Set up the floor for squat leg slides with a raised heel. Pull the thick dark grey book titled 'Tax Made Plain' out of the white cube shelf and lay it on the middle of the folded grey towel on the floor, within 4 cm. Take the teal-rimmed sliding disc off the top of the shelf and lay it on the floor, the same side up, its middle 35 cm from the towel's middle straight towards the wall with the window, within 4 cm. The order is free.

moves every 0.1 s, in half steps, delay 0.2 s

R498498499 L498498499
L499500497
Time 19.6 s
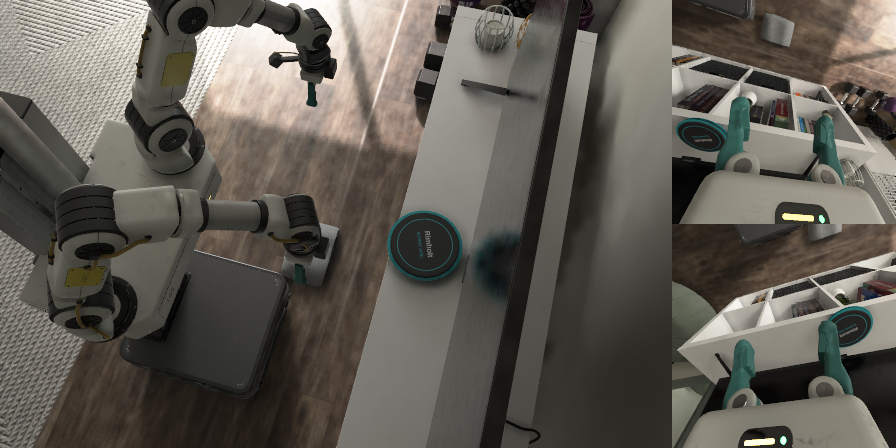C567 R477786353500600500528500596072e409697336 L480803462500600500528500596072e430697432

L509508497502496497500
L523522494505488489500
L542538487507480483500
L562552479507474476500e538522515
L578562465505468467500e546530518
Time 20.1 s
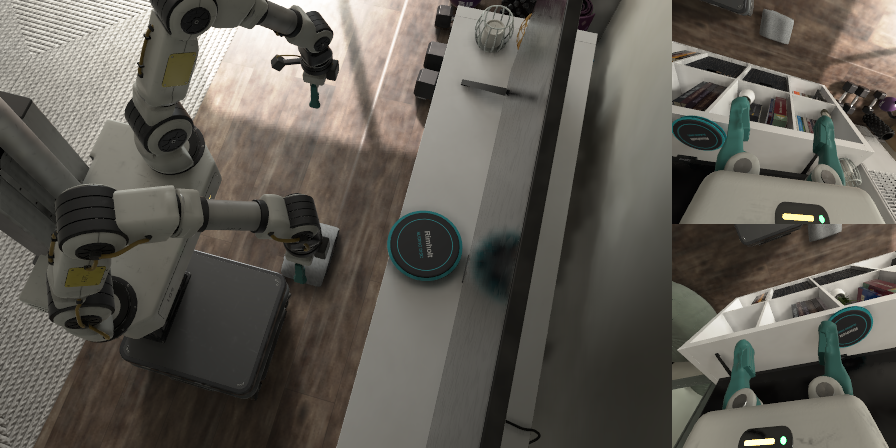C567 R477786353500600500528500596072e409697336 L482805462503600501525498597072e432698432

L589570449499460458500e553538518
L597572425490454450500e561546514
L600570403478452442500e566556513
L596564381464450438500e568562509
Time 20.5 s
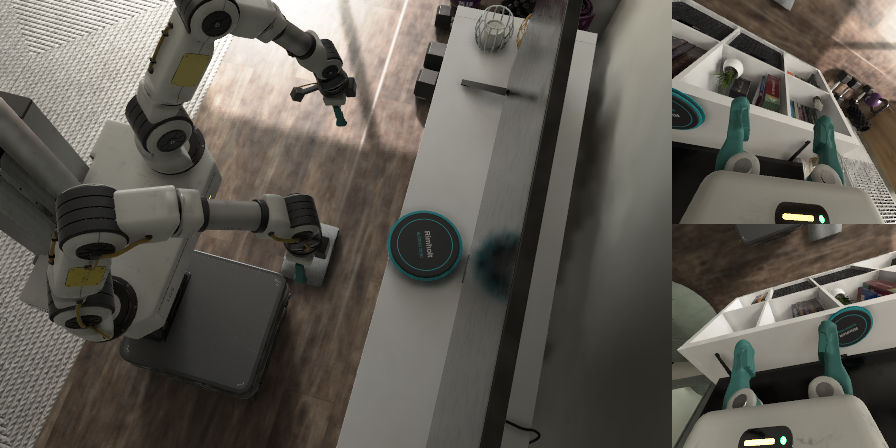C567 R477786353500600500528500596072e409697336 L497817456521598506503493600072e441704435

L583554368450448438500e566570505
L567538355434450440500e562574500
L548524352421452445500e557576497
L531510352415456451500e552578494
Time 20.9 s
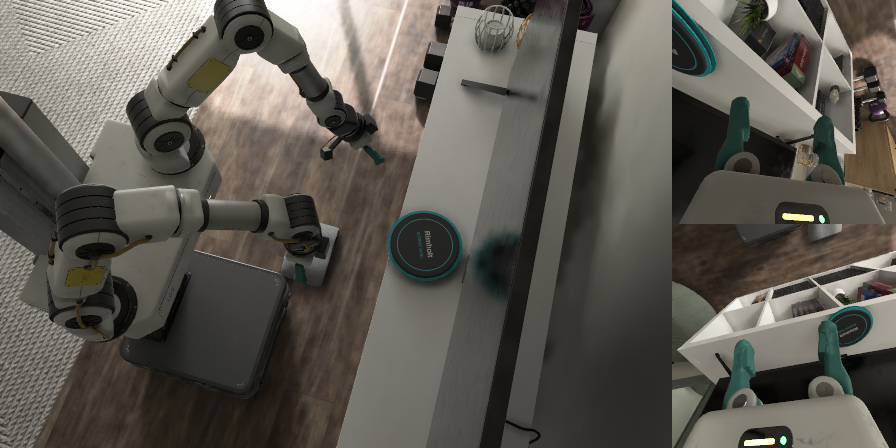C567 R477786353500600500528500596072e409697336 L515830435555584500471519594072e454715436

L512498366415462458500e544574491
L498488384418470465500e537570488
L488484406425476472500e529560488
L485482428435482479500e522550488
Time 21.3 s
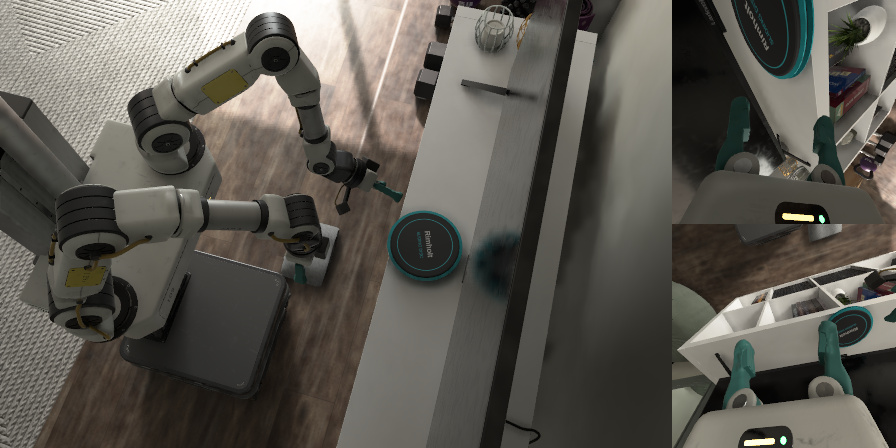C567 R477786353500600500528500596072e409697336 L523834407581557483461572558072e464730435

L487484448449486486500e516538491
L490488467468492491500e509526494
L494494484
hold
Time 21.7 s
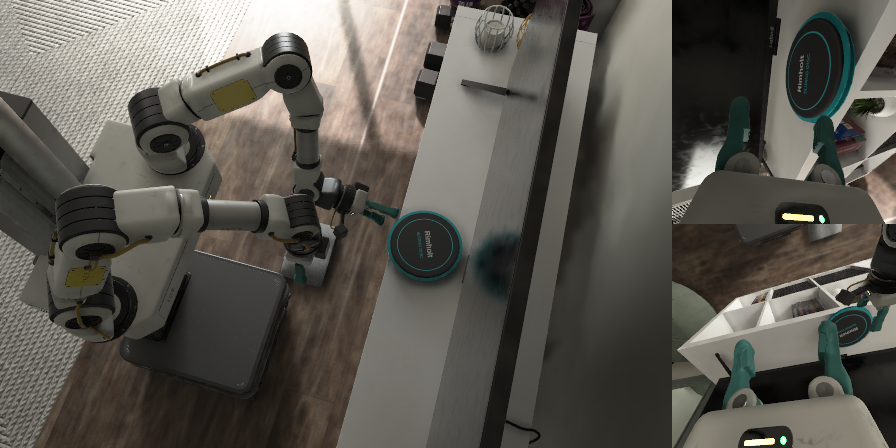C567 R477786353500600500528500596072e409697336 L521831392590535475468594515072e469739432

L498498499498500499500
hold
hold
L501530498
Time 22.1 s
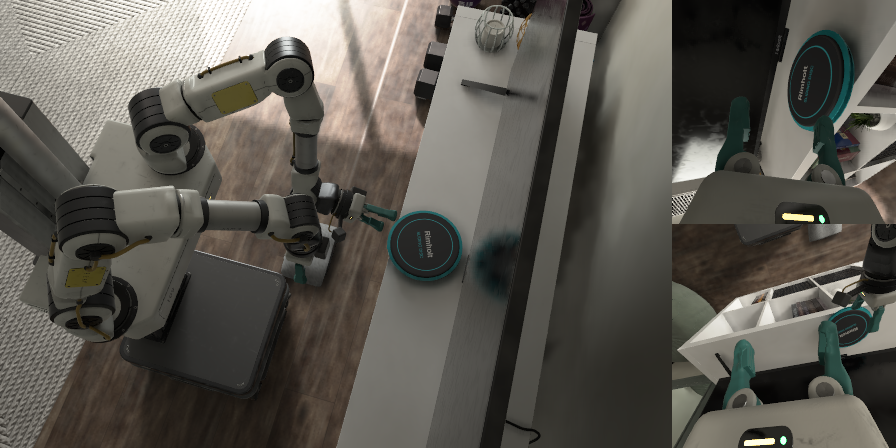C567 R477786353500600500528500596072e409697336 L520830391591531474470595509072e469741432

L504556498501500498500
L509552494
L516526494
L531506489
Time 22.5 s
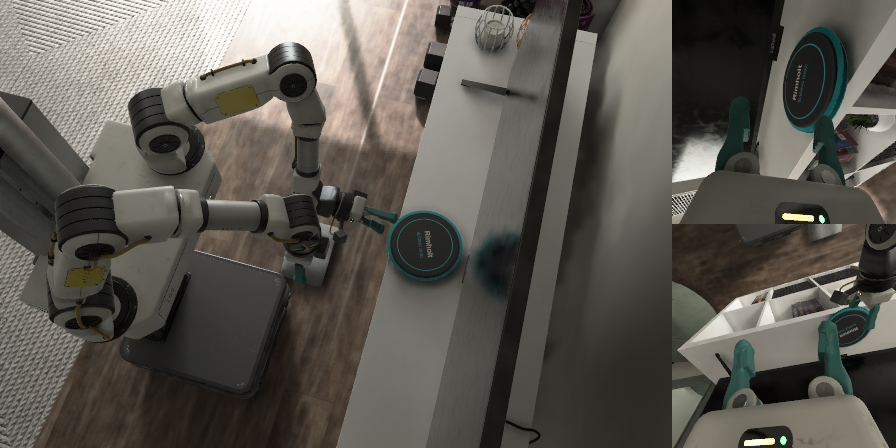C567 R477786353500600500528500596072e409697336 L521836390592531474470595508072e471746432

L545498487
L554498483
L554500483
L534504489
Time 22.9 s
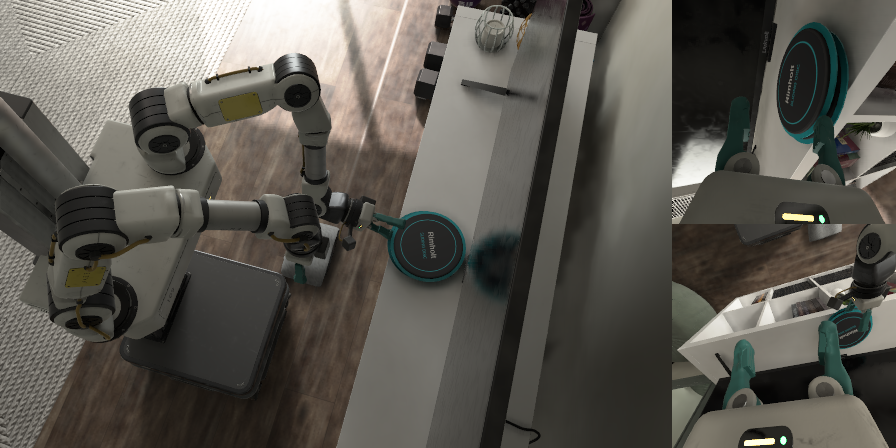C567 R477786353500600500528500596072e409697336 L527839389592530474471595508072e472750430

L511510495
L496508499
L489504502
L479504506
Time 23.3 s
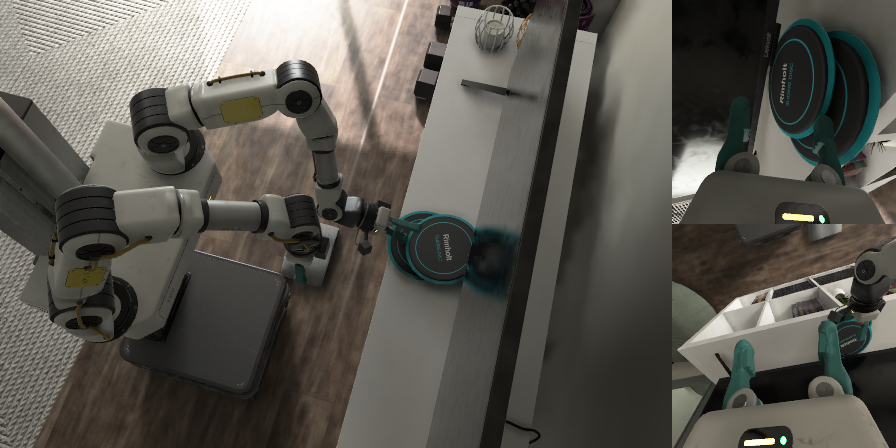C567 R477786353500600500528500596072e409697336 L534840387592530474471595508071e473752428

L471504507
L475500505
L486496503
L492486502
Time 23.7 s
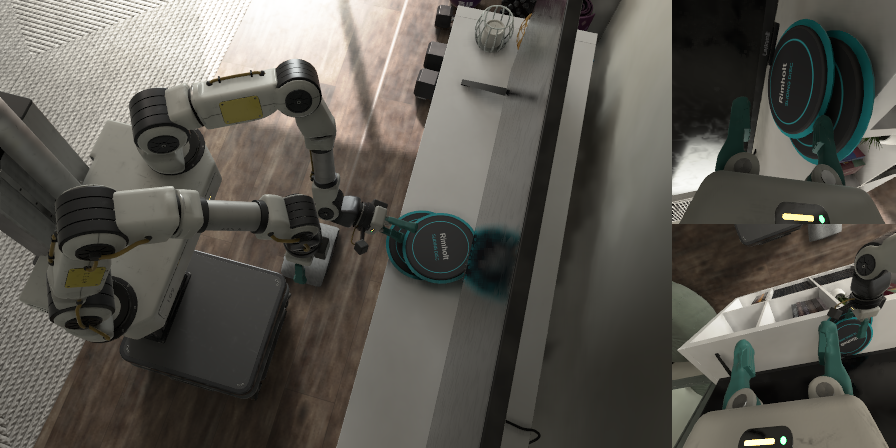C567 R477786353500600500528500596072e409697336 L532840387592530474471595508070e472752428

L486476503
L461476508499500494500
L437486516497500491500
L422494520496500488500
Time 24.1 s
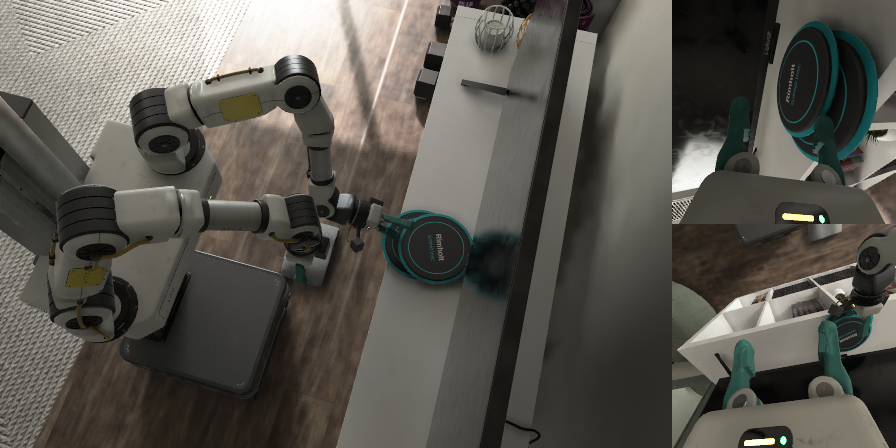C567 R477786353500600500528500596072e409697336 L530839388592531474471595508072e472750429

L424504521496500485500
L445536518494500477500
L470570513492500468500
L498578503492500468500
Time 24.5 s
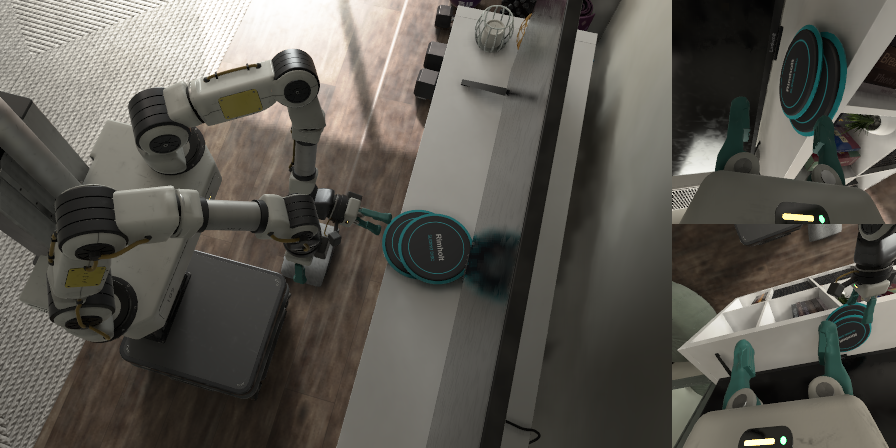C567 R477786353500600500528500596072e409697336 L516837392593524473477597506072e471751433

L522562496493500474500
L547536488497500483500
L557518483498500492500
L540506486
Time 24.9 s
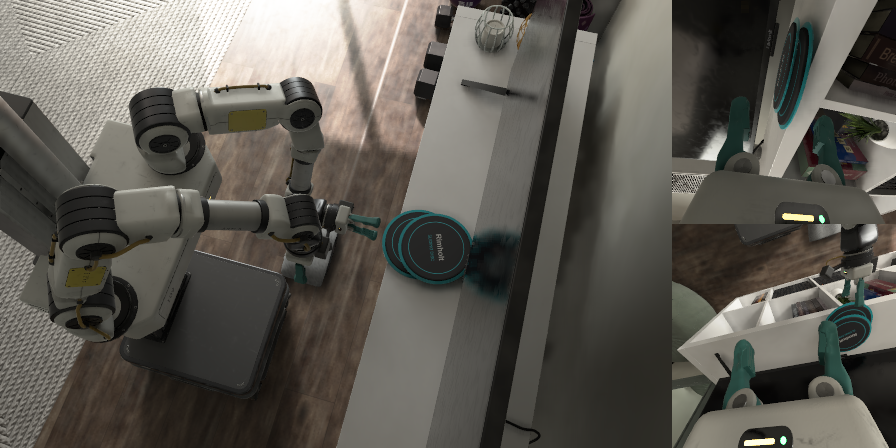C567 R477786353500600500528500596072e409697336 L515850393596504473496600501072e471773431

hold
L501498498500500500500
hold
hold
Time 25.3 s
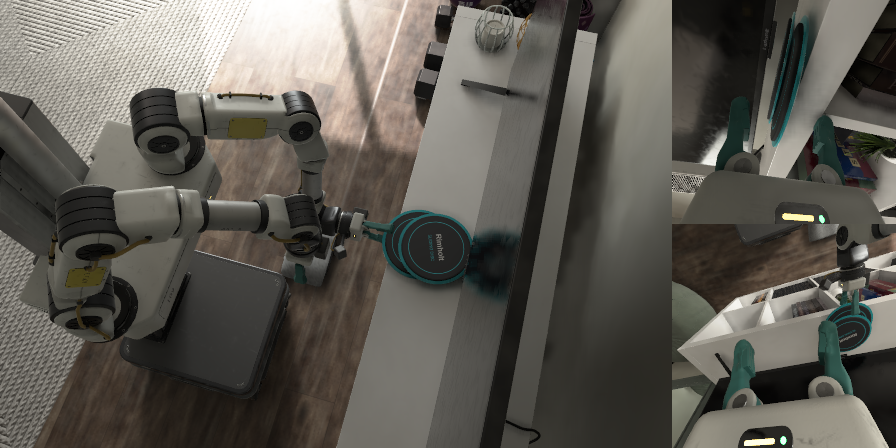C567 R477786353500600500528500596072e409697336 L523853391596500473500600500072e470778428

L501496498500500500460
L503496499500500500460
L501498498500500500460
L498498499500500500460
L501494498498500499460
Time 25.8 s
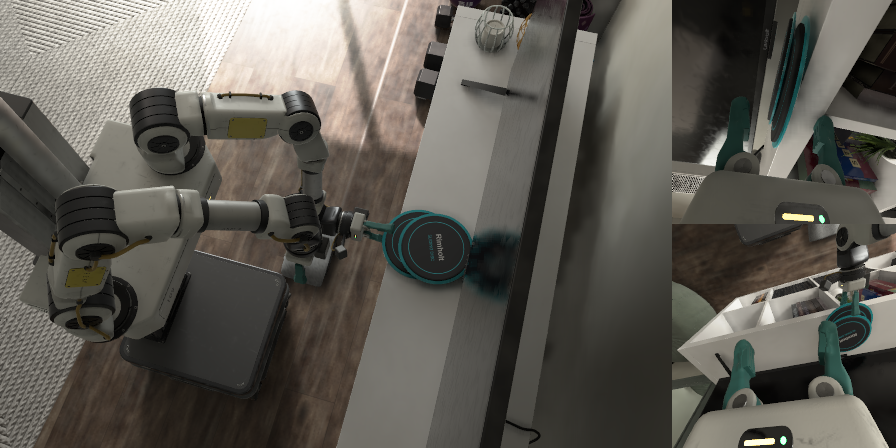C567 R477786353500600500528500596072e409697336 L524853391596500473500600500070e470778428

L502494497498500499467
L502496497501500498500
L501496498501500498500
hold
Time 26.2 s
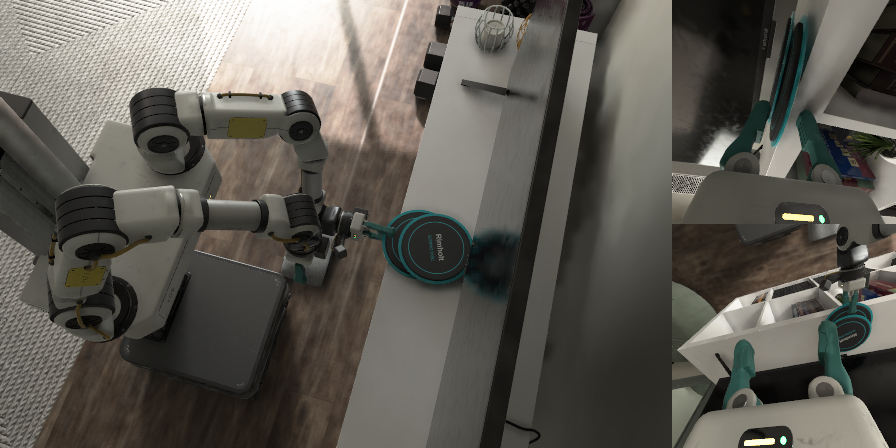C567 R477786353500600500528500596072e409697336 L523853391596500472500600500021e470778428

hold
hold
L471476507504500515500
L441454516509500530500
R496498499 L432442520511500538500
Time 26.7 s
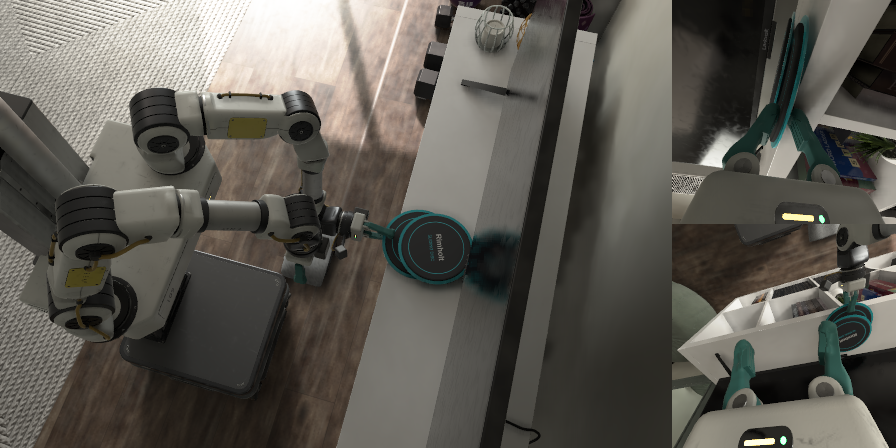C567 R477786353500600500528500596072e409697336 L523853391596501472499600500010e470777428

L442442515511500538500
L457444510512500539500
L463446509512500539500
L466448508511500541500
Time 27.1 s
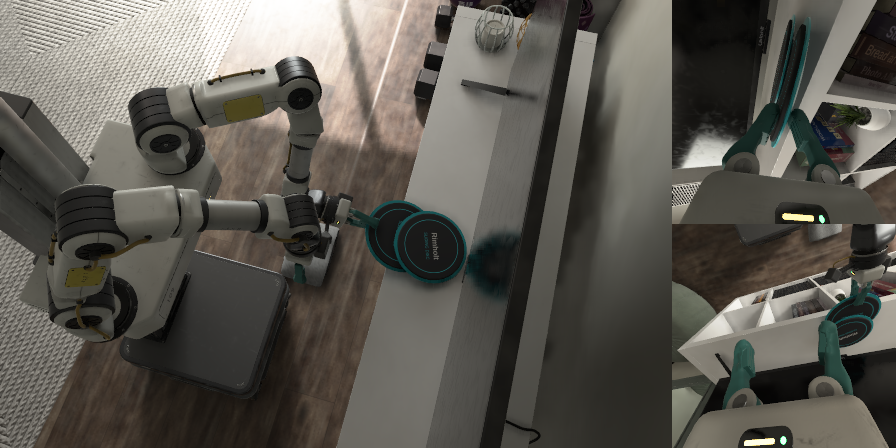C567 R477786353500600500528500596072e409697336 L512842394593527473474596507011e471757434

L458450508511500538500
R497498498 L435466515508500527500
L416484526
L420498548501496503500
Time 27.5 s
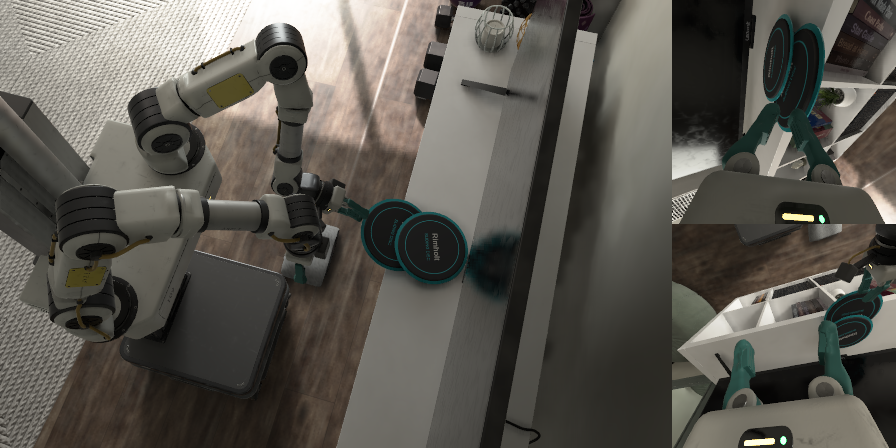C567 R477786353500600500528500596072e409697336 L505833396583551476451586514009e467734435

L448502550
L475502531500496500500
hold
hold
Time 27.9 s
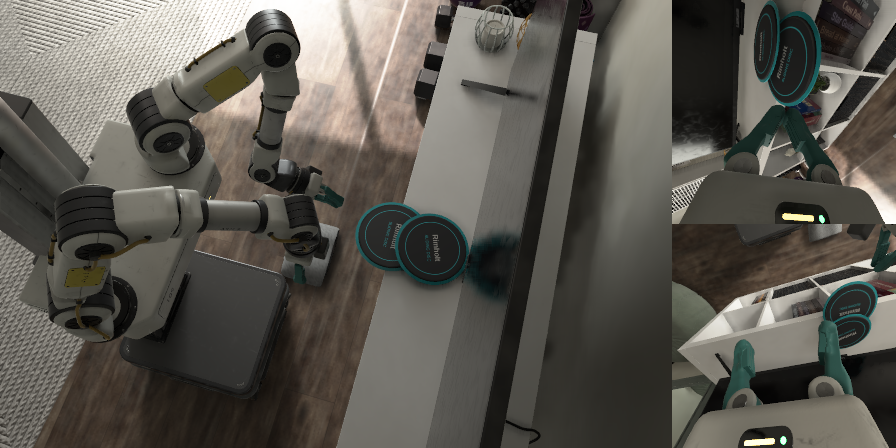C567 R477786353500600500528500596072e409697336 L492832404581554478448584514000e463731439

L503520492497500486540
L509544487493502471540
L511558483488502463540
L511558483489502462540
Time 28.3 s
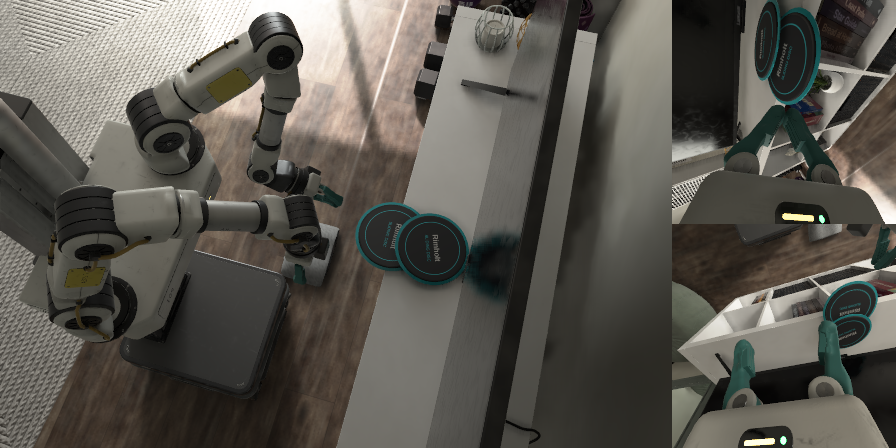C567 R477786353500600500528500596072e409697336 L492835404584549478452587513000e464733440

L509558482489502462540
L512554482491502463530
L522542481490502467500
L535530483493502471500
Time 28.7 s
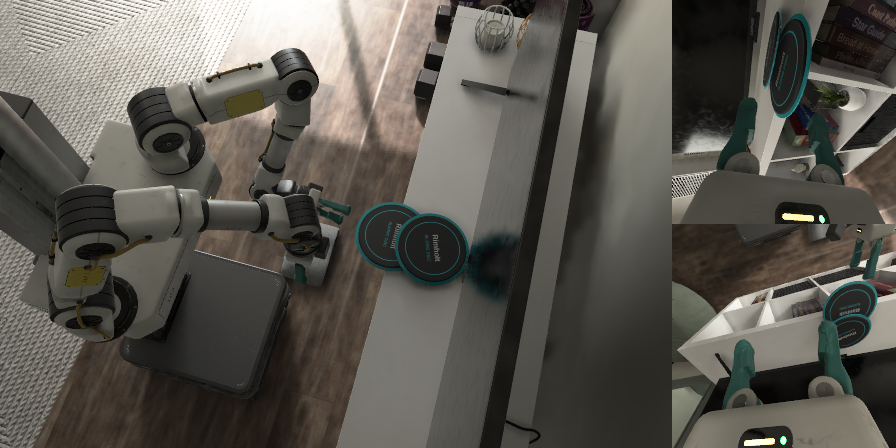C567 R477786353500600500528500596072e409697336 L495847401593525474476597507069e469759440

L543516483494500479500
L543508485496500485500
L542504484496500488500
L539502485496500488500
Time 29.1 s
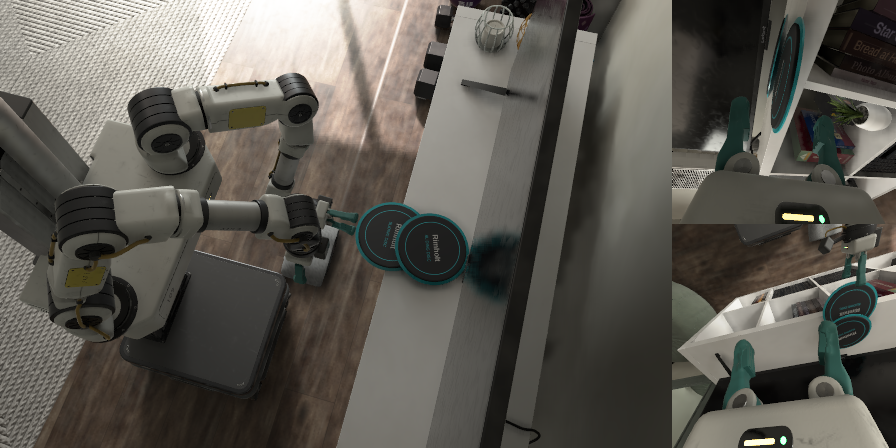C567 R477786353500600500528500596072e409697336 L502852397596507473493600502072e468775437

L524500489498500492500
L509498497
hold
hold
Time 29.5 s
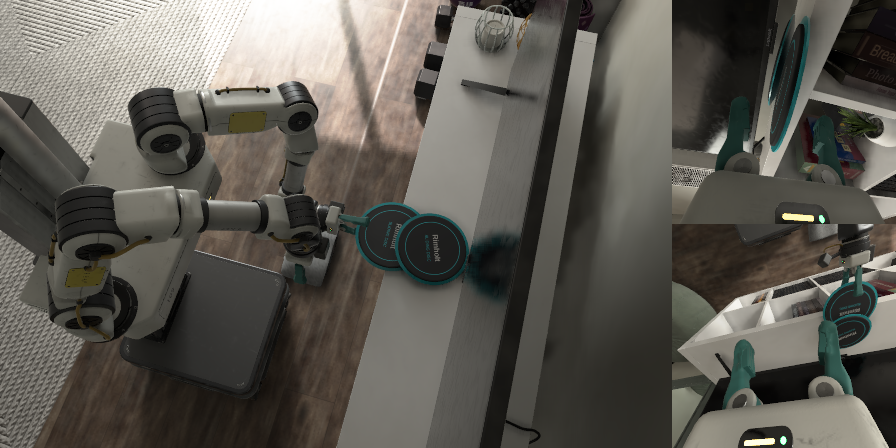C567 R477786353500600500528500596072e409697336 L509853395596500472500600500072e468779434

hold
hold
hold
L497496498
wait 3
L497498501500500500460
L497498501500500500460
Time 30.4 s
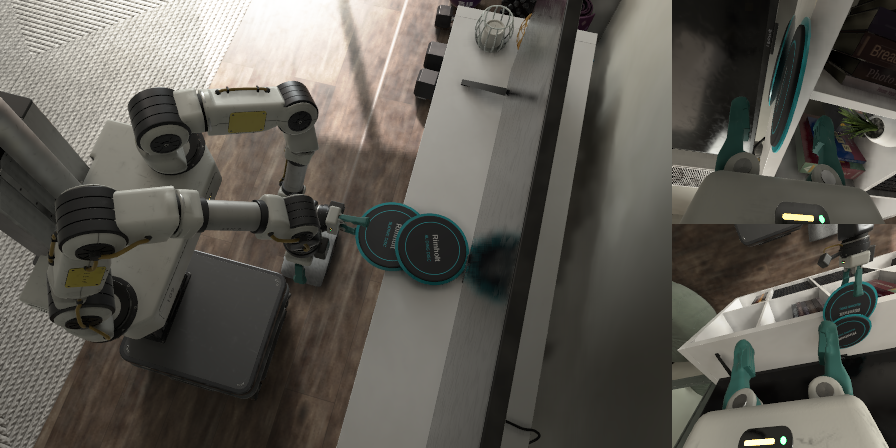C567 R477786353500600500528500596072e409697336 L509853395596500472500600500072e468778434

L498498499500500500460
hold
L498498499500500500460
L498498499500500500466
hold
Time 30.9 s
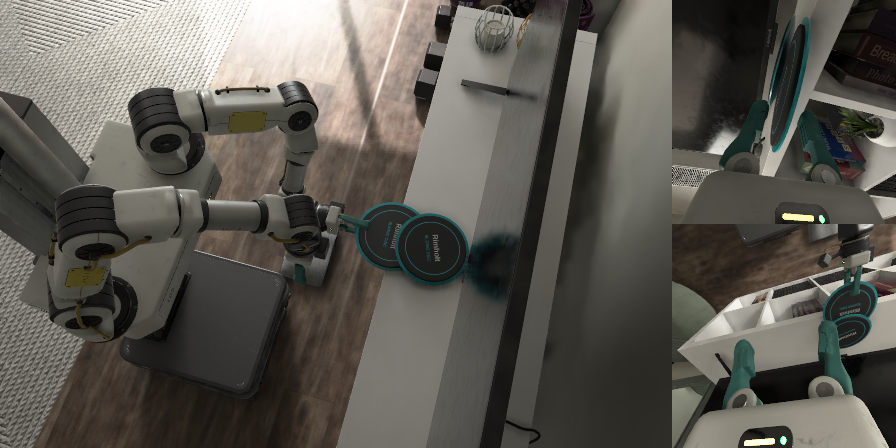C567 R477786353500600500528500596072e409697336 L509853395596500472500600500032e468778434

hold
hold
hold
hold
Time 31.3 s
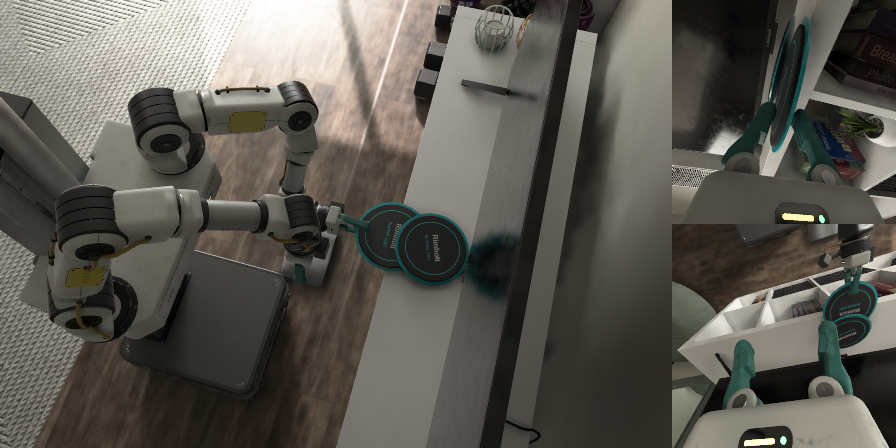C567 R477786353500600500528500596072e409697336 L509853395596500472500600500010e468778434

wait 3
L494476501504500515500
L489456502509500530500
L486444503512500539500
L484444502512500539500
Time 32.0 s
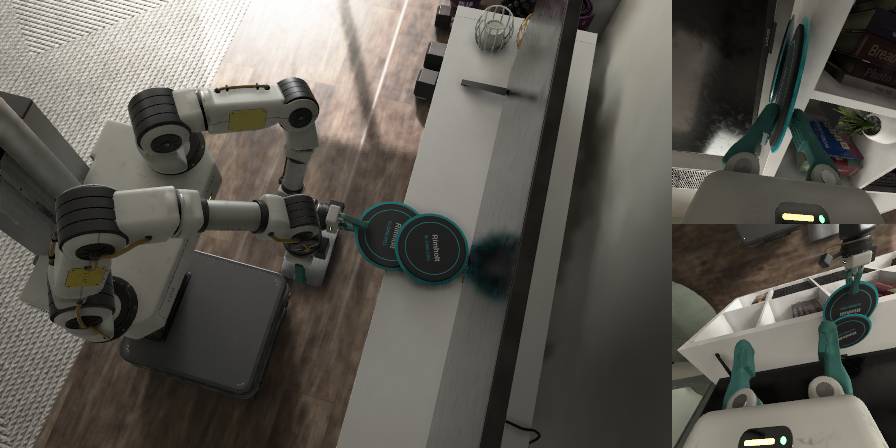C567 R477786353500600500528500596072e409697336 L509851395596507473494600502009e469776435

L483444503512500539500
L483444503511500538500
L481448504511500538500
L471452507511500538500
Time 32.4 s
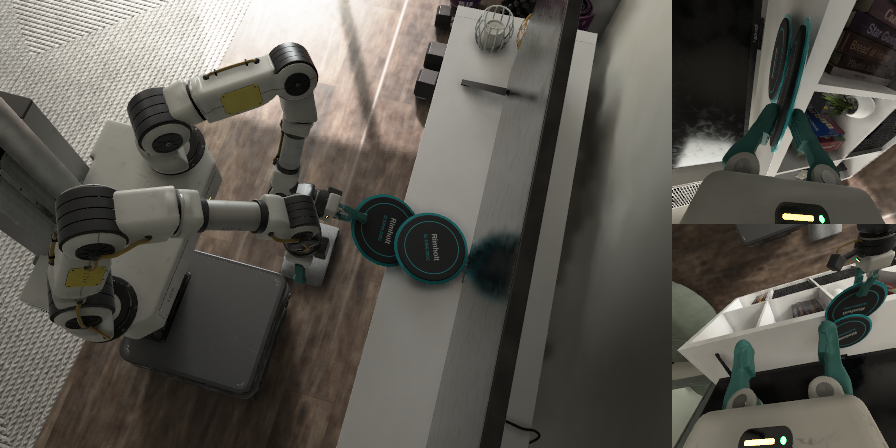C567 R477786353500600500528500596072e409697336 L506840396590534474467594510009e470753438

L442466515507500526500
L419484528
L435498562501494503500
L469504594500490500500
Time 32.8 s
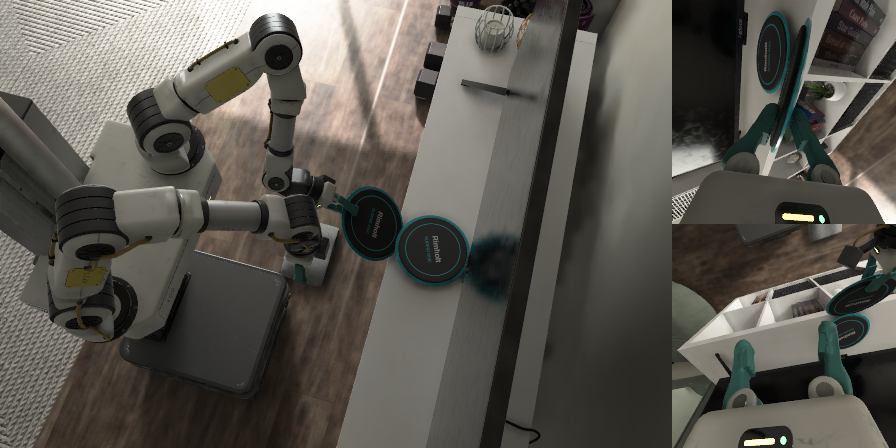C567 R477786353500600500528500596072e409697336 L498833398581554477448584515010e464732438

L501506614500486500500
L513508621501486498500
L519506623501484498500
L519506623501484498500
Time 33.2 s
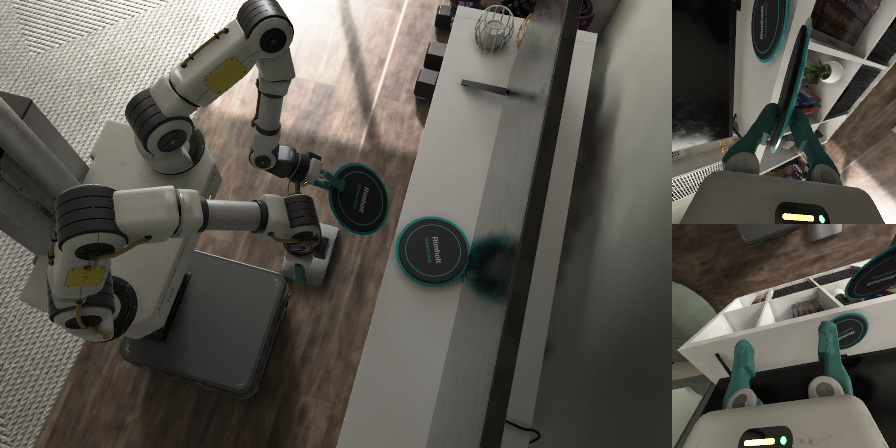C567 R477786353500600500528500596072e409697336 L493834416582555482446584511010e459730447

L518508622500482500500
L513514621500482500500
L508520623501478498500
L501528621501474498500
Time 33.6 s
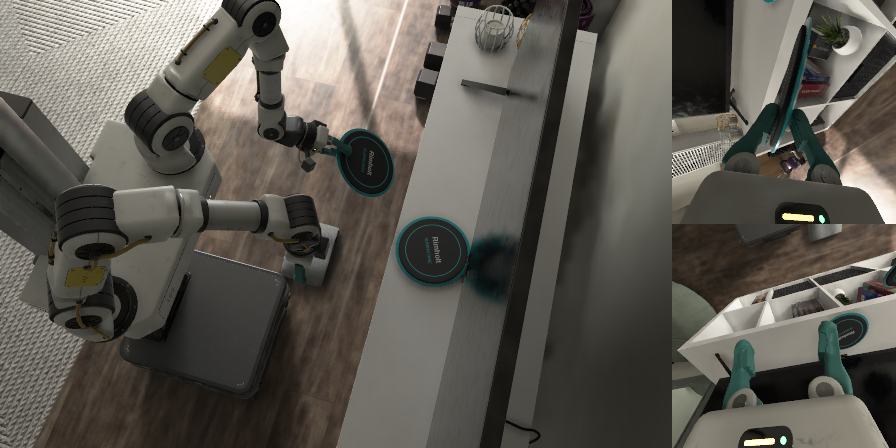C567 R477786353500600500528500596072e409697336 L497836441583554491446584506010e453729455

L495538617501470498500
L487548614502466497500
L479558608502462497500
L473564602504458498500
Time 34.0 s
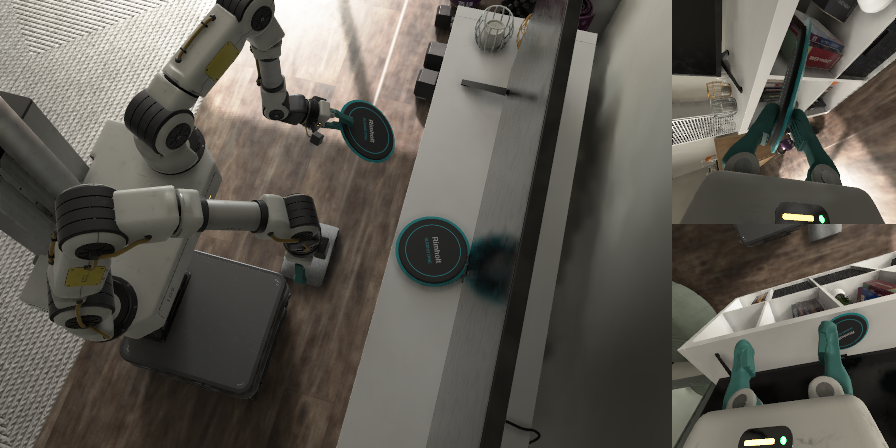C567 R477786353500600500528500596072e409697336 L497842464584554505446584496010e449735462

L468568596502456497500
L465570592502456497500
L464572591502456497500
L465572589502458497500
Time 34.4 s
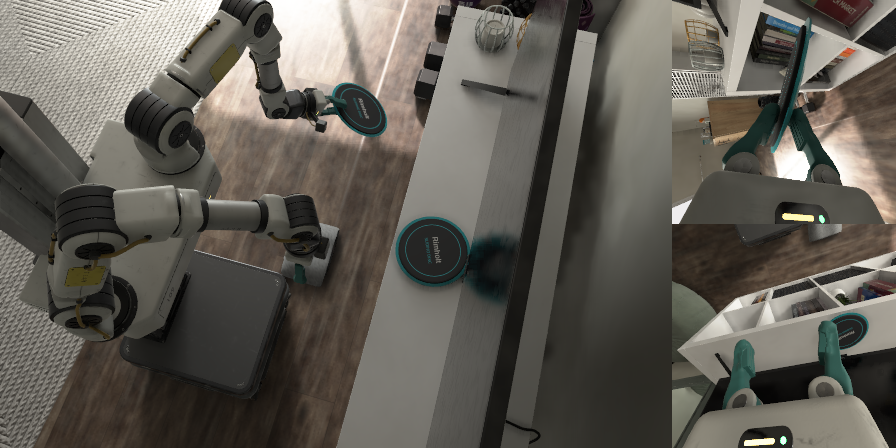C567 R477786353500600500528500596072e409697336 L493855485581552529451586483010e447748469

L463572588502458497500
L463572588502456497500
L462572590502456497500
L461572587502456497500
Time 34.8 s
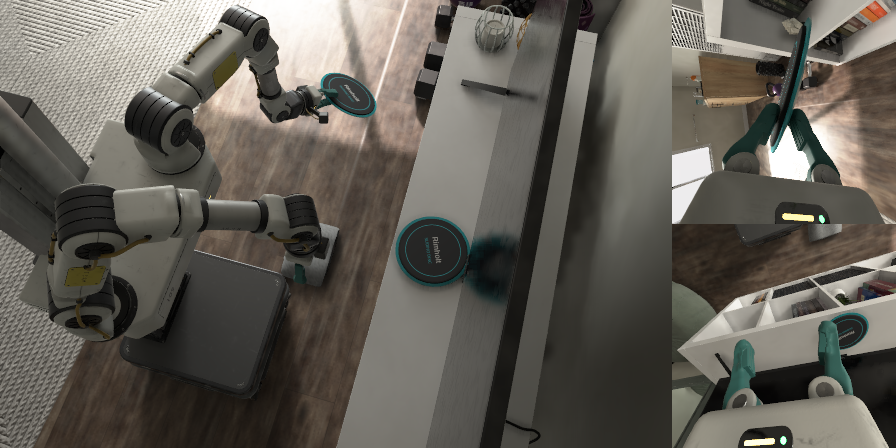C567 R477786353500600500528500596072e409697336 L486870503571549551460587472010e443764472

L461572587502456497500
L466568581501458498500
L476544551501472498500
hold
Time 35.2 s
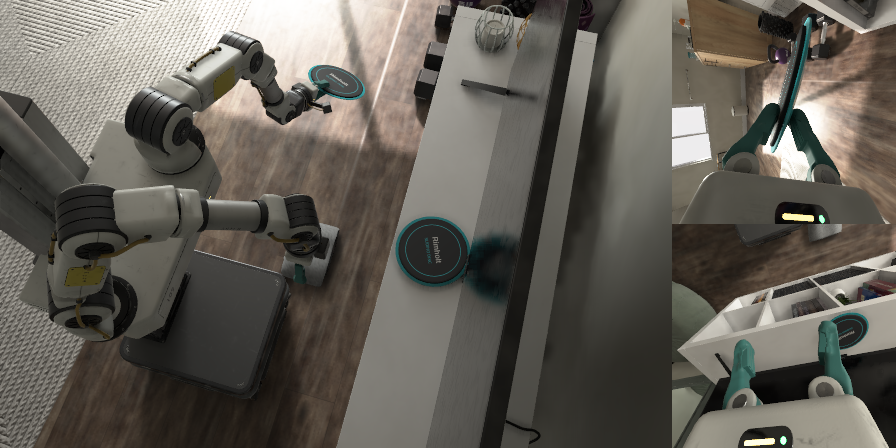C567 R477786353500600500528500596072e409697336 L479885522554547570471588463010e437782470

L496500499
hold
hold
hold
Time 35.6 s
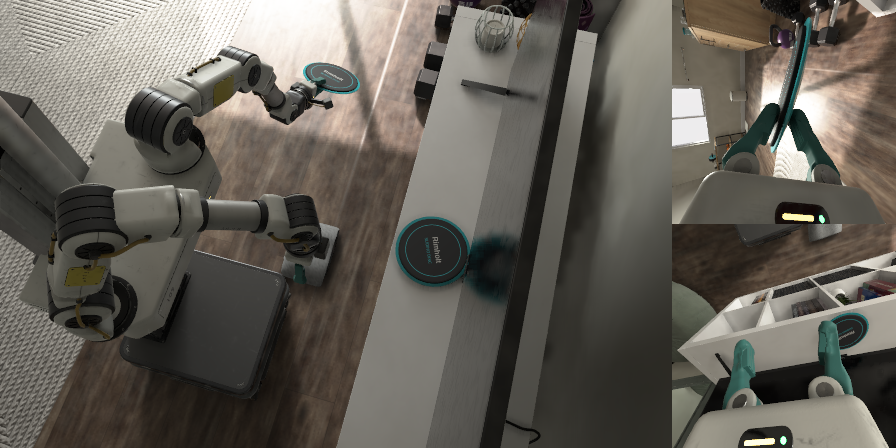C567 R477786353500600500528500596072e409697336 L477889526548547574475588461010e435790467

hold
R497502498 L498502499
R497510498e500512500 L498510499e504512498
R498522499e500524500 L498518499e506522499
R498532499e500536500 L500528500e503530502
R498538499e500542500 L500536500e500540500
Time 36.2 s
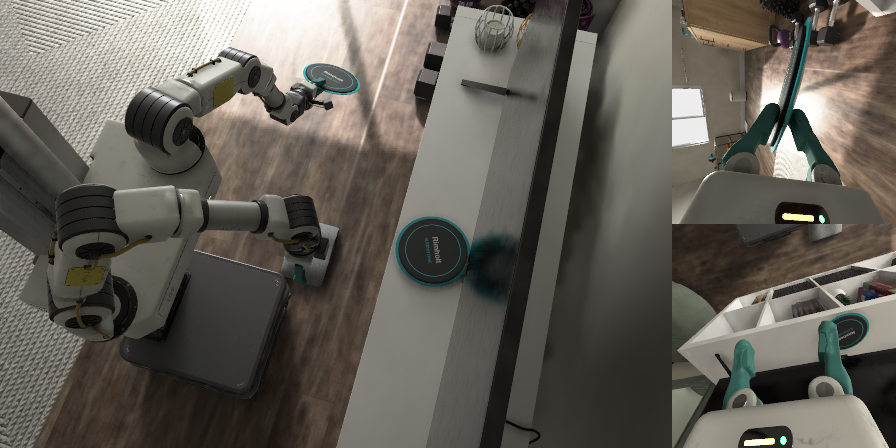C567 R477787353500600500528500596072e409697336 L477890526548547574475588461010e435792467

R497546498e502546501 L498546499e498550499
R498554499e503548502 L498552499e497558493
R498556499e505548503 L498554499e496560492
R498550499e503548502 L499550497e498554496
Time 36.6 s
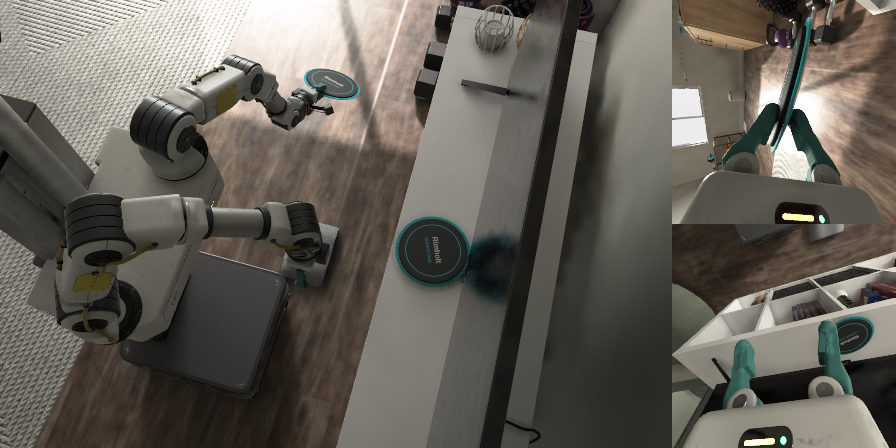C567 R477794353500600500528500596072e409705336 L477898526548547574475588461010e435799467

R497544498e500546500 L498542499e500546500
R497542498e500546500 L498542499e502544501
R497544498e500548500 L498544499e500546500
R498546499e500548500 L498546499e500550500
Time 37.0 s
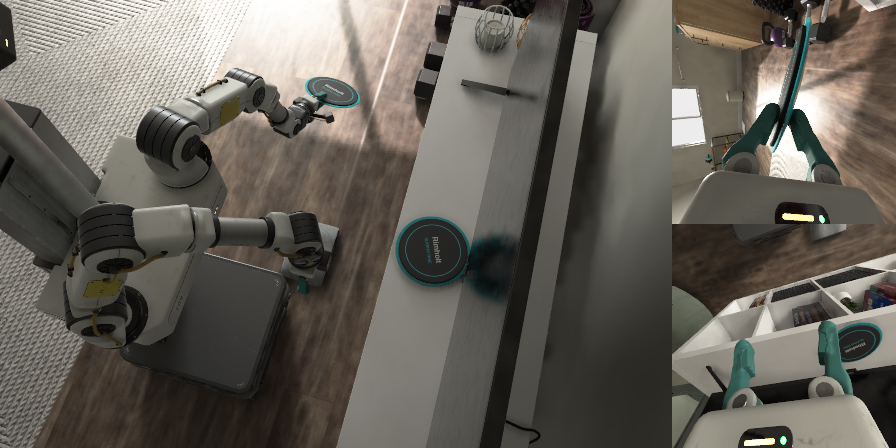C567 R477805353500600500528500596072e410715336 L477908526548547574475588461010e435810466

R498548499e502548501 L498546499e498550499
R498546499e502546501 L498542499e500546500
R497542498e500546500 L498540499e502544501
R498542499e500546500 L498542499e500544500
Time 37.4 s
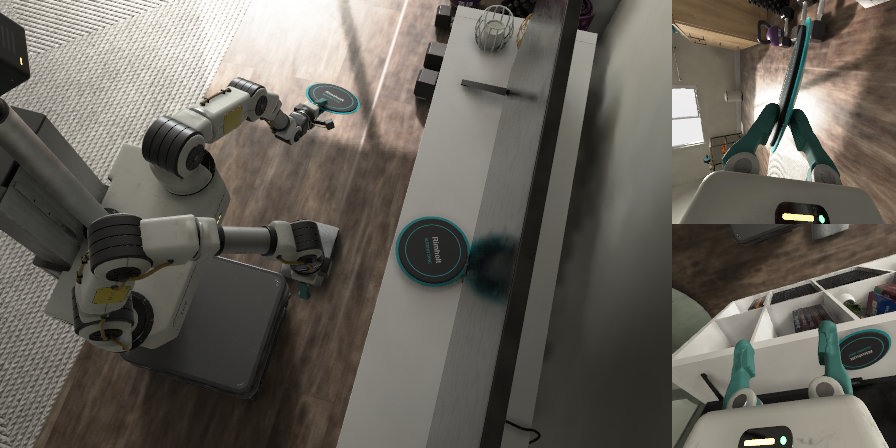C567 R477814353500600500528500596072e410724336 L477917526548547574475588461010e435819466

R498546499e502548501 L498546499e498550499
R498546499e502548501 L498544499e500548500
R497546498e500546500 L500542500e500546500
R497542498e500546500 L500540500e500544500
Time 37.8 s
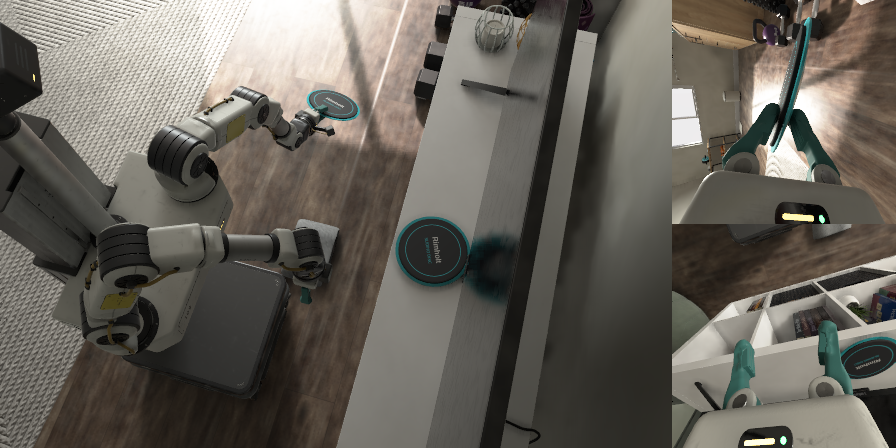C567 R477823353500600500528500596072e410733336 L477927526548547574475588461010e435829466

R498544499e500546500 L498542499e500546500
R498544499e500546500 L498544499e500546500
R498544499e500546500 L498544499e500546500
R498544499e500546500 L498544499e498548499
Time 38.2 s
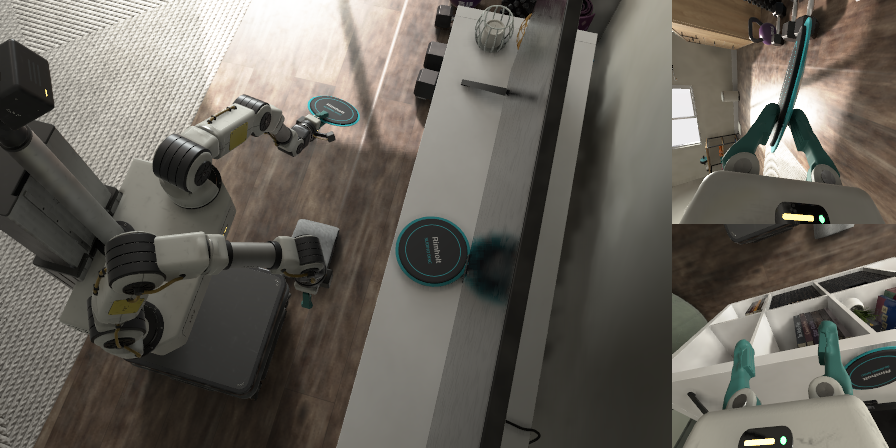C567 R477832353500600500528500596072e410742336 L477935526548547574475588461010e435837466

R498546499e502546501 L498544499e498548499
R498546499e502546501 L500544500e498548499
R498544499e499546502 L500542500e500546500
R498544499e499546502 L498542499e502544501
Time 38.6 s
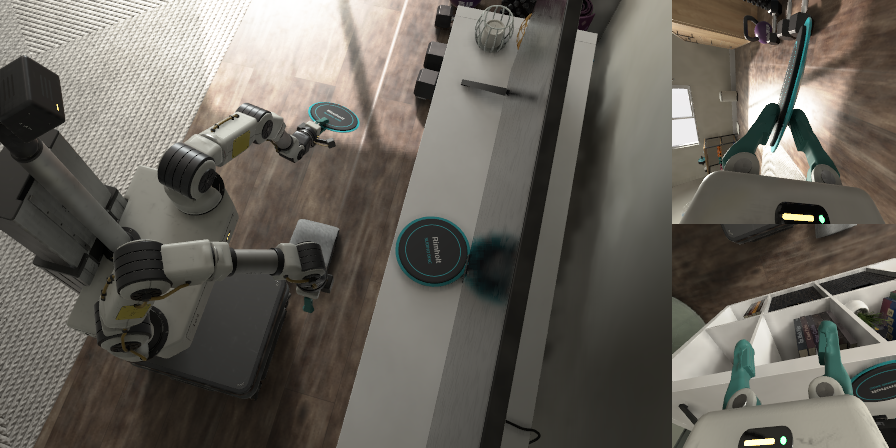C567 R477841353500600500528500596072e410751336 L477945526548547574475588461010e435847466

R498542499e498546499 L498540499e502542501
R497538498e497544498 L498536499e502538504
R497530498e494540498 L500528500e502530508
R497520501e496530499 L500520500e501522506
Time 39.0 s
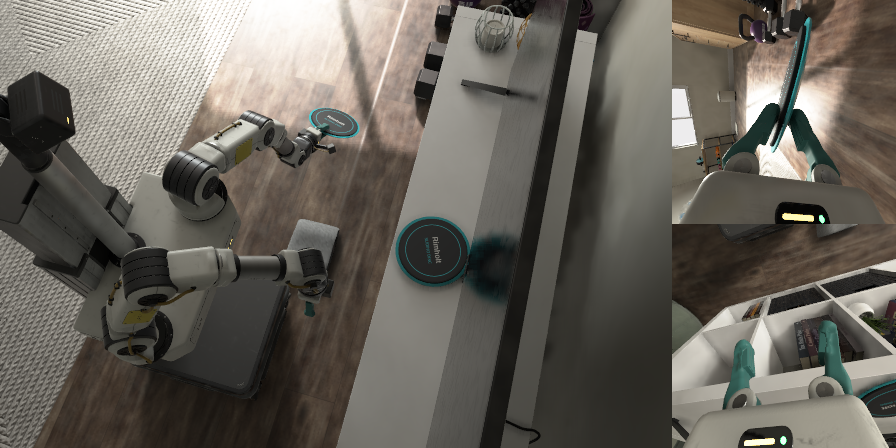C567 R477851353500600500528500596072e410760336 L477954526548547574475588461010e435855466

R500510500
R498502499
hold
hold
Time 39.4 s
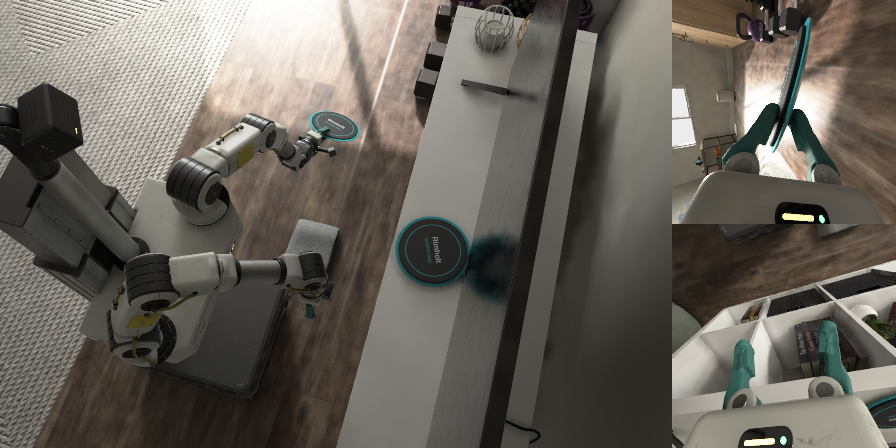C567 R477855353501600500528500596072e409766336 L477958526548547574475588461010e435860467

hold
R498500499 L498500499
R498504499 L498504499
R498512499e501514503 L498512499e500514500
R498524499e499526502 L498520499e502522501
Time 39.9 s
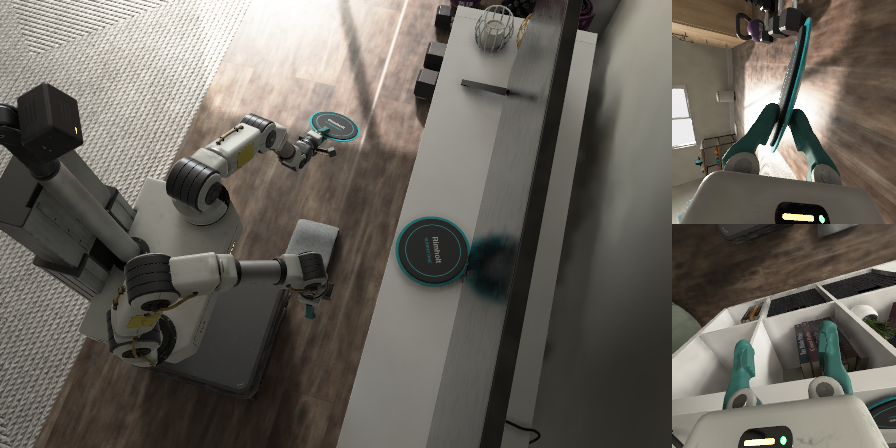C567 R477855353500600500528500596072e409766336 L477958526548547574475588461010e435860467

R498532499e500538500 L500530500e501532503
R498538499e500542500 L500538500e500542500
R498548499e502546501 L498548499e499552497
R498556499e506550502 L498554499e497560493
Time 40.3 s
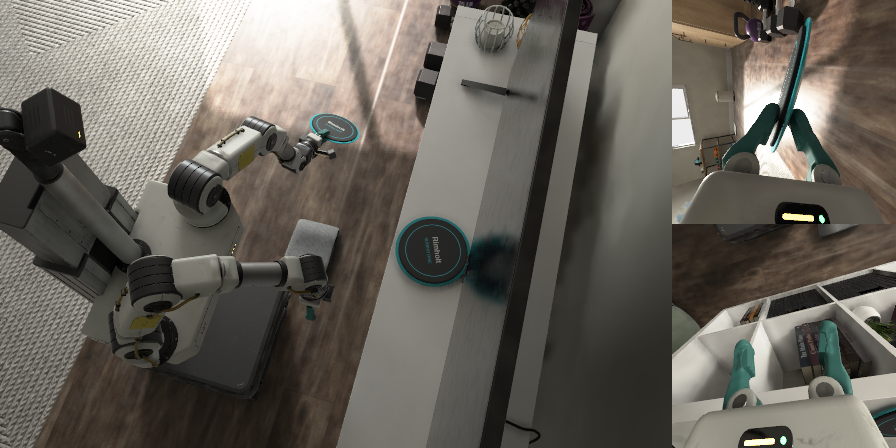C567 R477859353500600500528500596072e409770336 L477962526548547574475588461010e435864467

R498556499e504550501 L500552500e497558493
R498552499e503548502 L500550500e498554496
R498546499e502546501 L500544500e498548499
R498546499e502546501 L498544499e498548499
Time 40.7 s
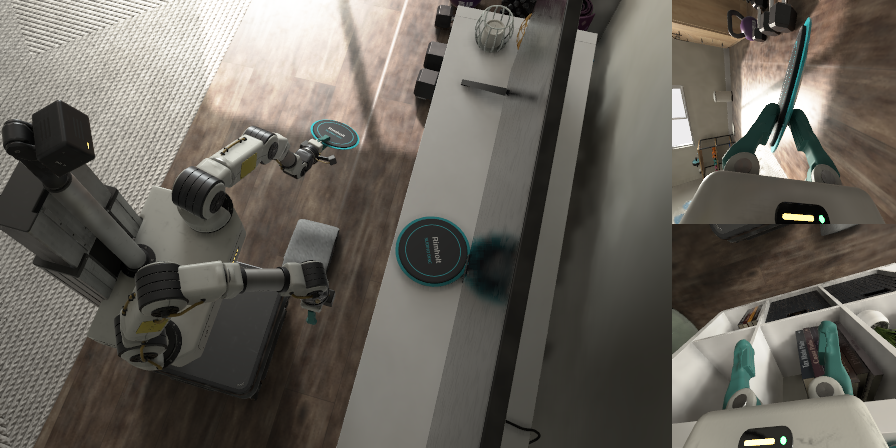C567 R477870353500600500528500596072e410780336 L477973526548547574475588461010e435875466

R498542499e500546500 L498542499e500544500
R498544499e500546500 L498544499e500546500
R498542499e500546500 L500542500e502544501
R498546499e500546500 L500542500e500546500
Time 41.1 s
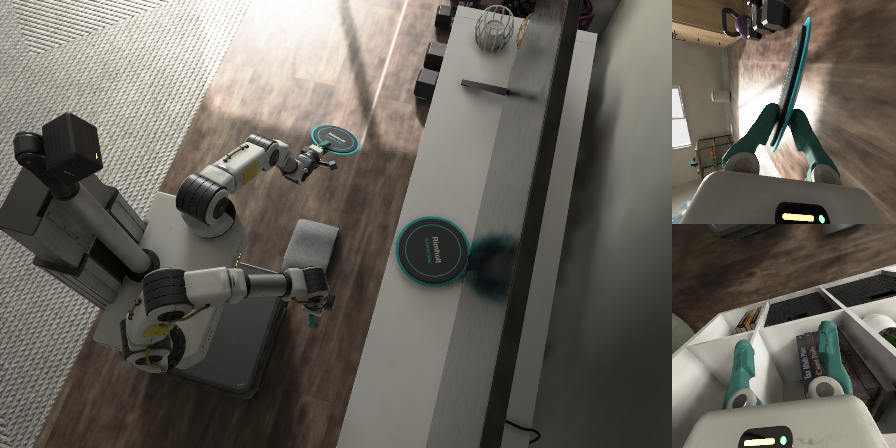C567 R477879353500600500528500596072e410789336 L477982526548547574475588461010e435884466

R498544499e500546500 L500542500e500544500
R498546499e500546500 L498544499e500548500
R498546499e502548501 L498546499e498550499
R498546499e500548500 L500544500e500548500
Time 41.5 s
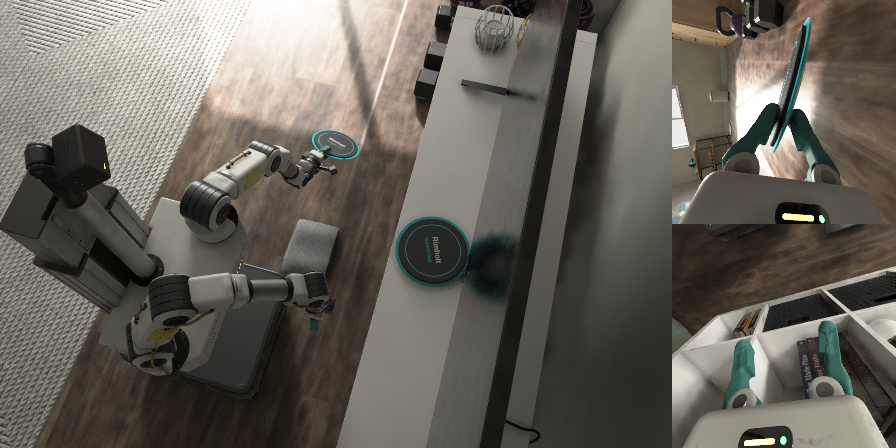C567 R477888353500600500528500596072e410798336 L477991526548547574475588461010e435893466

R498546499e500548500 L500544500e500548500
R498546499e500548500 L500544500e500548500
R498546499e502548501 L498546499e498550499
R498546499e502546501 L500546500e498548499
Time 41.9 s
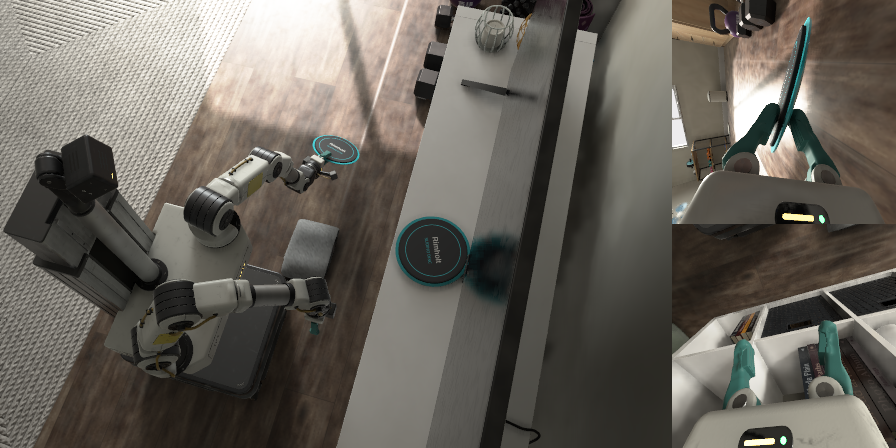C567 R477898353500600500528500596072e410807336 L477999526548547574475588461010e435903466

R498544499e500546500 L500544500e500546500
R498546499e500546500 L500544500e500546500
R498542499e500546500 L498540499e502544501
R500542500e500546500 L498540499e502542501
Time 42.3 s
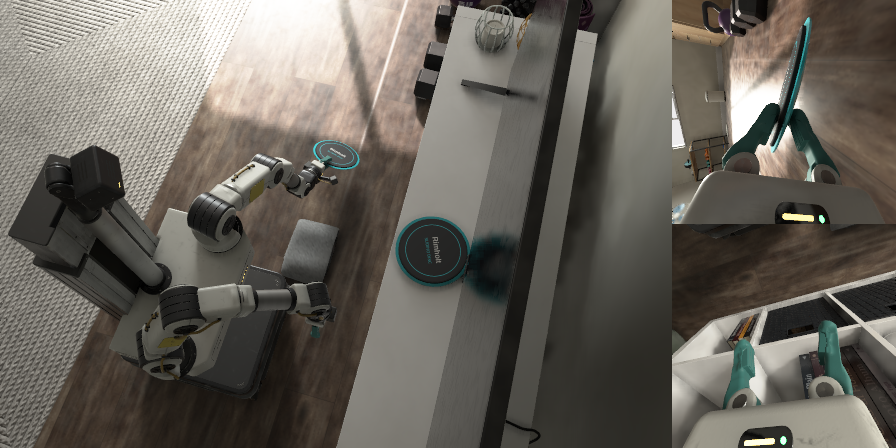C567 R477907353500600500528500596072e410817336 L477999526548547574475588461010e435912466

R500544500e502546501 L500542500e500546500
R498546499e502548501 L500546500e498550499
R498544499e499546502 L500542500e500546500
R498538499e497544501 L500536500e502538504
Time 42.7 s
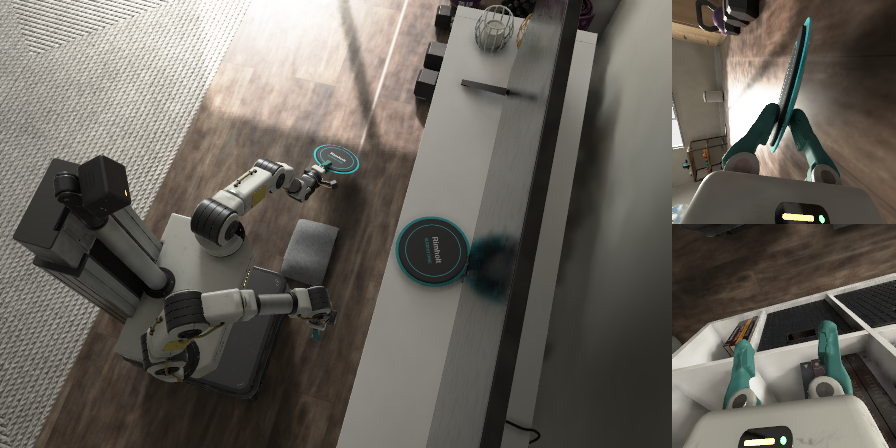C567 R477916353500600500528500596072e410826336 L477999526548547574475588461010e435921466

R498530499e496542499 L500528500e504528508
R498518499e496528499 L500518500e501520506
R500508500e498514499 L500508500
hold
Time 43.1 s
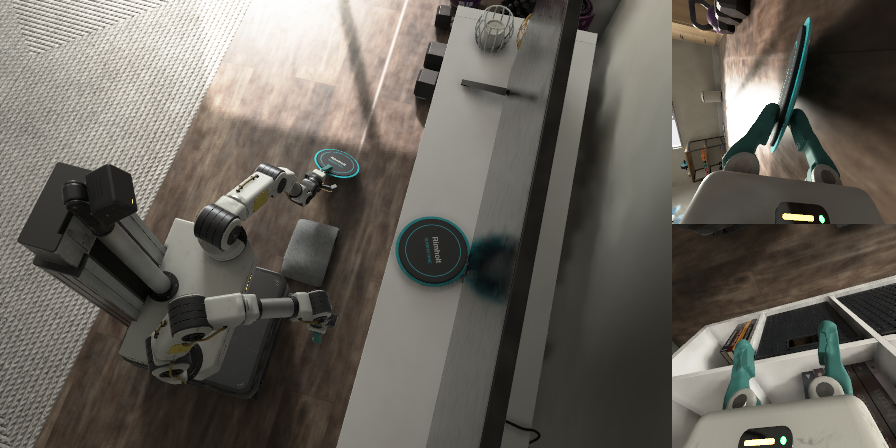C567 R477924353500600500528500596072e409834336 L477999526548547574475588461010e435928467

R498502499
hold
hold
hold
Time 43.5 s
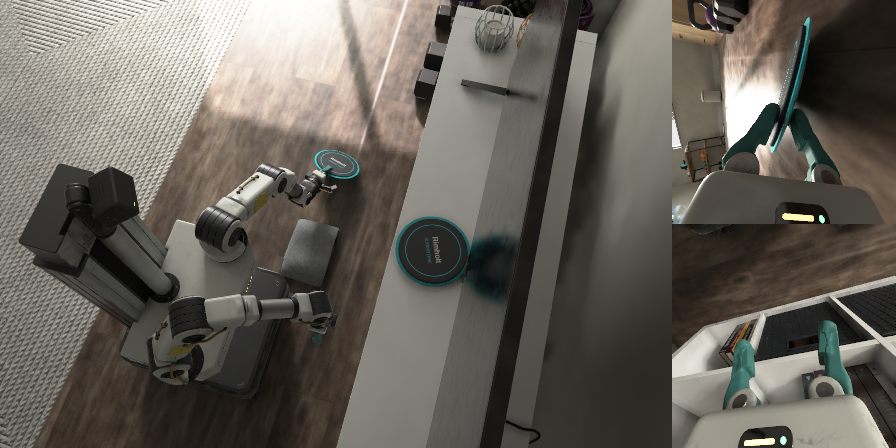C567 R477925353500600500528500596072e409836336 L477999526548547574475588461010e435930467

L497516493487500508530
L495532489476500515500
L493542488470500521500
L492542490467500521500
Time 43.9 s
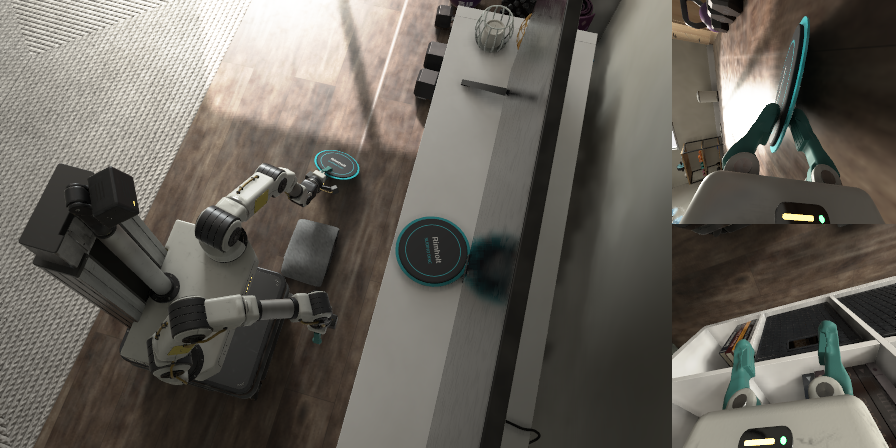C567 R477925353500600500528500596072e409836336 L477999525546552572472586457010e435929467

L492542487467500521500
L489538483470500521500
L480520468480500513500
L473492453
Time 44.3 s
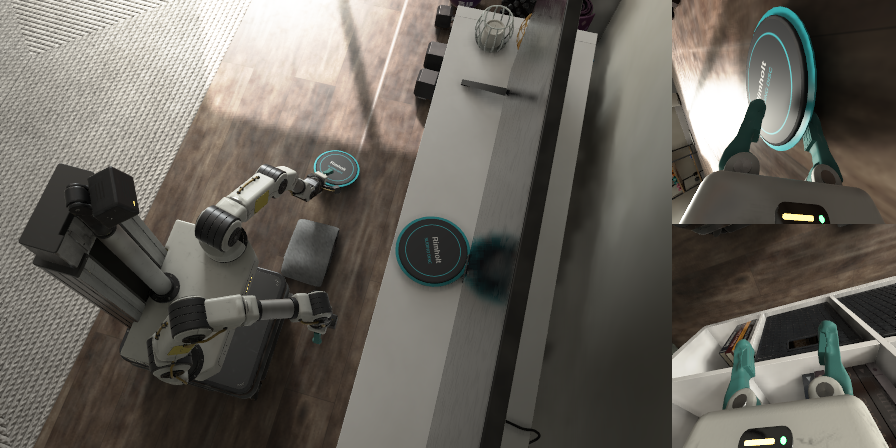C567 R477925353500600500528500596072e409836336 L475999523538572559461570440040e436930467

L482446455
L499410461502504501500
L518396459511514502500
L529406445518522502500
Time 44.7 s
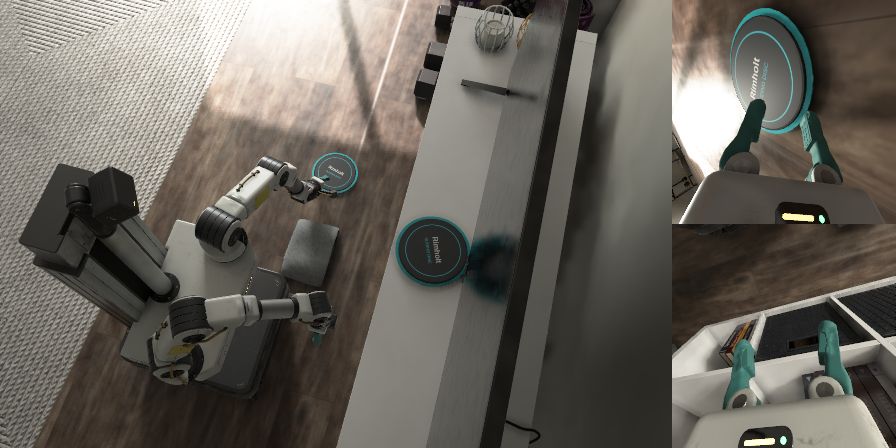C567 R477925353500600500528500596072e409836336 L472999515535577554458564436040e437923470

L536420435523530501500
L538430432525532502500
L538434432525534502500
R498498496 L539434430525534502500
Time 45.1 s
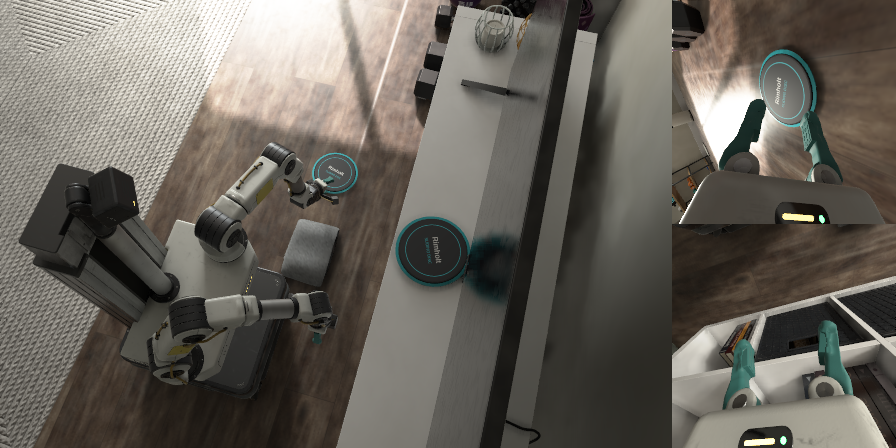C567 R477925353500600500528500596072e409836336 L477999504542571556448570450040e444904471

R490498472 L539434430526534500500
R483498446 L539434427526534500500
R478498428 L539434427528536502500
R478498425 L539434427528536502500
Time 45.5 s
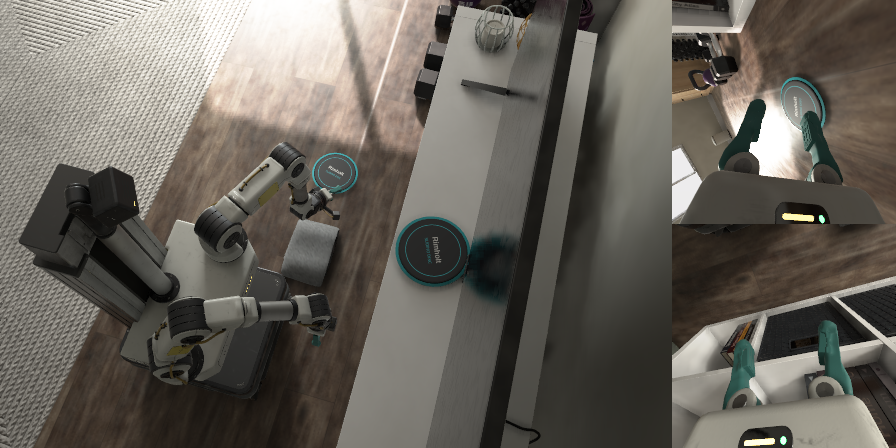C567 R476925350500600500528500596072e409836336 L484999491554563557439575475040e452895465

R478500425 L539434427526534500500
R479500424 L540434426526534500500
R479500426 L538434424525534502500
R479498426 L535434422525534502500
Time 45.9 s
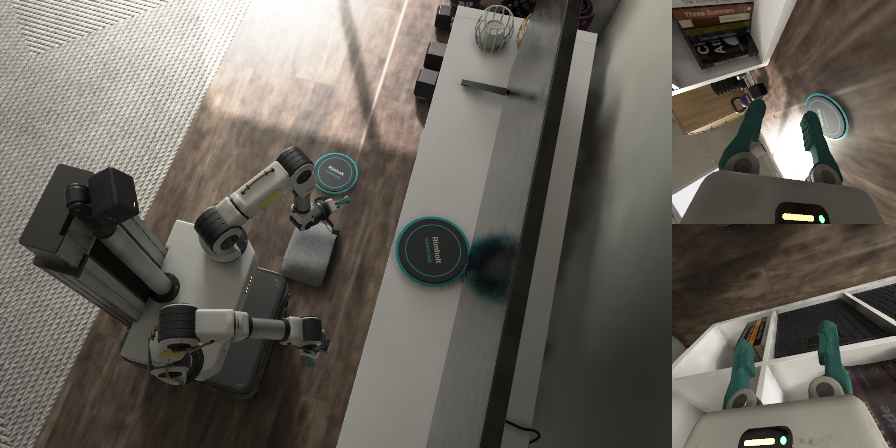C567 R472925335500600500528500596072e404834332 L491993476565554553435576503040e458888457

R478498425 L533434418526536500500
R477498427 L532434416526536500500
R478500425 L530432412526536500500
R480498432 L526432410526534500500
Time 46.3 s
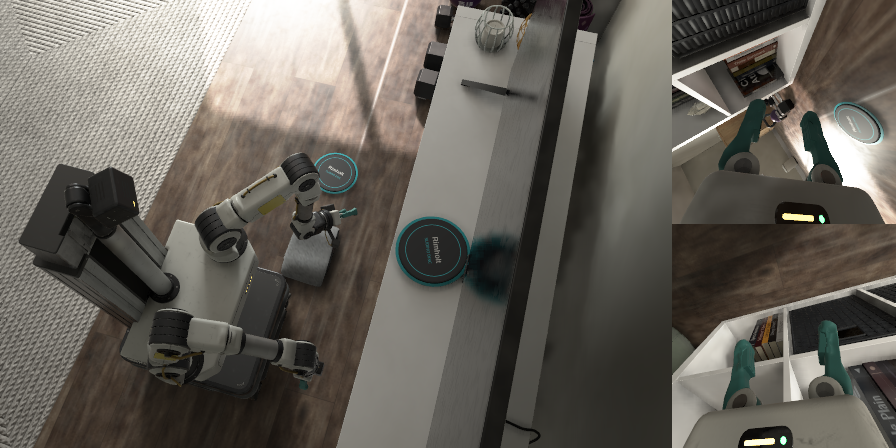C567 R468925321501600500528500596072e401832329 L498981461576548545437572530040e463879448

R485498454 L522434405526534500500
R493498481 L519434402525534502500
L517434398525534502500
L515434397525534502500
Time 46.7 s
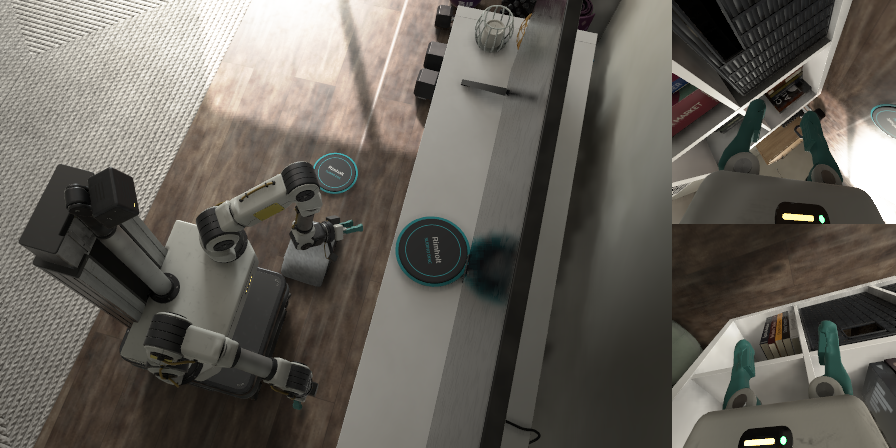C567 R464925310500600500528500596072e399832326 L503969443584542534446563555040e464870436

L513434393526534500500
L510436391523532501500
L505438391523532501500
L502440391522530503500
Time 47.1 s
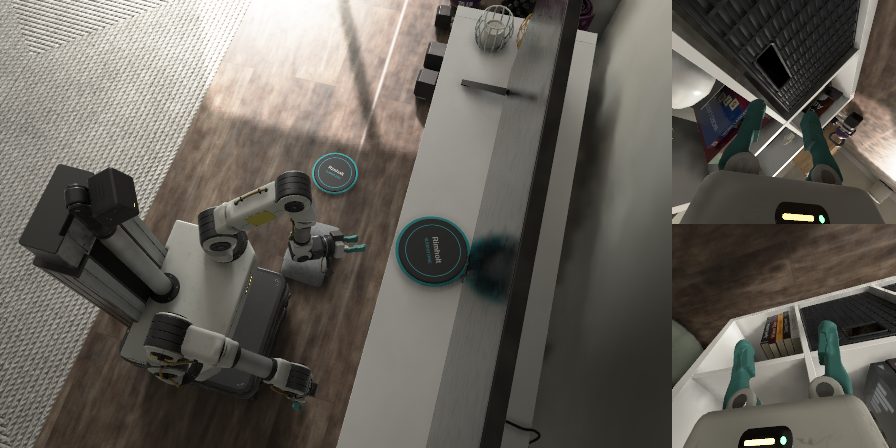C567 R464925310500600500528500596072e399832326 L505956423590539521460551576040e461859424

L499440389521530502500
L499442389521530502500
L496444390521530502500
L495444389521530502500
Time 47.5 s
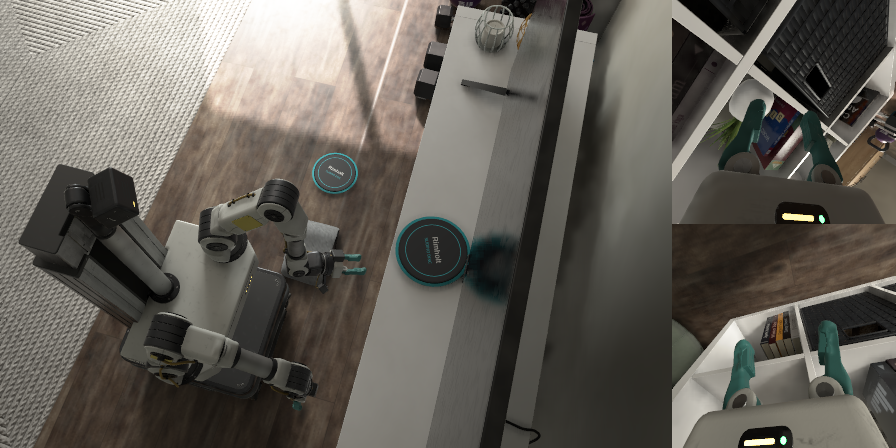C567 R464925310500600500528500596072e399832326 L506945401592538508476538589040e453849413

L495444389521528502500
L494444390521528502500
L494444390521528502500
L494444390521530502500
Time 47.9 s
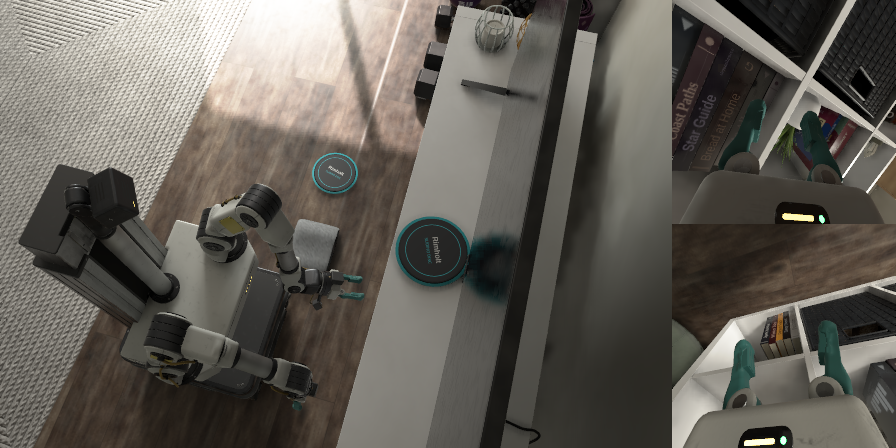C567 R464925310500600500528500596072e399832326 L505934380592539496494524597040e443841406

L495444389519530503500
L496442390519528503500
L494442390521528502500
L494448397519528501500
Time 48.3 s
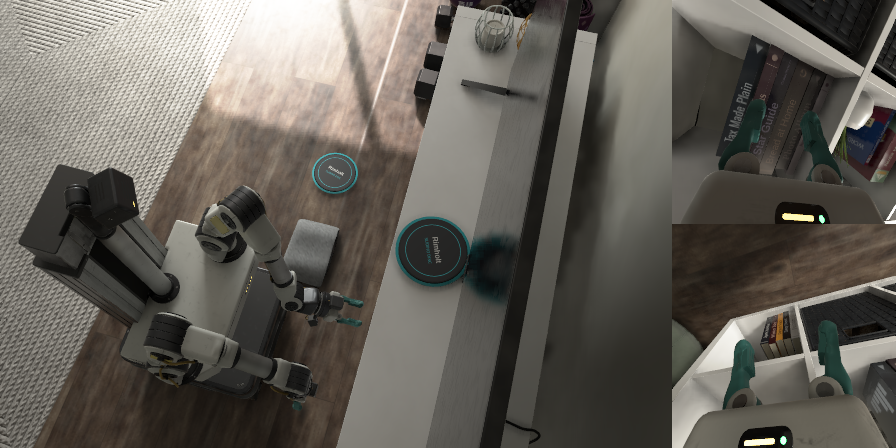C567 R464925310500600500528500596072e399832326 L504923358589542484513511599040e433837403

L495464432512520501500
hold
hold
L499498502500500500500
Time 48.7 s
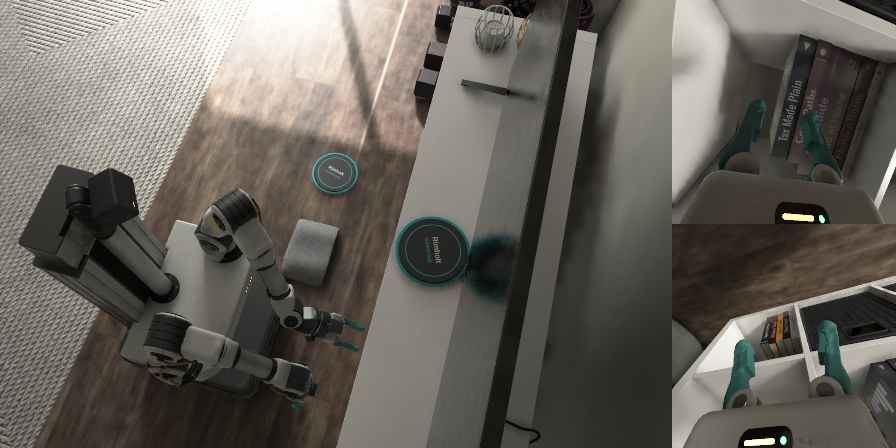C567 R464925310500600500528500596072e399832326 L503915341586545475527500596040e429835401

hold
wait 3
L501500503
L502500504
hold
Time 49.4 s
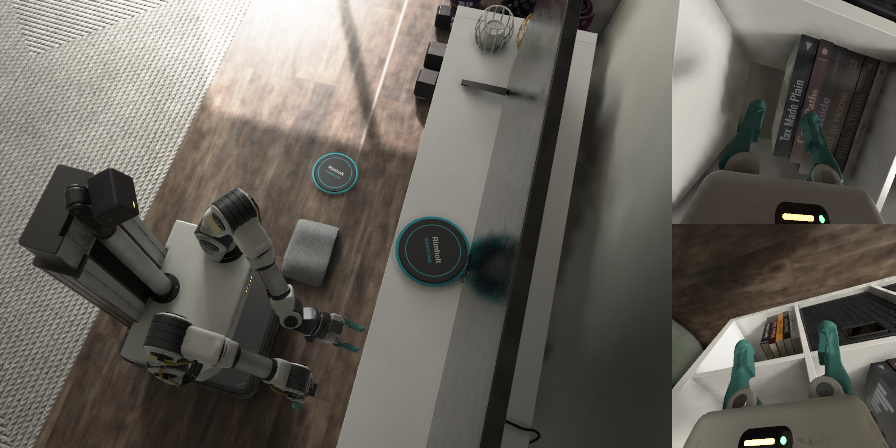C567 R464925310500600500528500596072e399832326 L502915341586546475528500596040e429835401

hold
hold
L529486503499500494507
L557474504498500492500
L576466505498500489500
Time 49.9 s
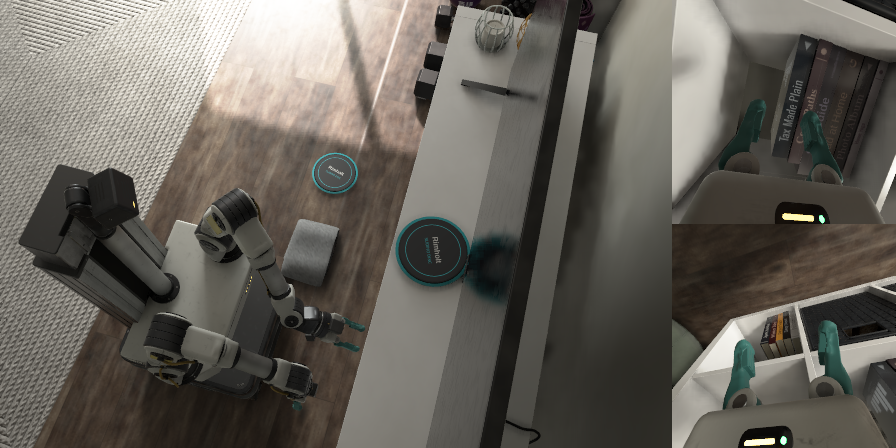C567 R464925310500600500528500596072e399832326 L503915341586546475528500596040e429835401

L578464506496500488500
L578464506496500488500
L576466505496500488500
L562476500
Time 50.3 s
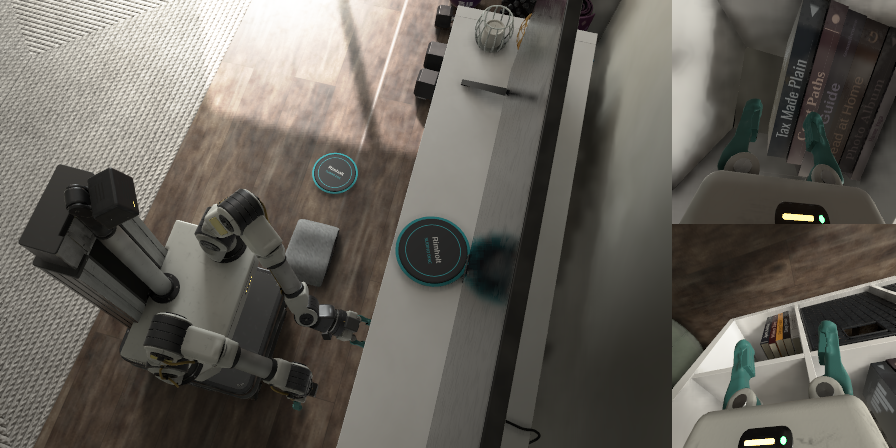C567 R464925310500600500528500596072e399832326 L516910342588540475528500596047e434837401

L545488497
L537496491
L535500490
R500498500 L535500490
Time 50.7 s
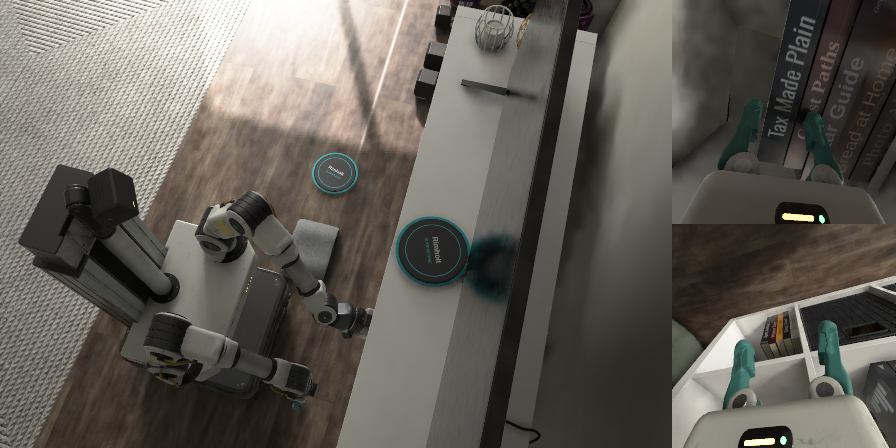C567 R464925310500600500528500596072e399832326 L528905342590535474527500596047e438840400

L532498492e524516499
L521498494
hold
hold
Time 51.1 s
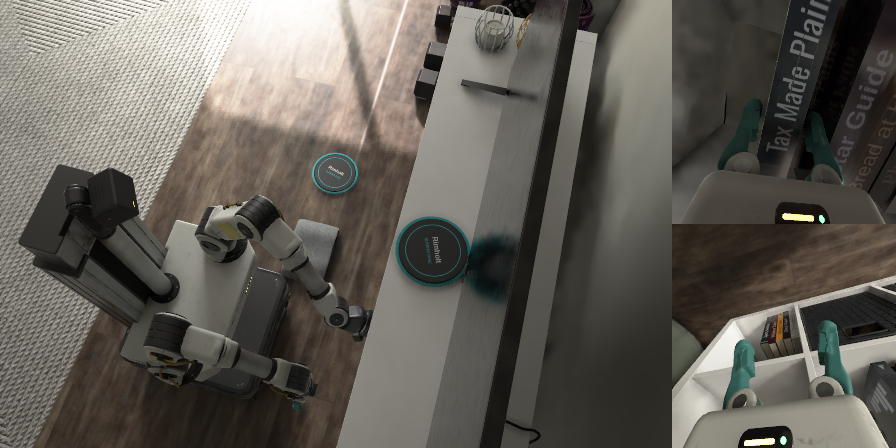C567 R464925310500600500528500596072e399832326 L535905340590535474527500596047e443843399

hold
L498498499500500500460
L498498499500500500460
L500498500500500500460
L500498500500502500460
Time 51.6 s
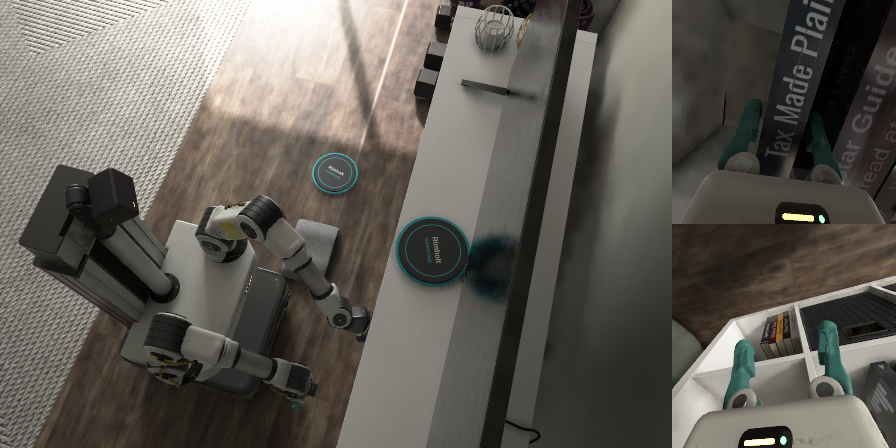C567 R465925310500600500528500596072e399832326 L536905340590535474527500596047e444843399

L499500502500500500490
L499498502500500500490
L499498502500500500490
hold
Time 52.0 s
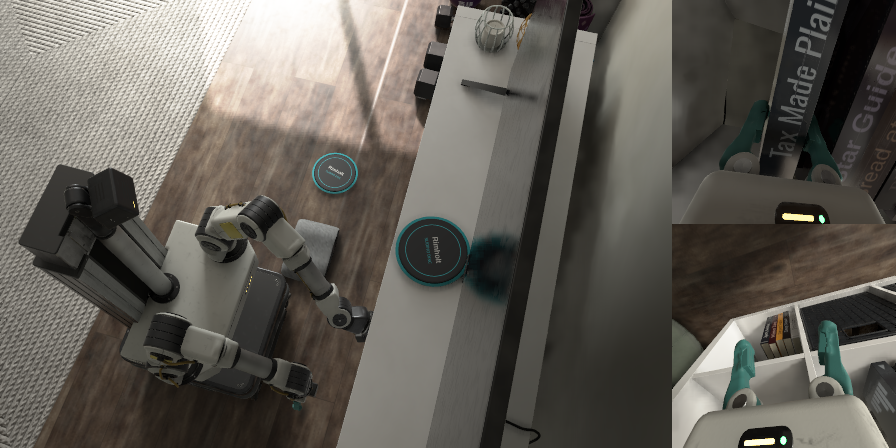C567 R464925310500600500528500596072e399832326 L536905339590535474527500596033e444843399

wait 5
L474490507
L451480513
L435470515
L438462514498502499500
L441458513
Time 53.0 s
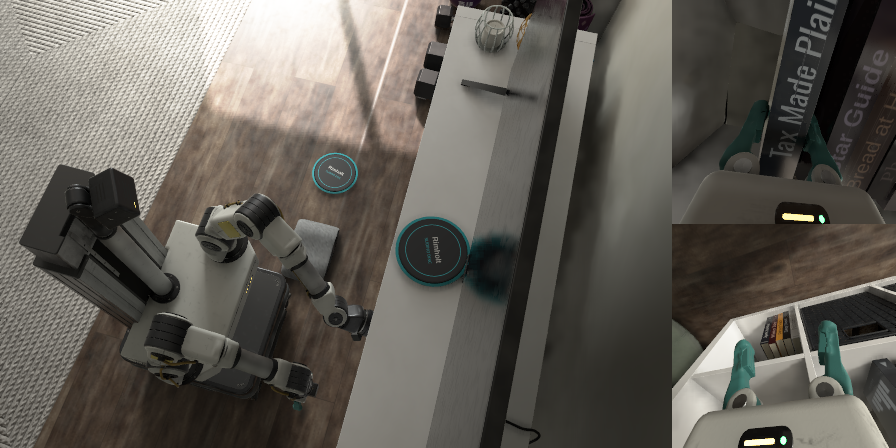C567 R465925310500600500528500596072e399832326 L532905341590535474528500596033e440841400

L446456512500504500500
L449456512500504500500
L452458511500506500500
L451460513500508500500
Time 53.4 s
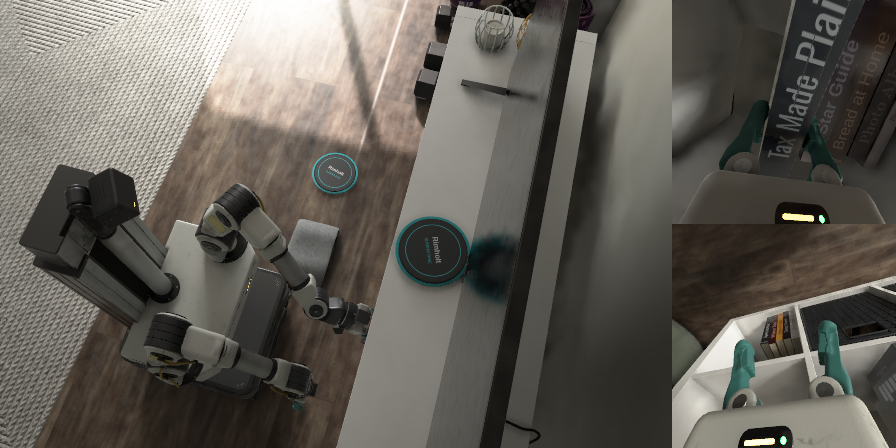C567 R464925310500600500528500596072e399832326 L520898344589536473529500596033e429835404

L450464515500510500500
L442476522500512500500
L439488527498514499500
L457496522
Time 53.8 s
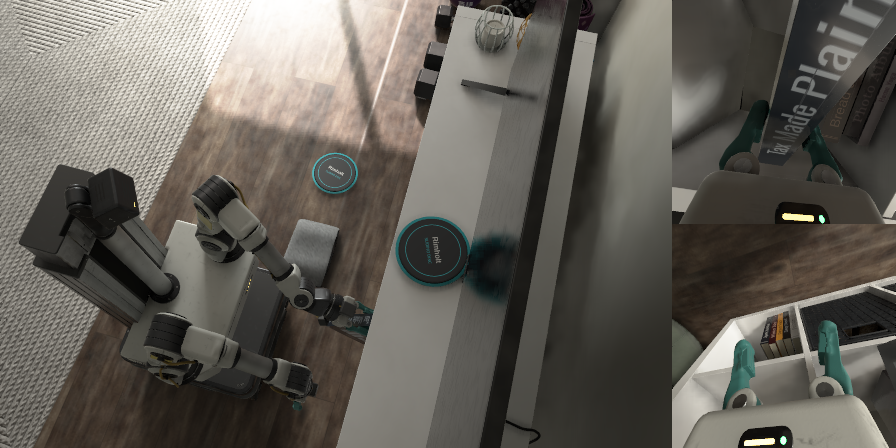C567 R465925310500600500528500596072e399832326 L511893346587538468534500594033e417831408

L481496511499504497500
hold
L498492499
hold
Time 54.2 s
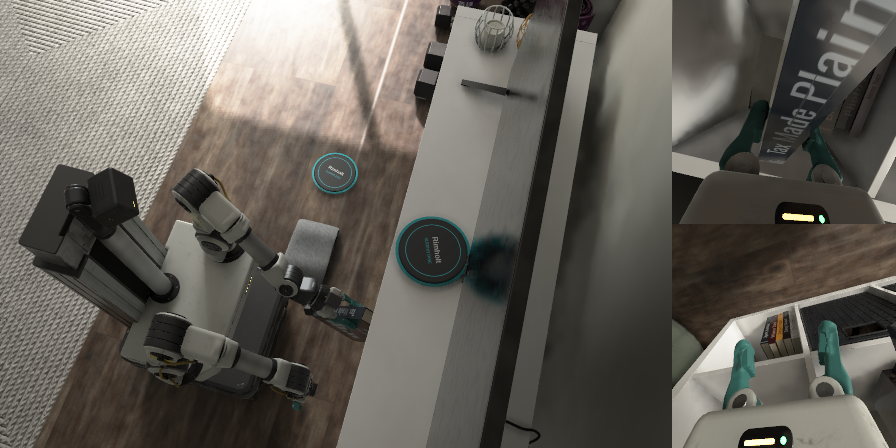C567 R464925310500600500528500596072e399832326 L502892350585538463540500591033e407830411

hold
L496496507499514497500
L491502513499528497500
L489510524501534498500
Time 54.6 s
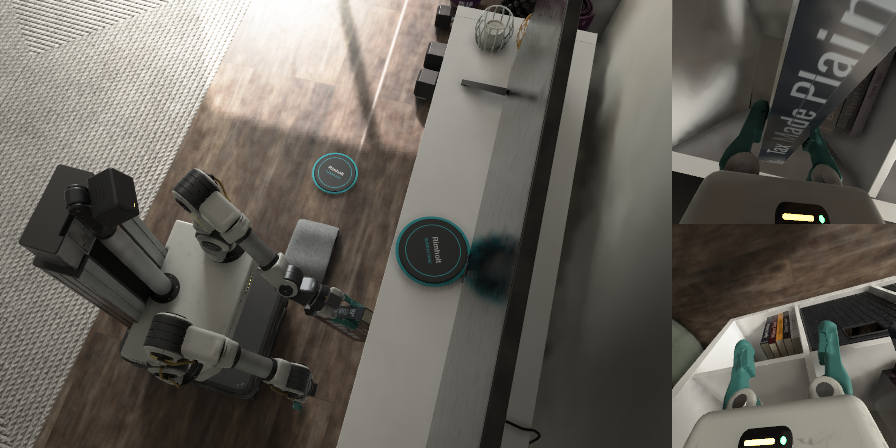C567 R465925310500600500528500596072e399832326 L502892350585538462541500591033e407830411

L489516531500532500500
L492522541500532500500
L489540560501534498500
L487556580501536498500
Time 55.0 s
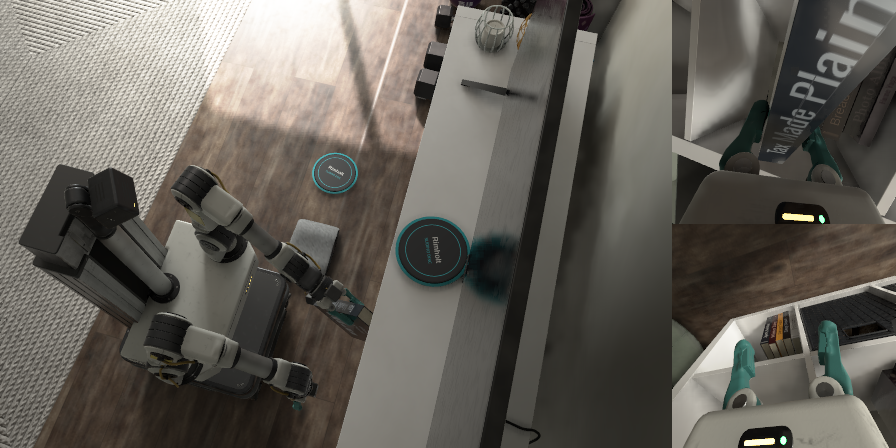C567 R464925310500600500528500596072e399832326 L501894353575537446558500581033e406830413

L488568595501532498500
L487572599503528499500
L485574595505522496500
L482576596507518493500
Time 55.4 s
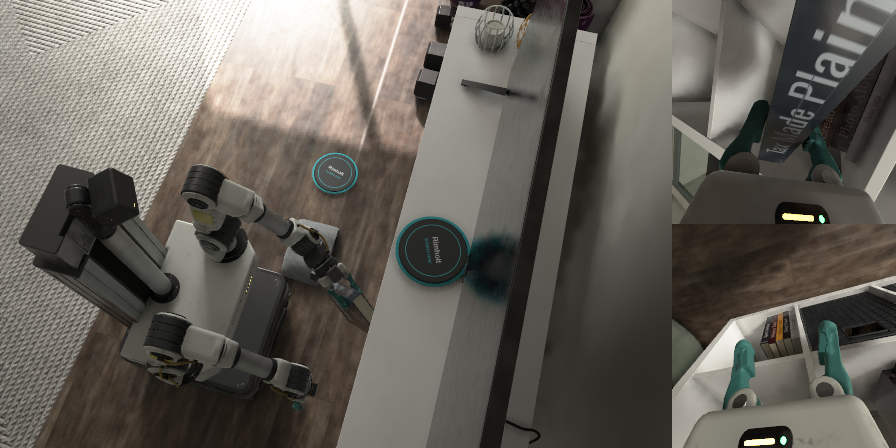C567 R465925310500600500528500596072e399832326 L499905367560537429576500564033e413830414

L479580594509512489500
L476582590512508486500
L471584587514502483500
L467586586519498479500
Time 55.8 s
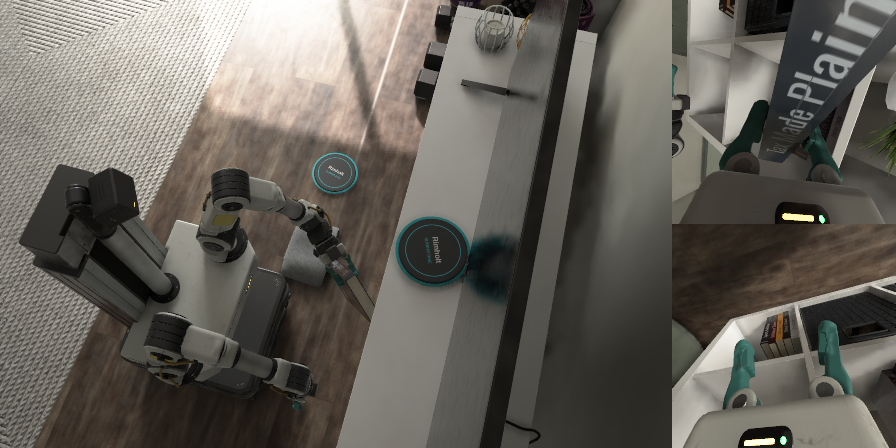C567 R465925310500600500528500596072e399832326 L495920385551538423584495553033e429834414

L464586584520496477500
L463586581520496477500
L463588581520496477500
L462586578523494477500
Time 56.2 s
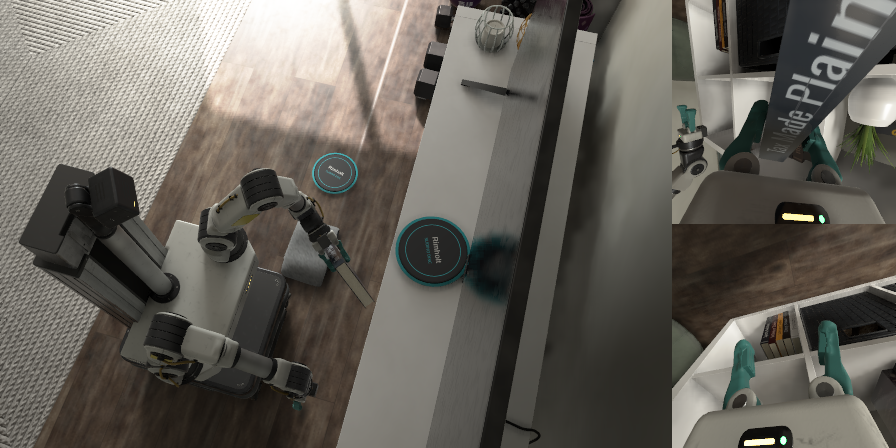C567 R465925310500600500528500596072e399832326 L489937402556539427583477551033e446843418

L460586579523494477500
L460584579520494477500
L457582579520496477500
L450578579520498477500
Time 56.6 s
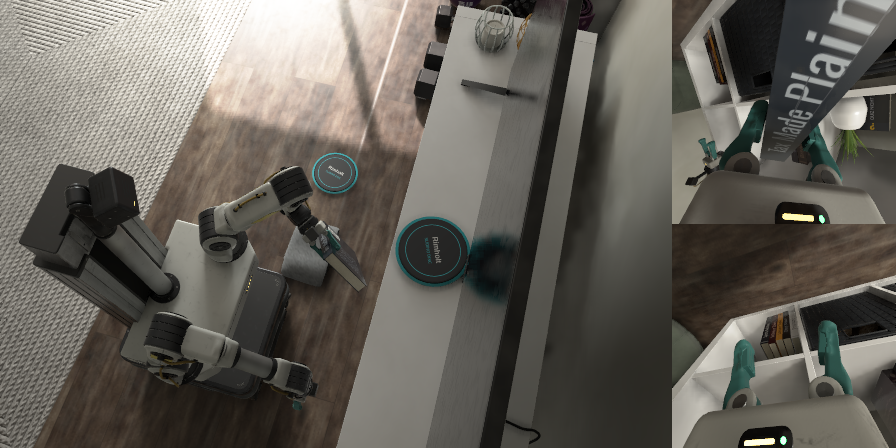C567 R465925310500600500528500596072e399832326 L482955417565539434576457549033e461860429

L443574579520500480500
L435570580521502483500
L431566575520504484500
Re501500503 L431566567521506483500e467586564
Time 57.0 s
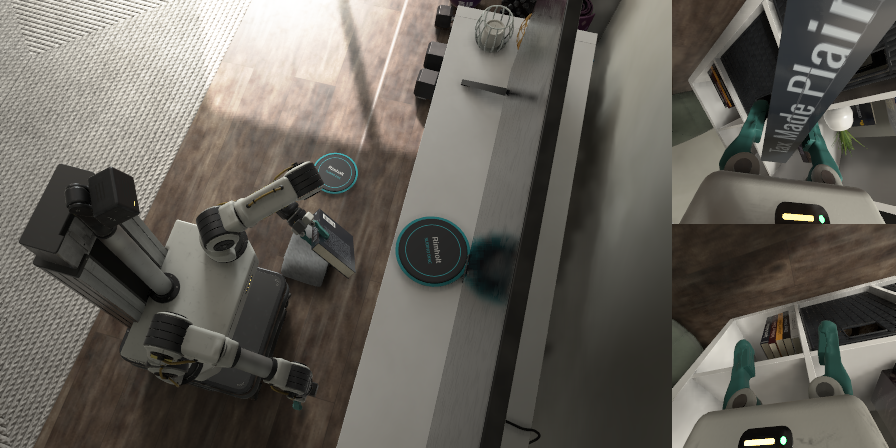C567 R465925310500600500528500596072e399832326 L473972433571537440568441544033e466882444

L439574546523506484500e465582553
L451582520527506484500e466582537
L461586493528506483500
L467582481530508479500
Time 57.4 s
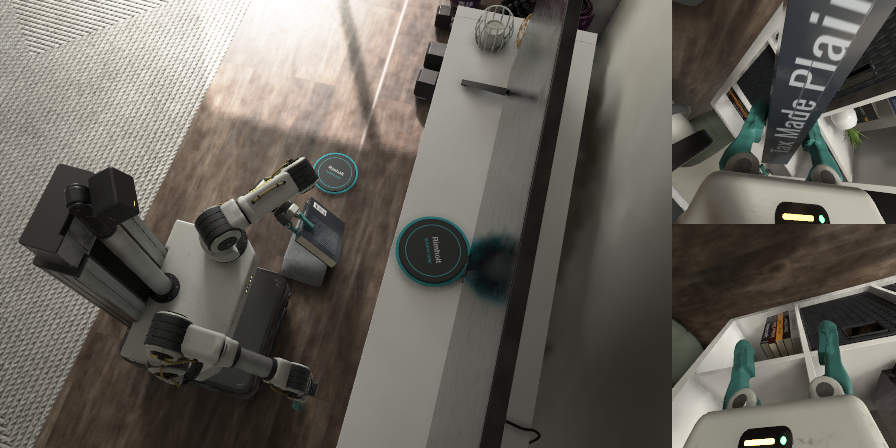C567 R465925310500600500528500596072e399832327 L460986446573537443562429533033e460900456

L467576473533508476500
L466570475531506475500
L467566481528504473500
L468564486523504472500
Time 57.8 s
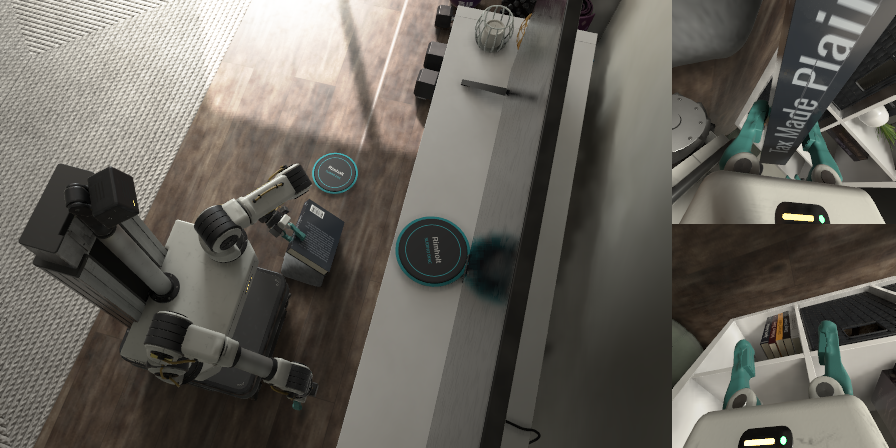C567 R465925310500600500528500596072e399832327 L453999443576538447552416514033e454917459

L471564490519504472500
L475556491515502474500e439568498
L484534494507500486500e458538501
L492512497502500497500e483512503
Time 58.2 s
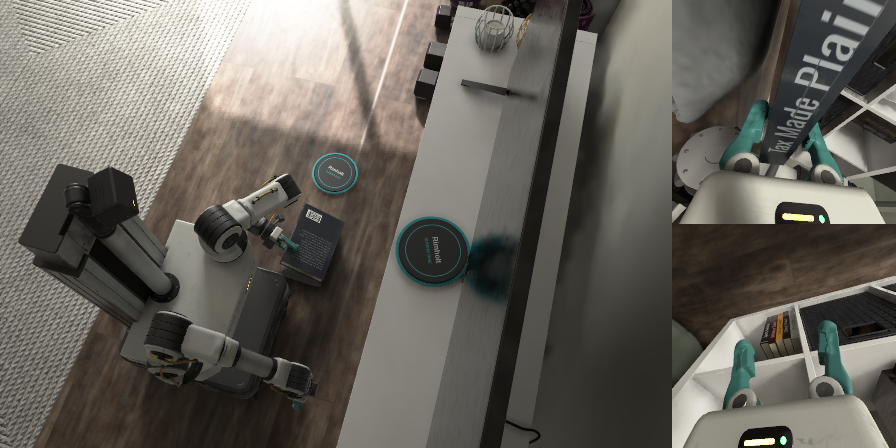C567 R465925310500600500528500596072e399832327 L447999440581530450533406497033e444933458

R498498499
hold
L497498501502500504539
L497500501507500512500
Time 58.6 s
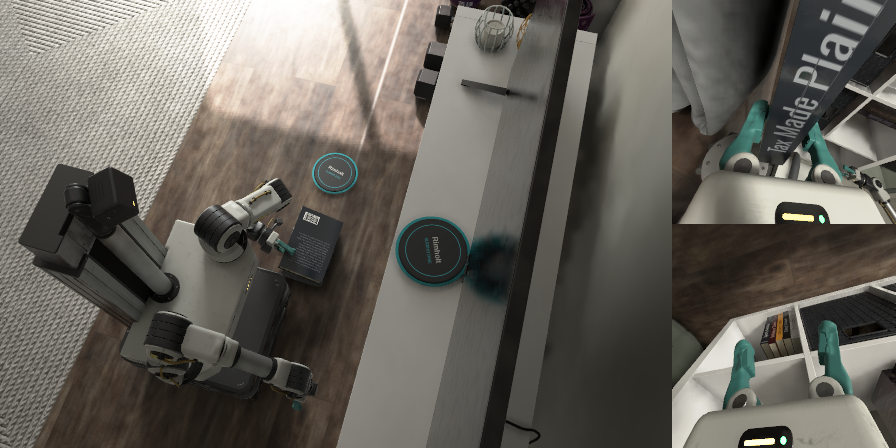C567 R464925310500600500528500596072e399832327 L446999440584525451525403494033e438939458

L496504499515500524500
L494506501520498532500
L494508501523498534500
L492508502523498534500
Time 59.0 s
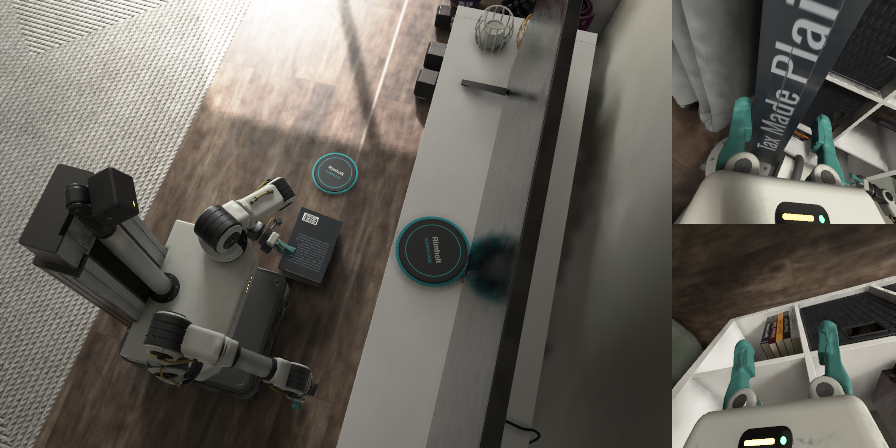C567 R464925310500600500528500596072e399832327 L445999439581535453534407488071e441936459

L492508502524498533500
L493508500524498533500
L494506501524498533500
L487504506517498525500
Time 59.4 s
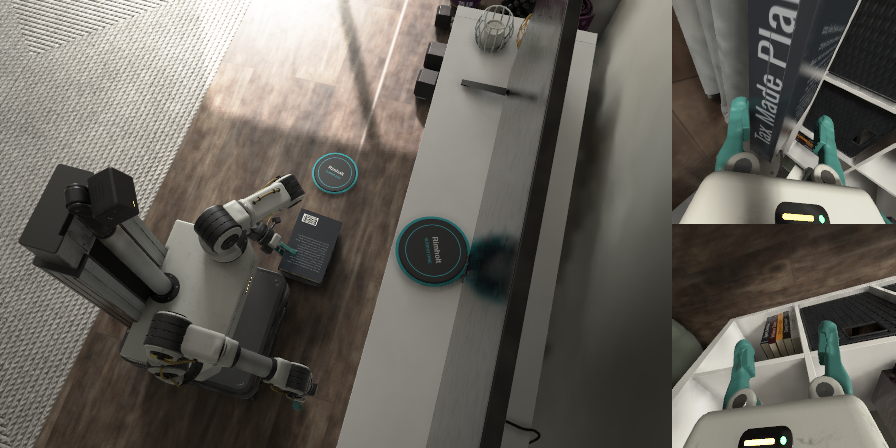C567 R464925310500600500528500596072e399832327 L444999440571559462554419475072e449929457

L473502511508498513500
L462488518
L454468522
L451440523e495474523
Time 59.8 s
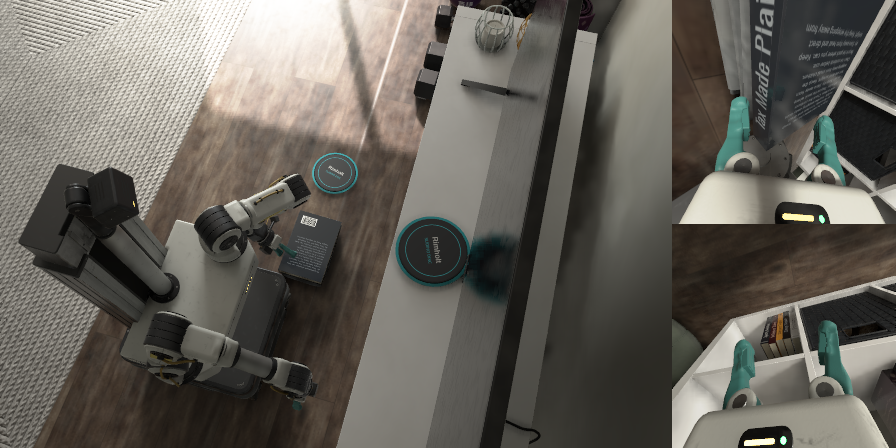C567 R464925310500600500528500596072e399832327 L440999441562572469565430469072e454924455

L454416522
L458400520500500500500
L461396520
L471420515
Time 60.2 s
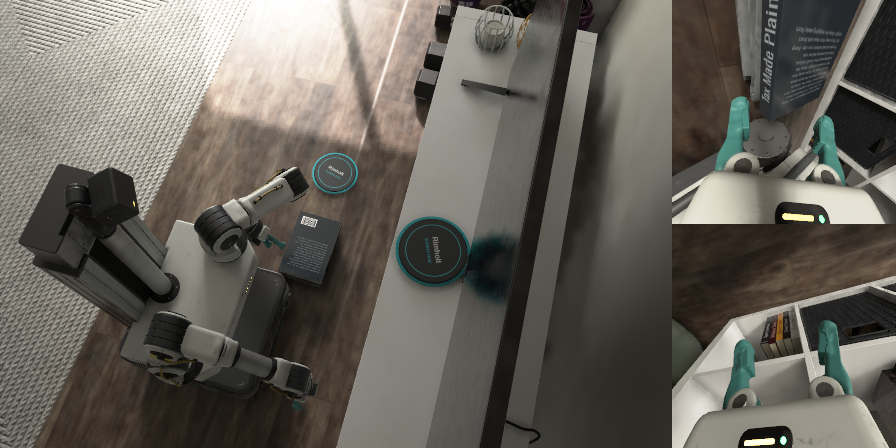C567 R464925310500600500528500596072e399832327 L431999445562572470565431468072e453920459

L486458507
hold
hold
L498498499
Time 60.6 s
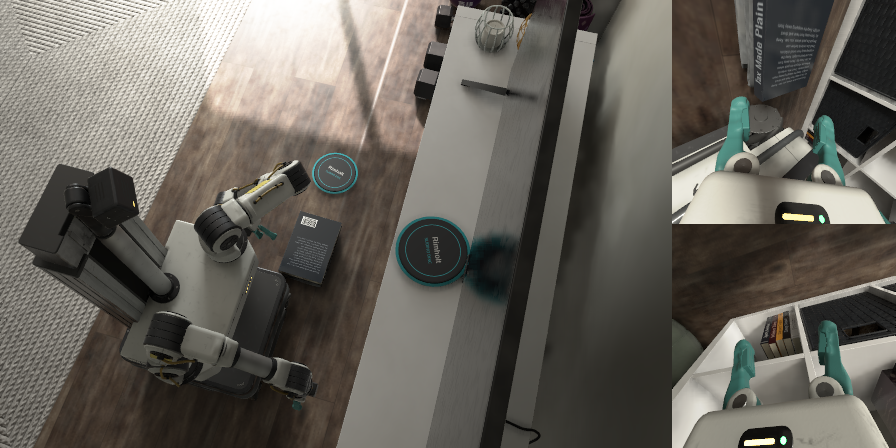C567 R464925310500600500528500596072e399832327 L426999448562572470565431468072e455913460

hold
hold
L500498500
hold
hold
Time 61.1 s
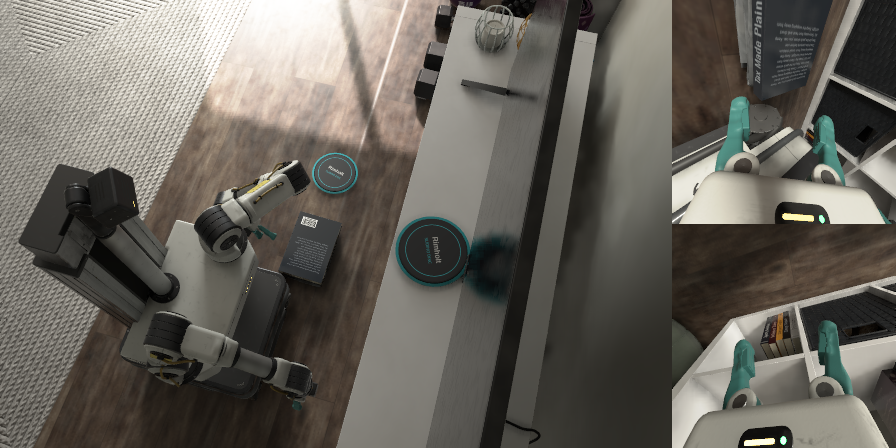C567 R464925310500600500528500596072e399832327 L426999448562572470565431469072e454913460

hold
hold
hold
hold
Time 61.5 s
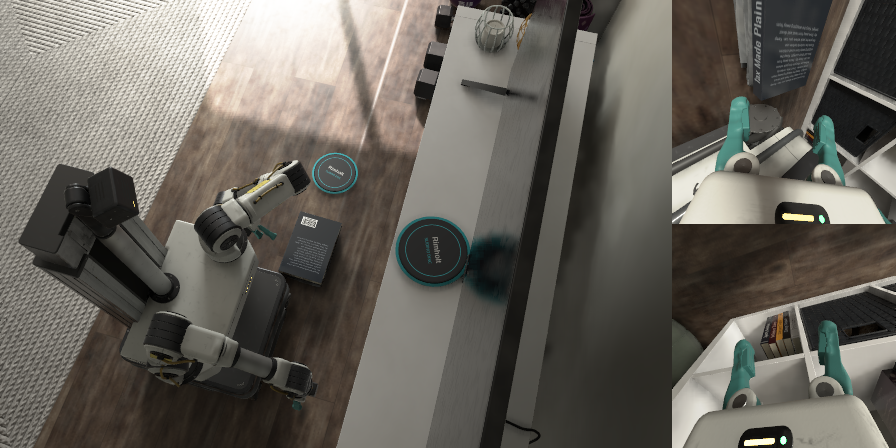C567 R464925310500600500528500596072e399832327 L426999448562572470565431469072e454913460

hold
hold
hold
hold
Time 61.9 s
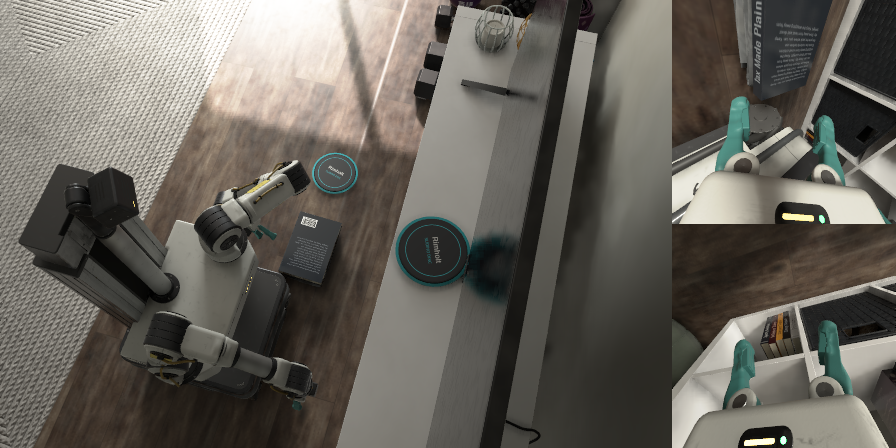C567 R464925310500600500528500596072e399832327 L426999448562572470565431469072e454913460

done
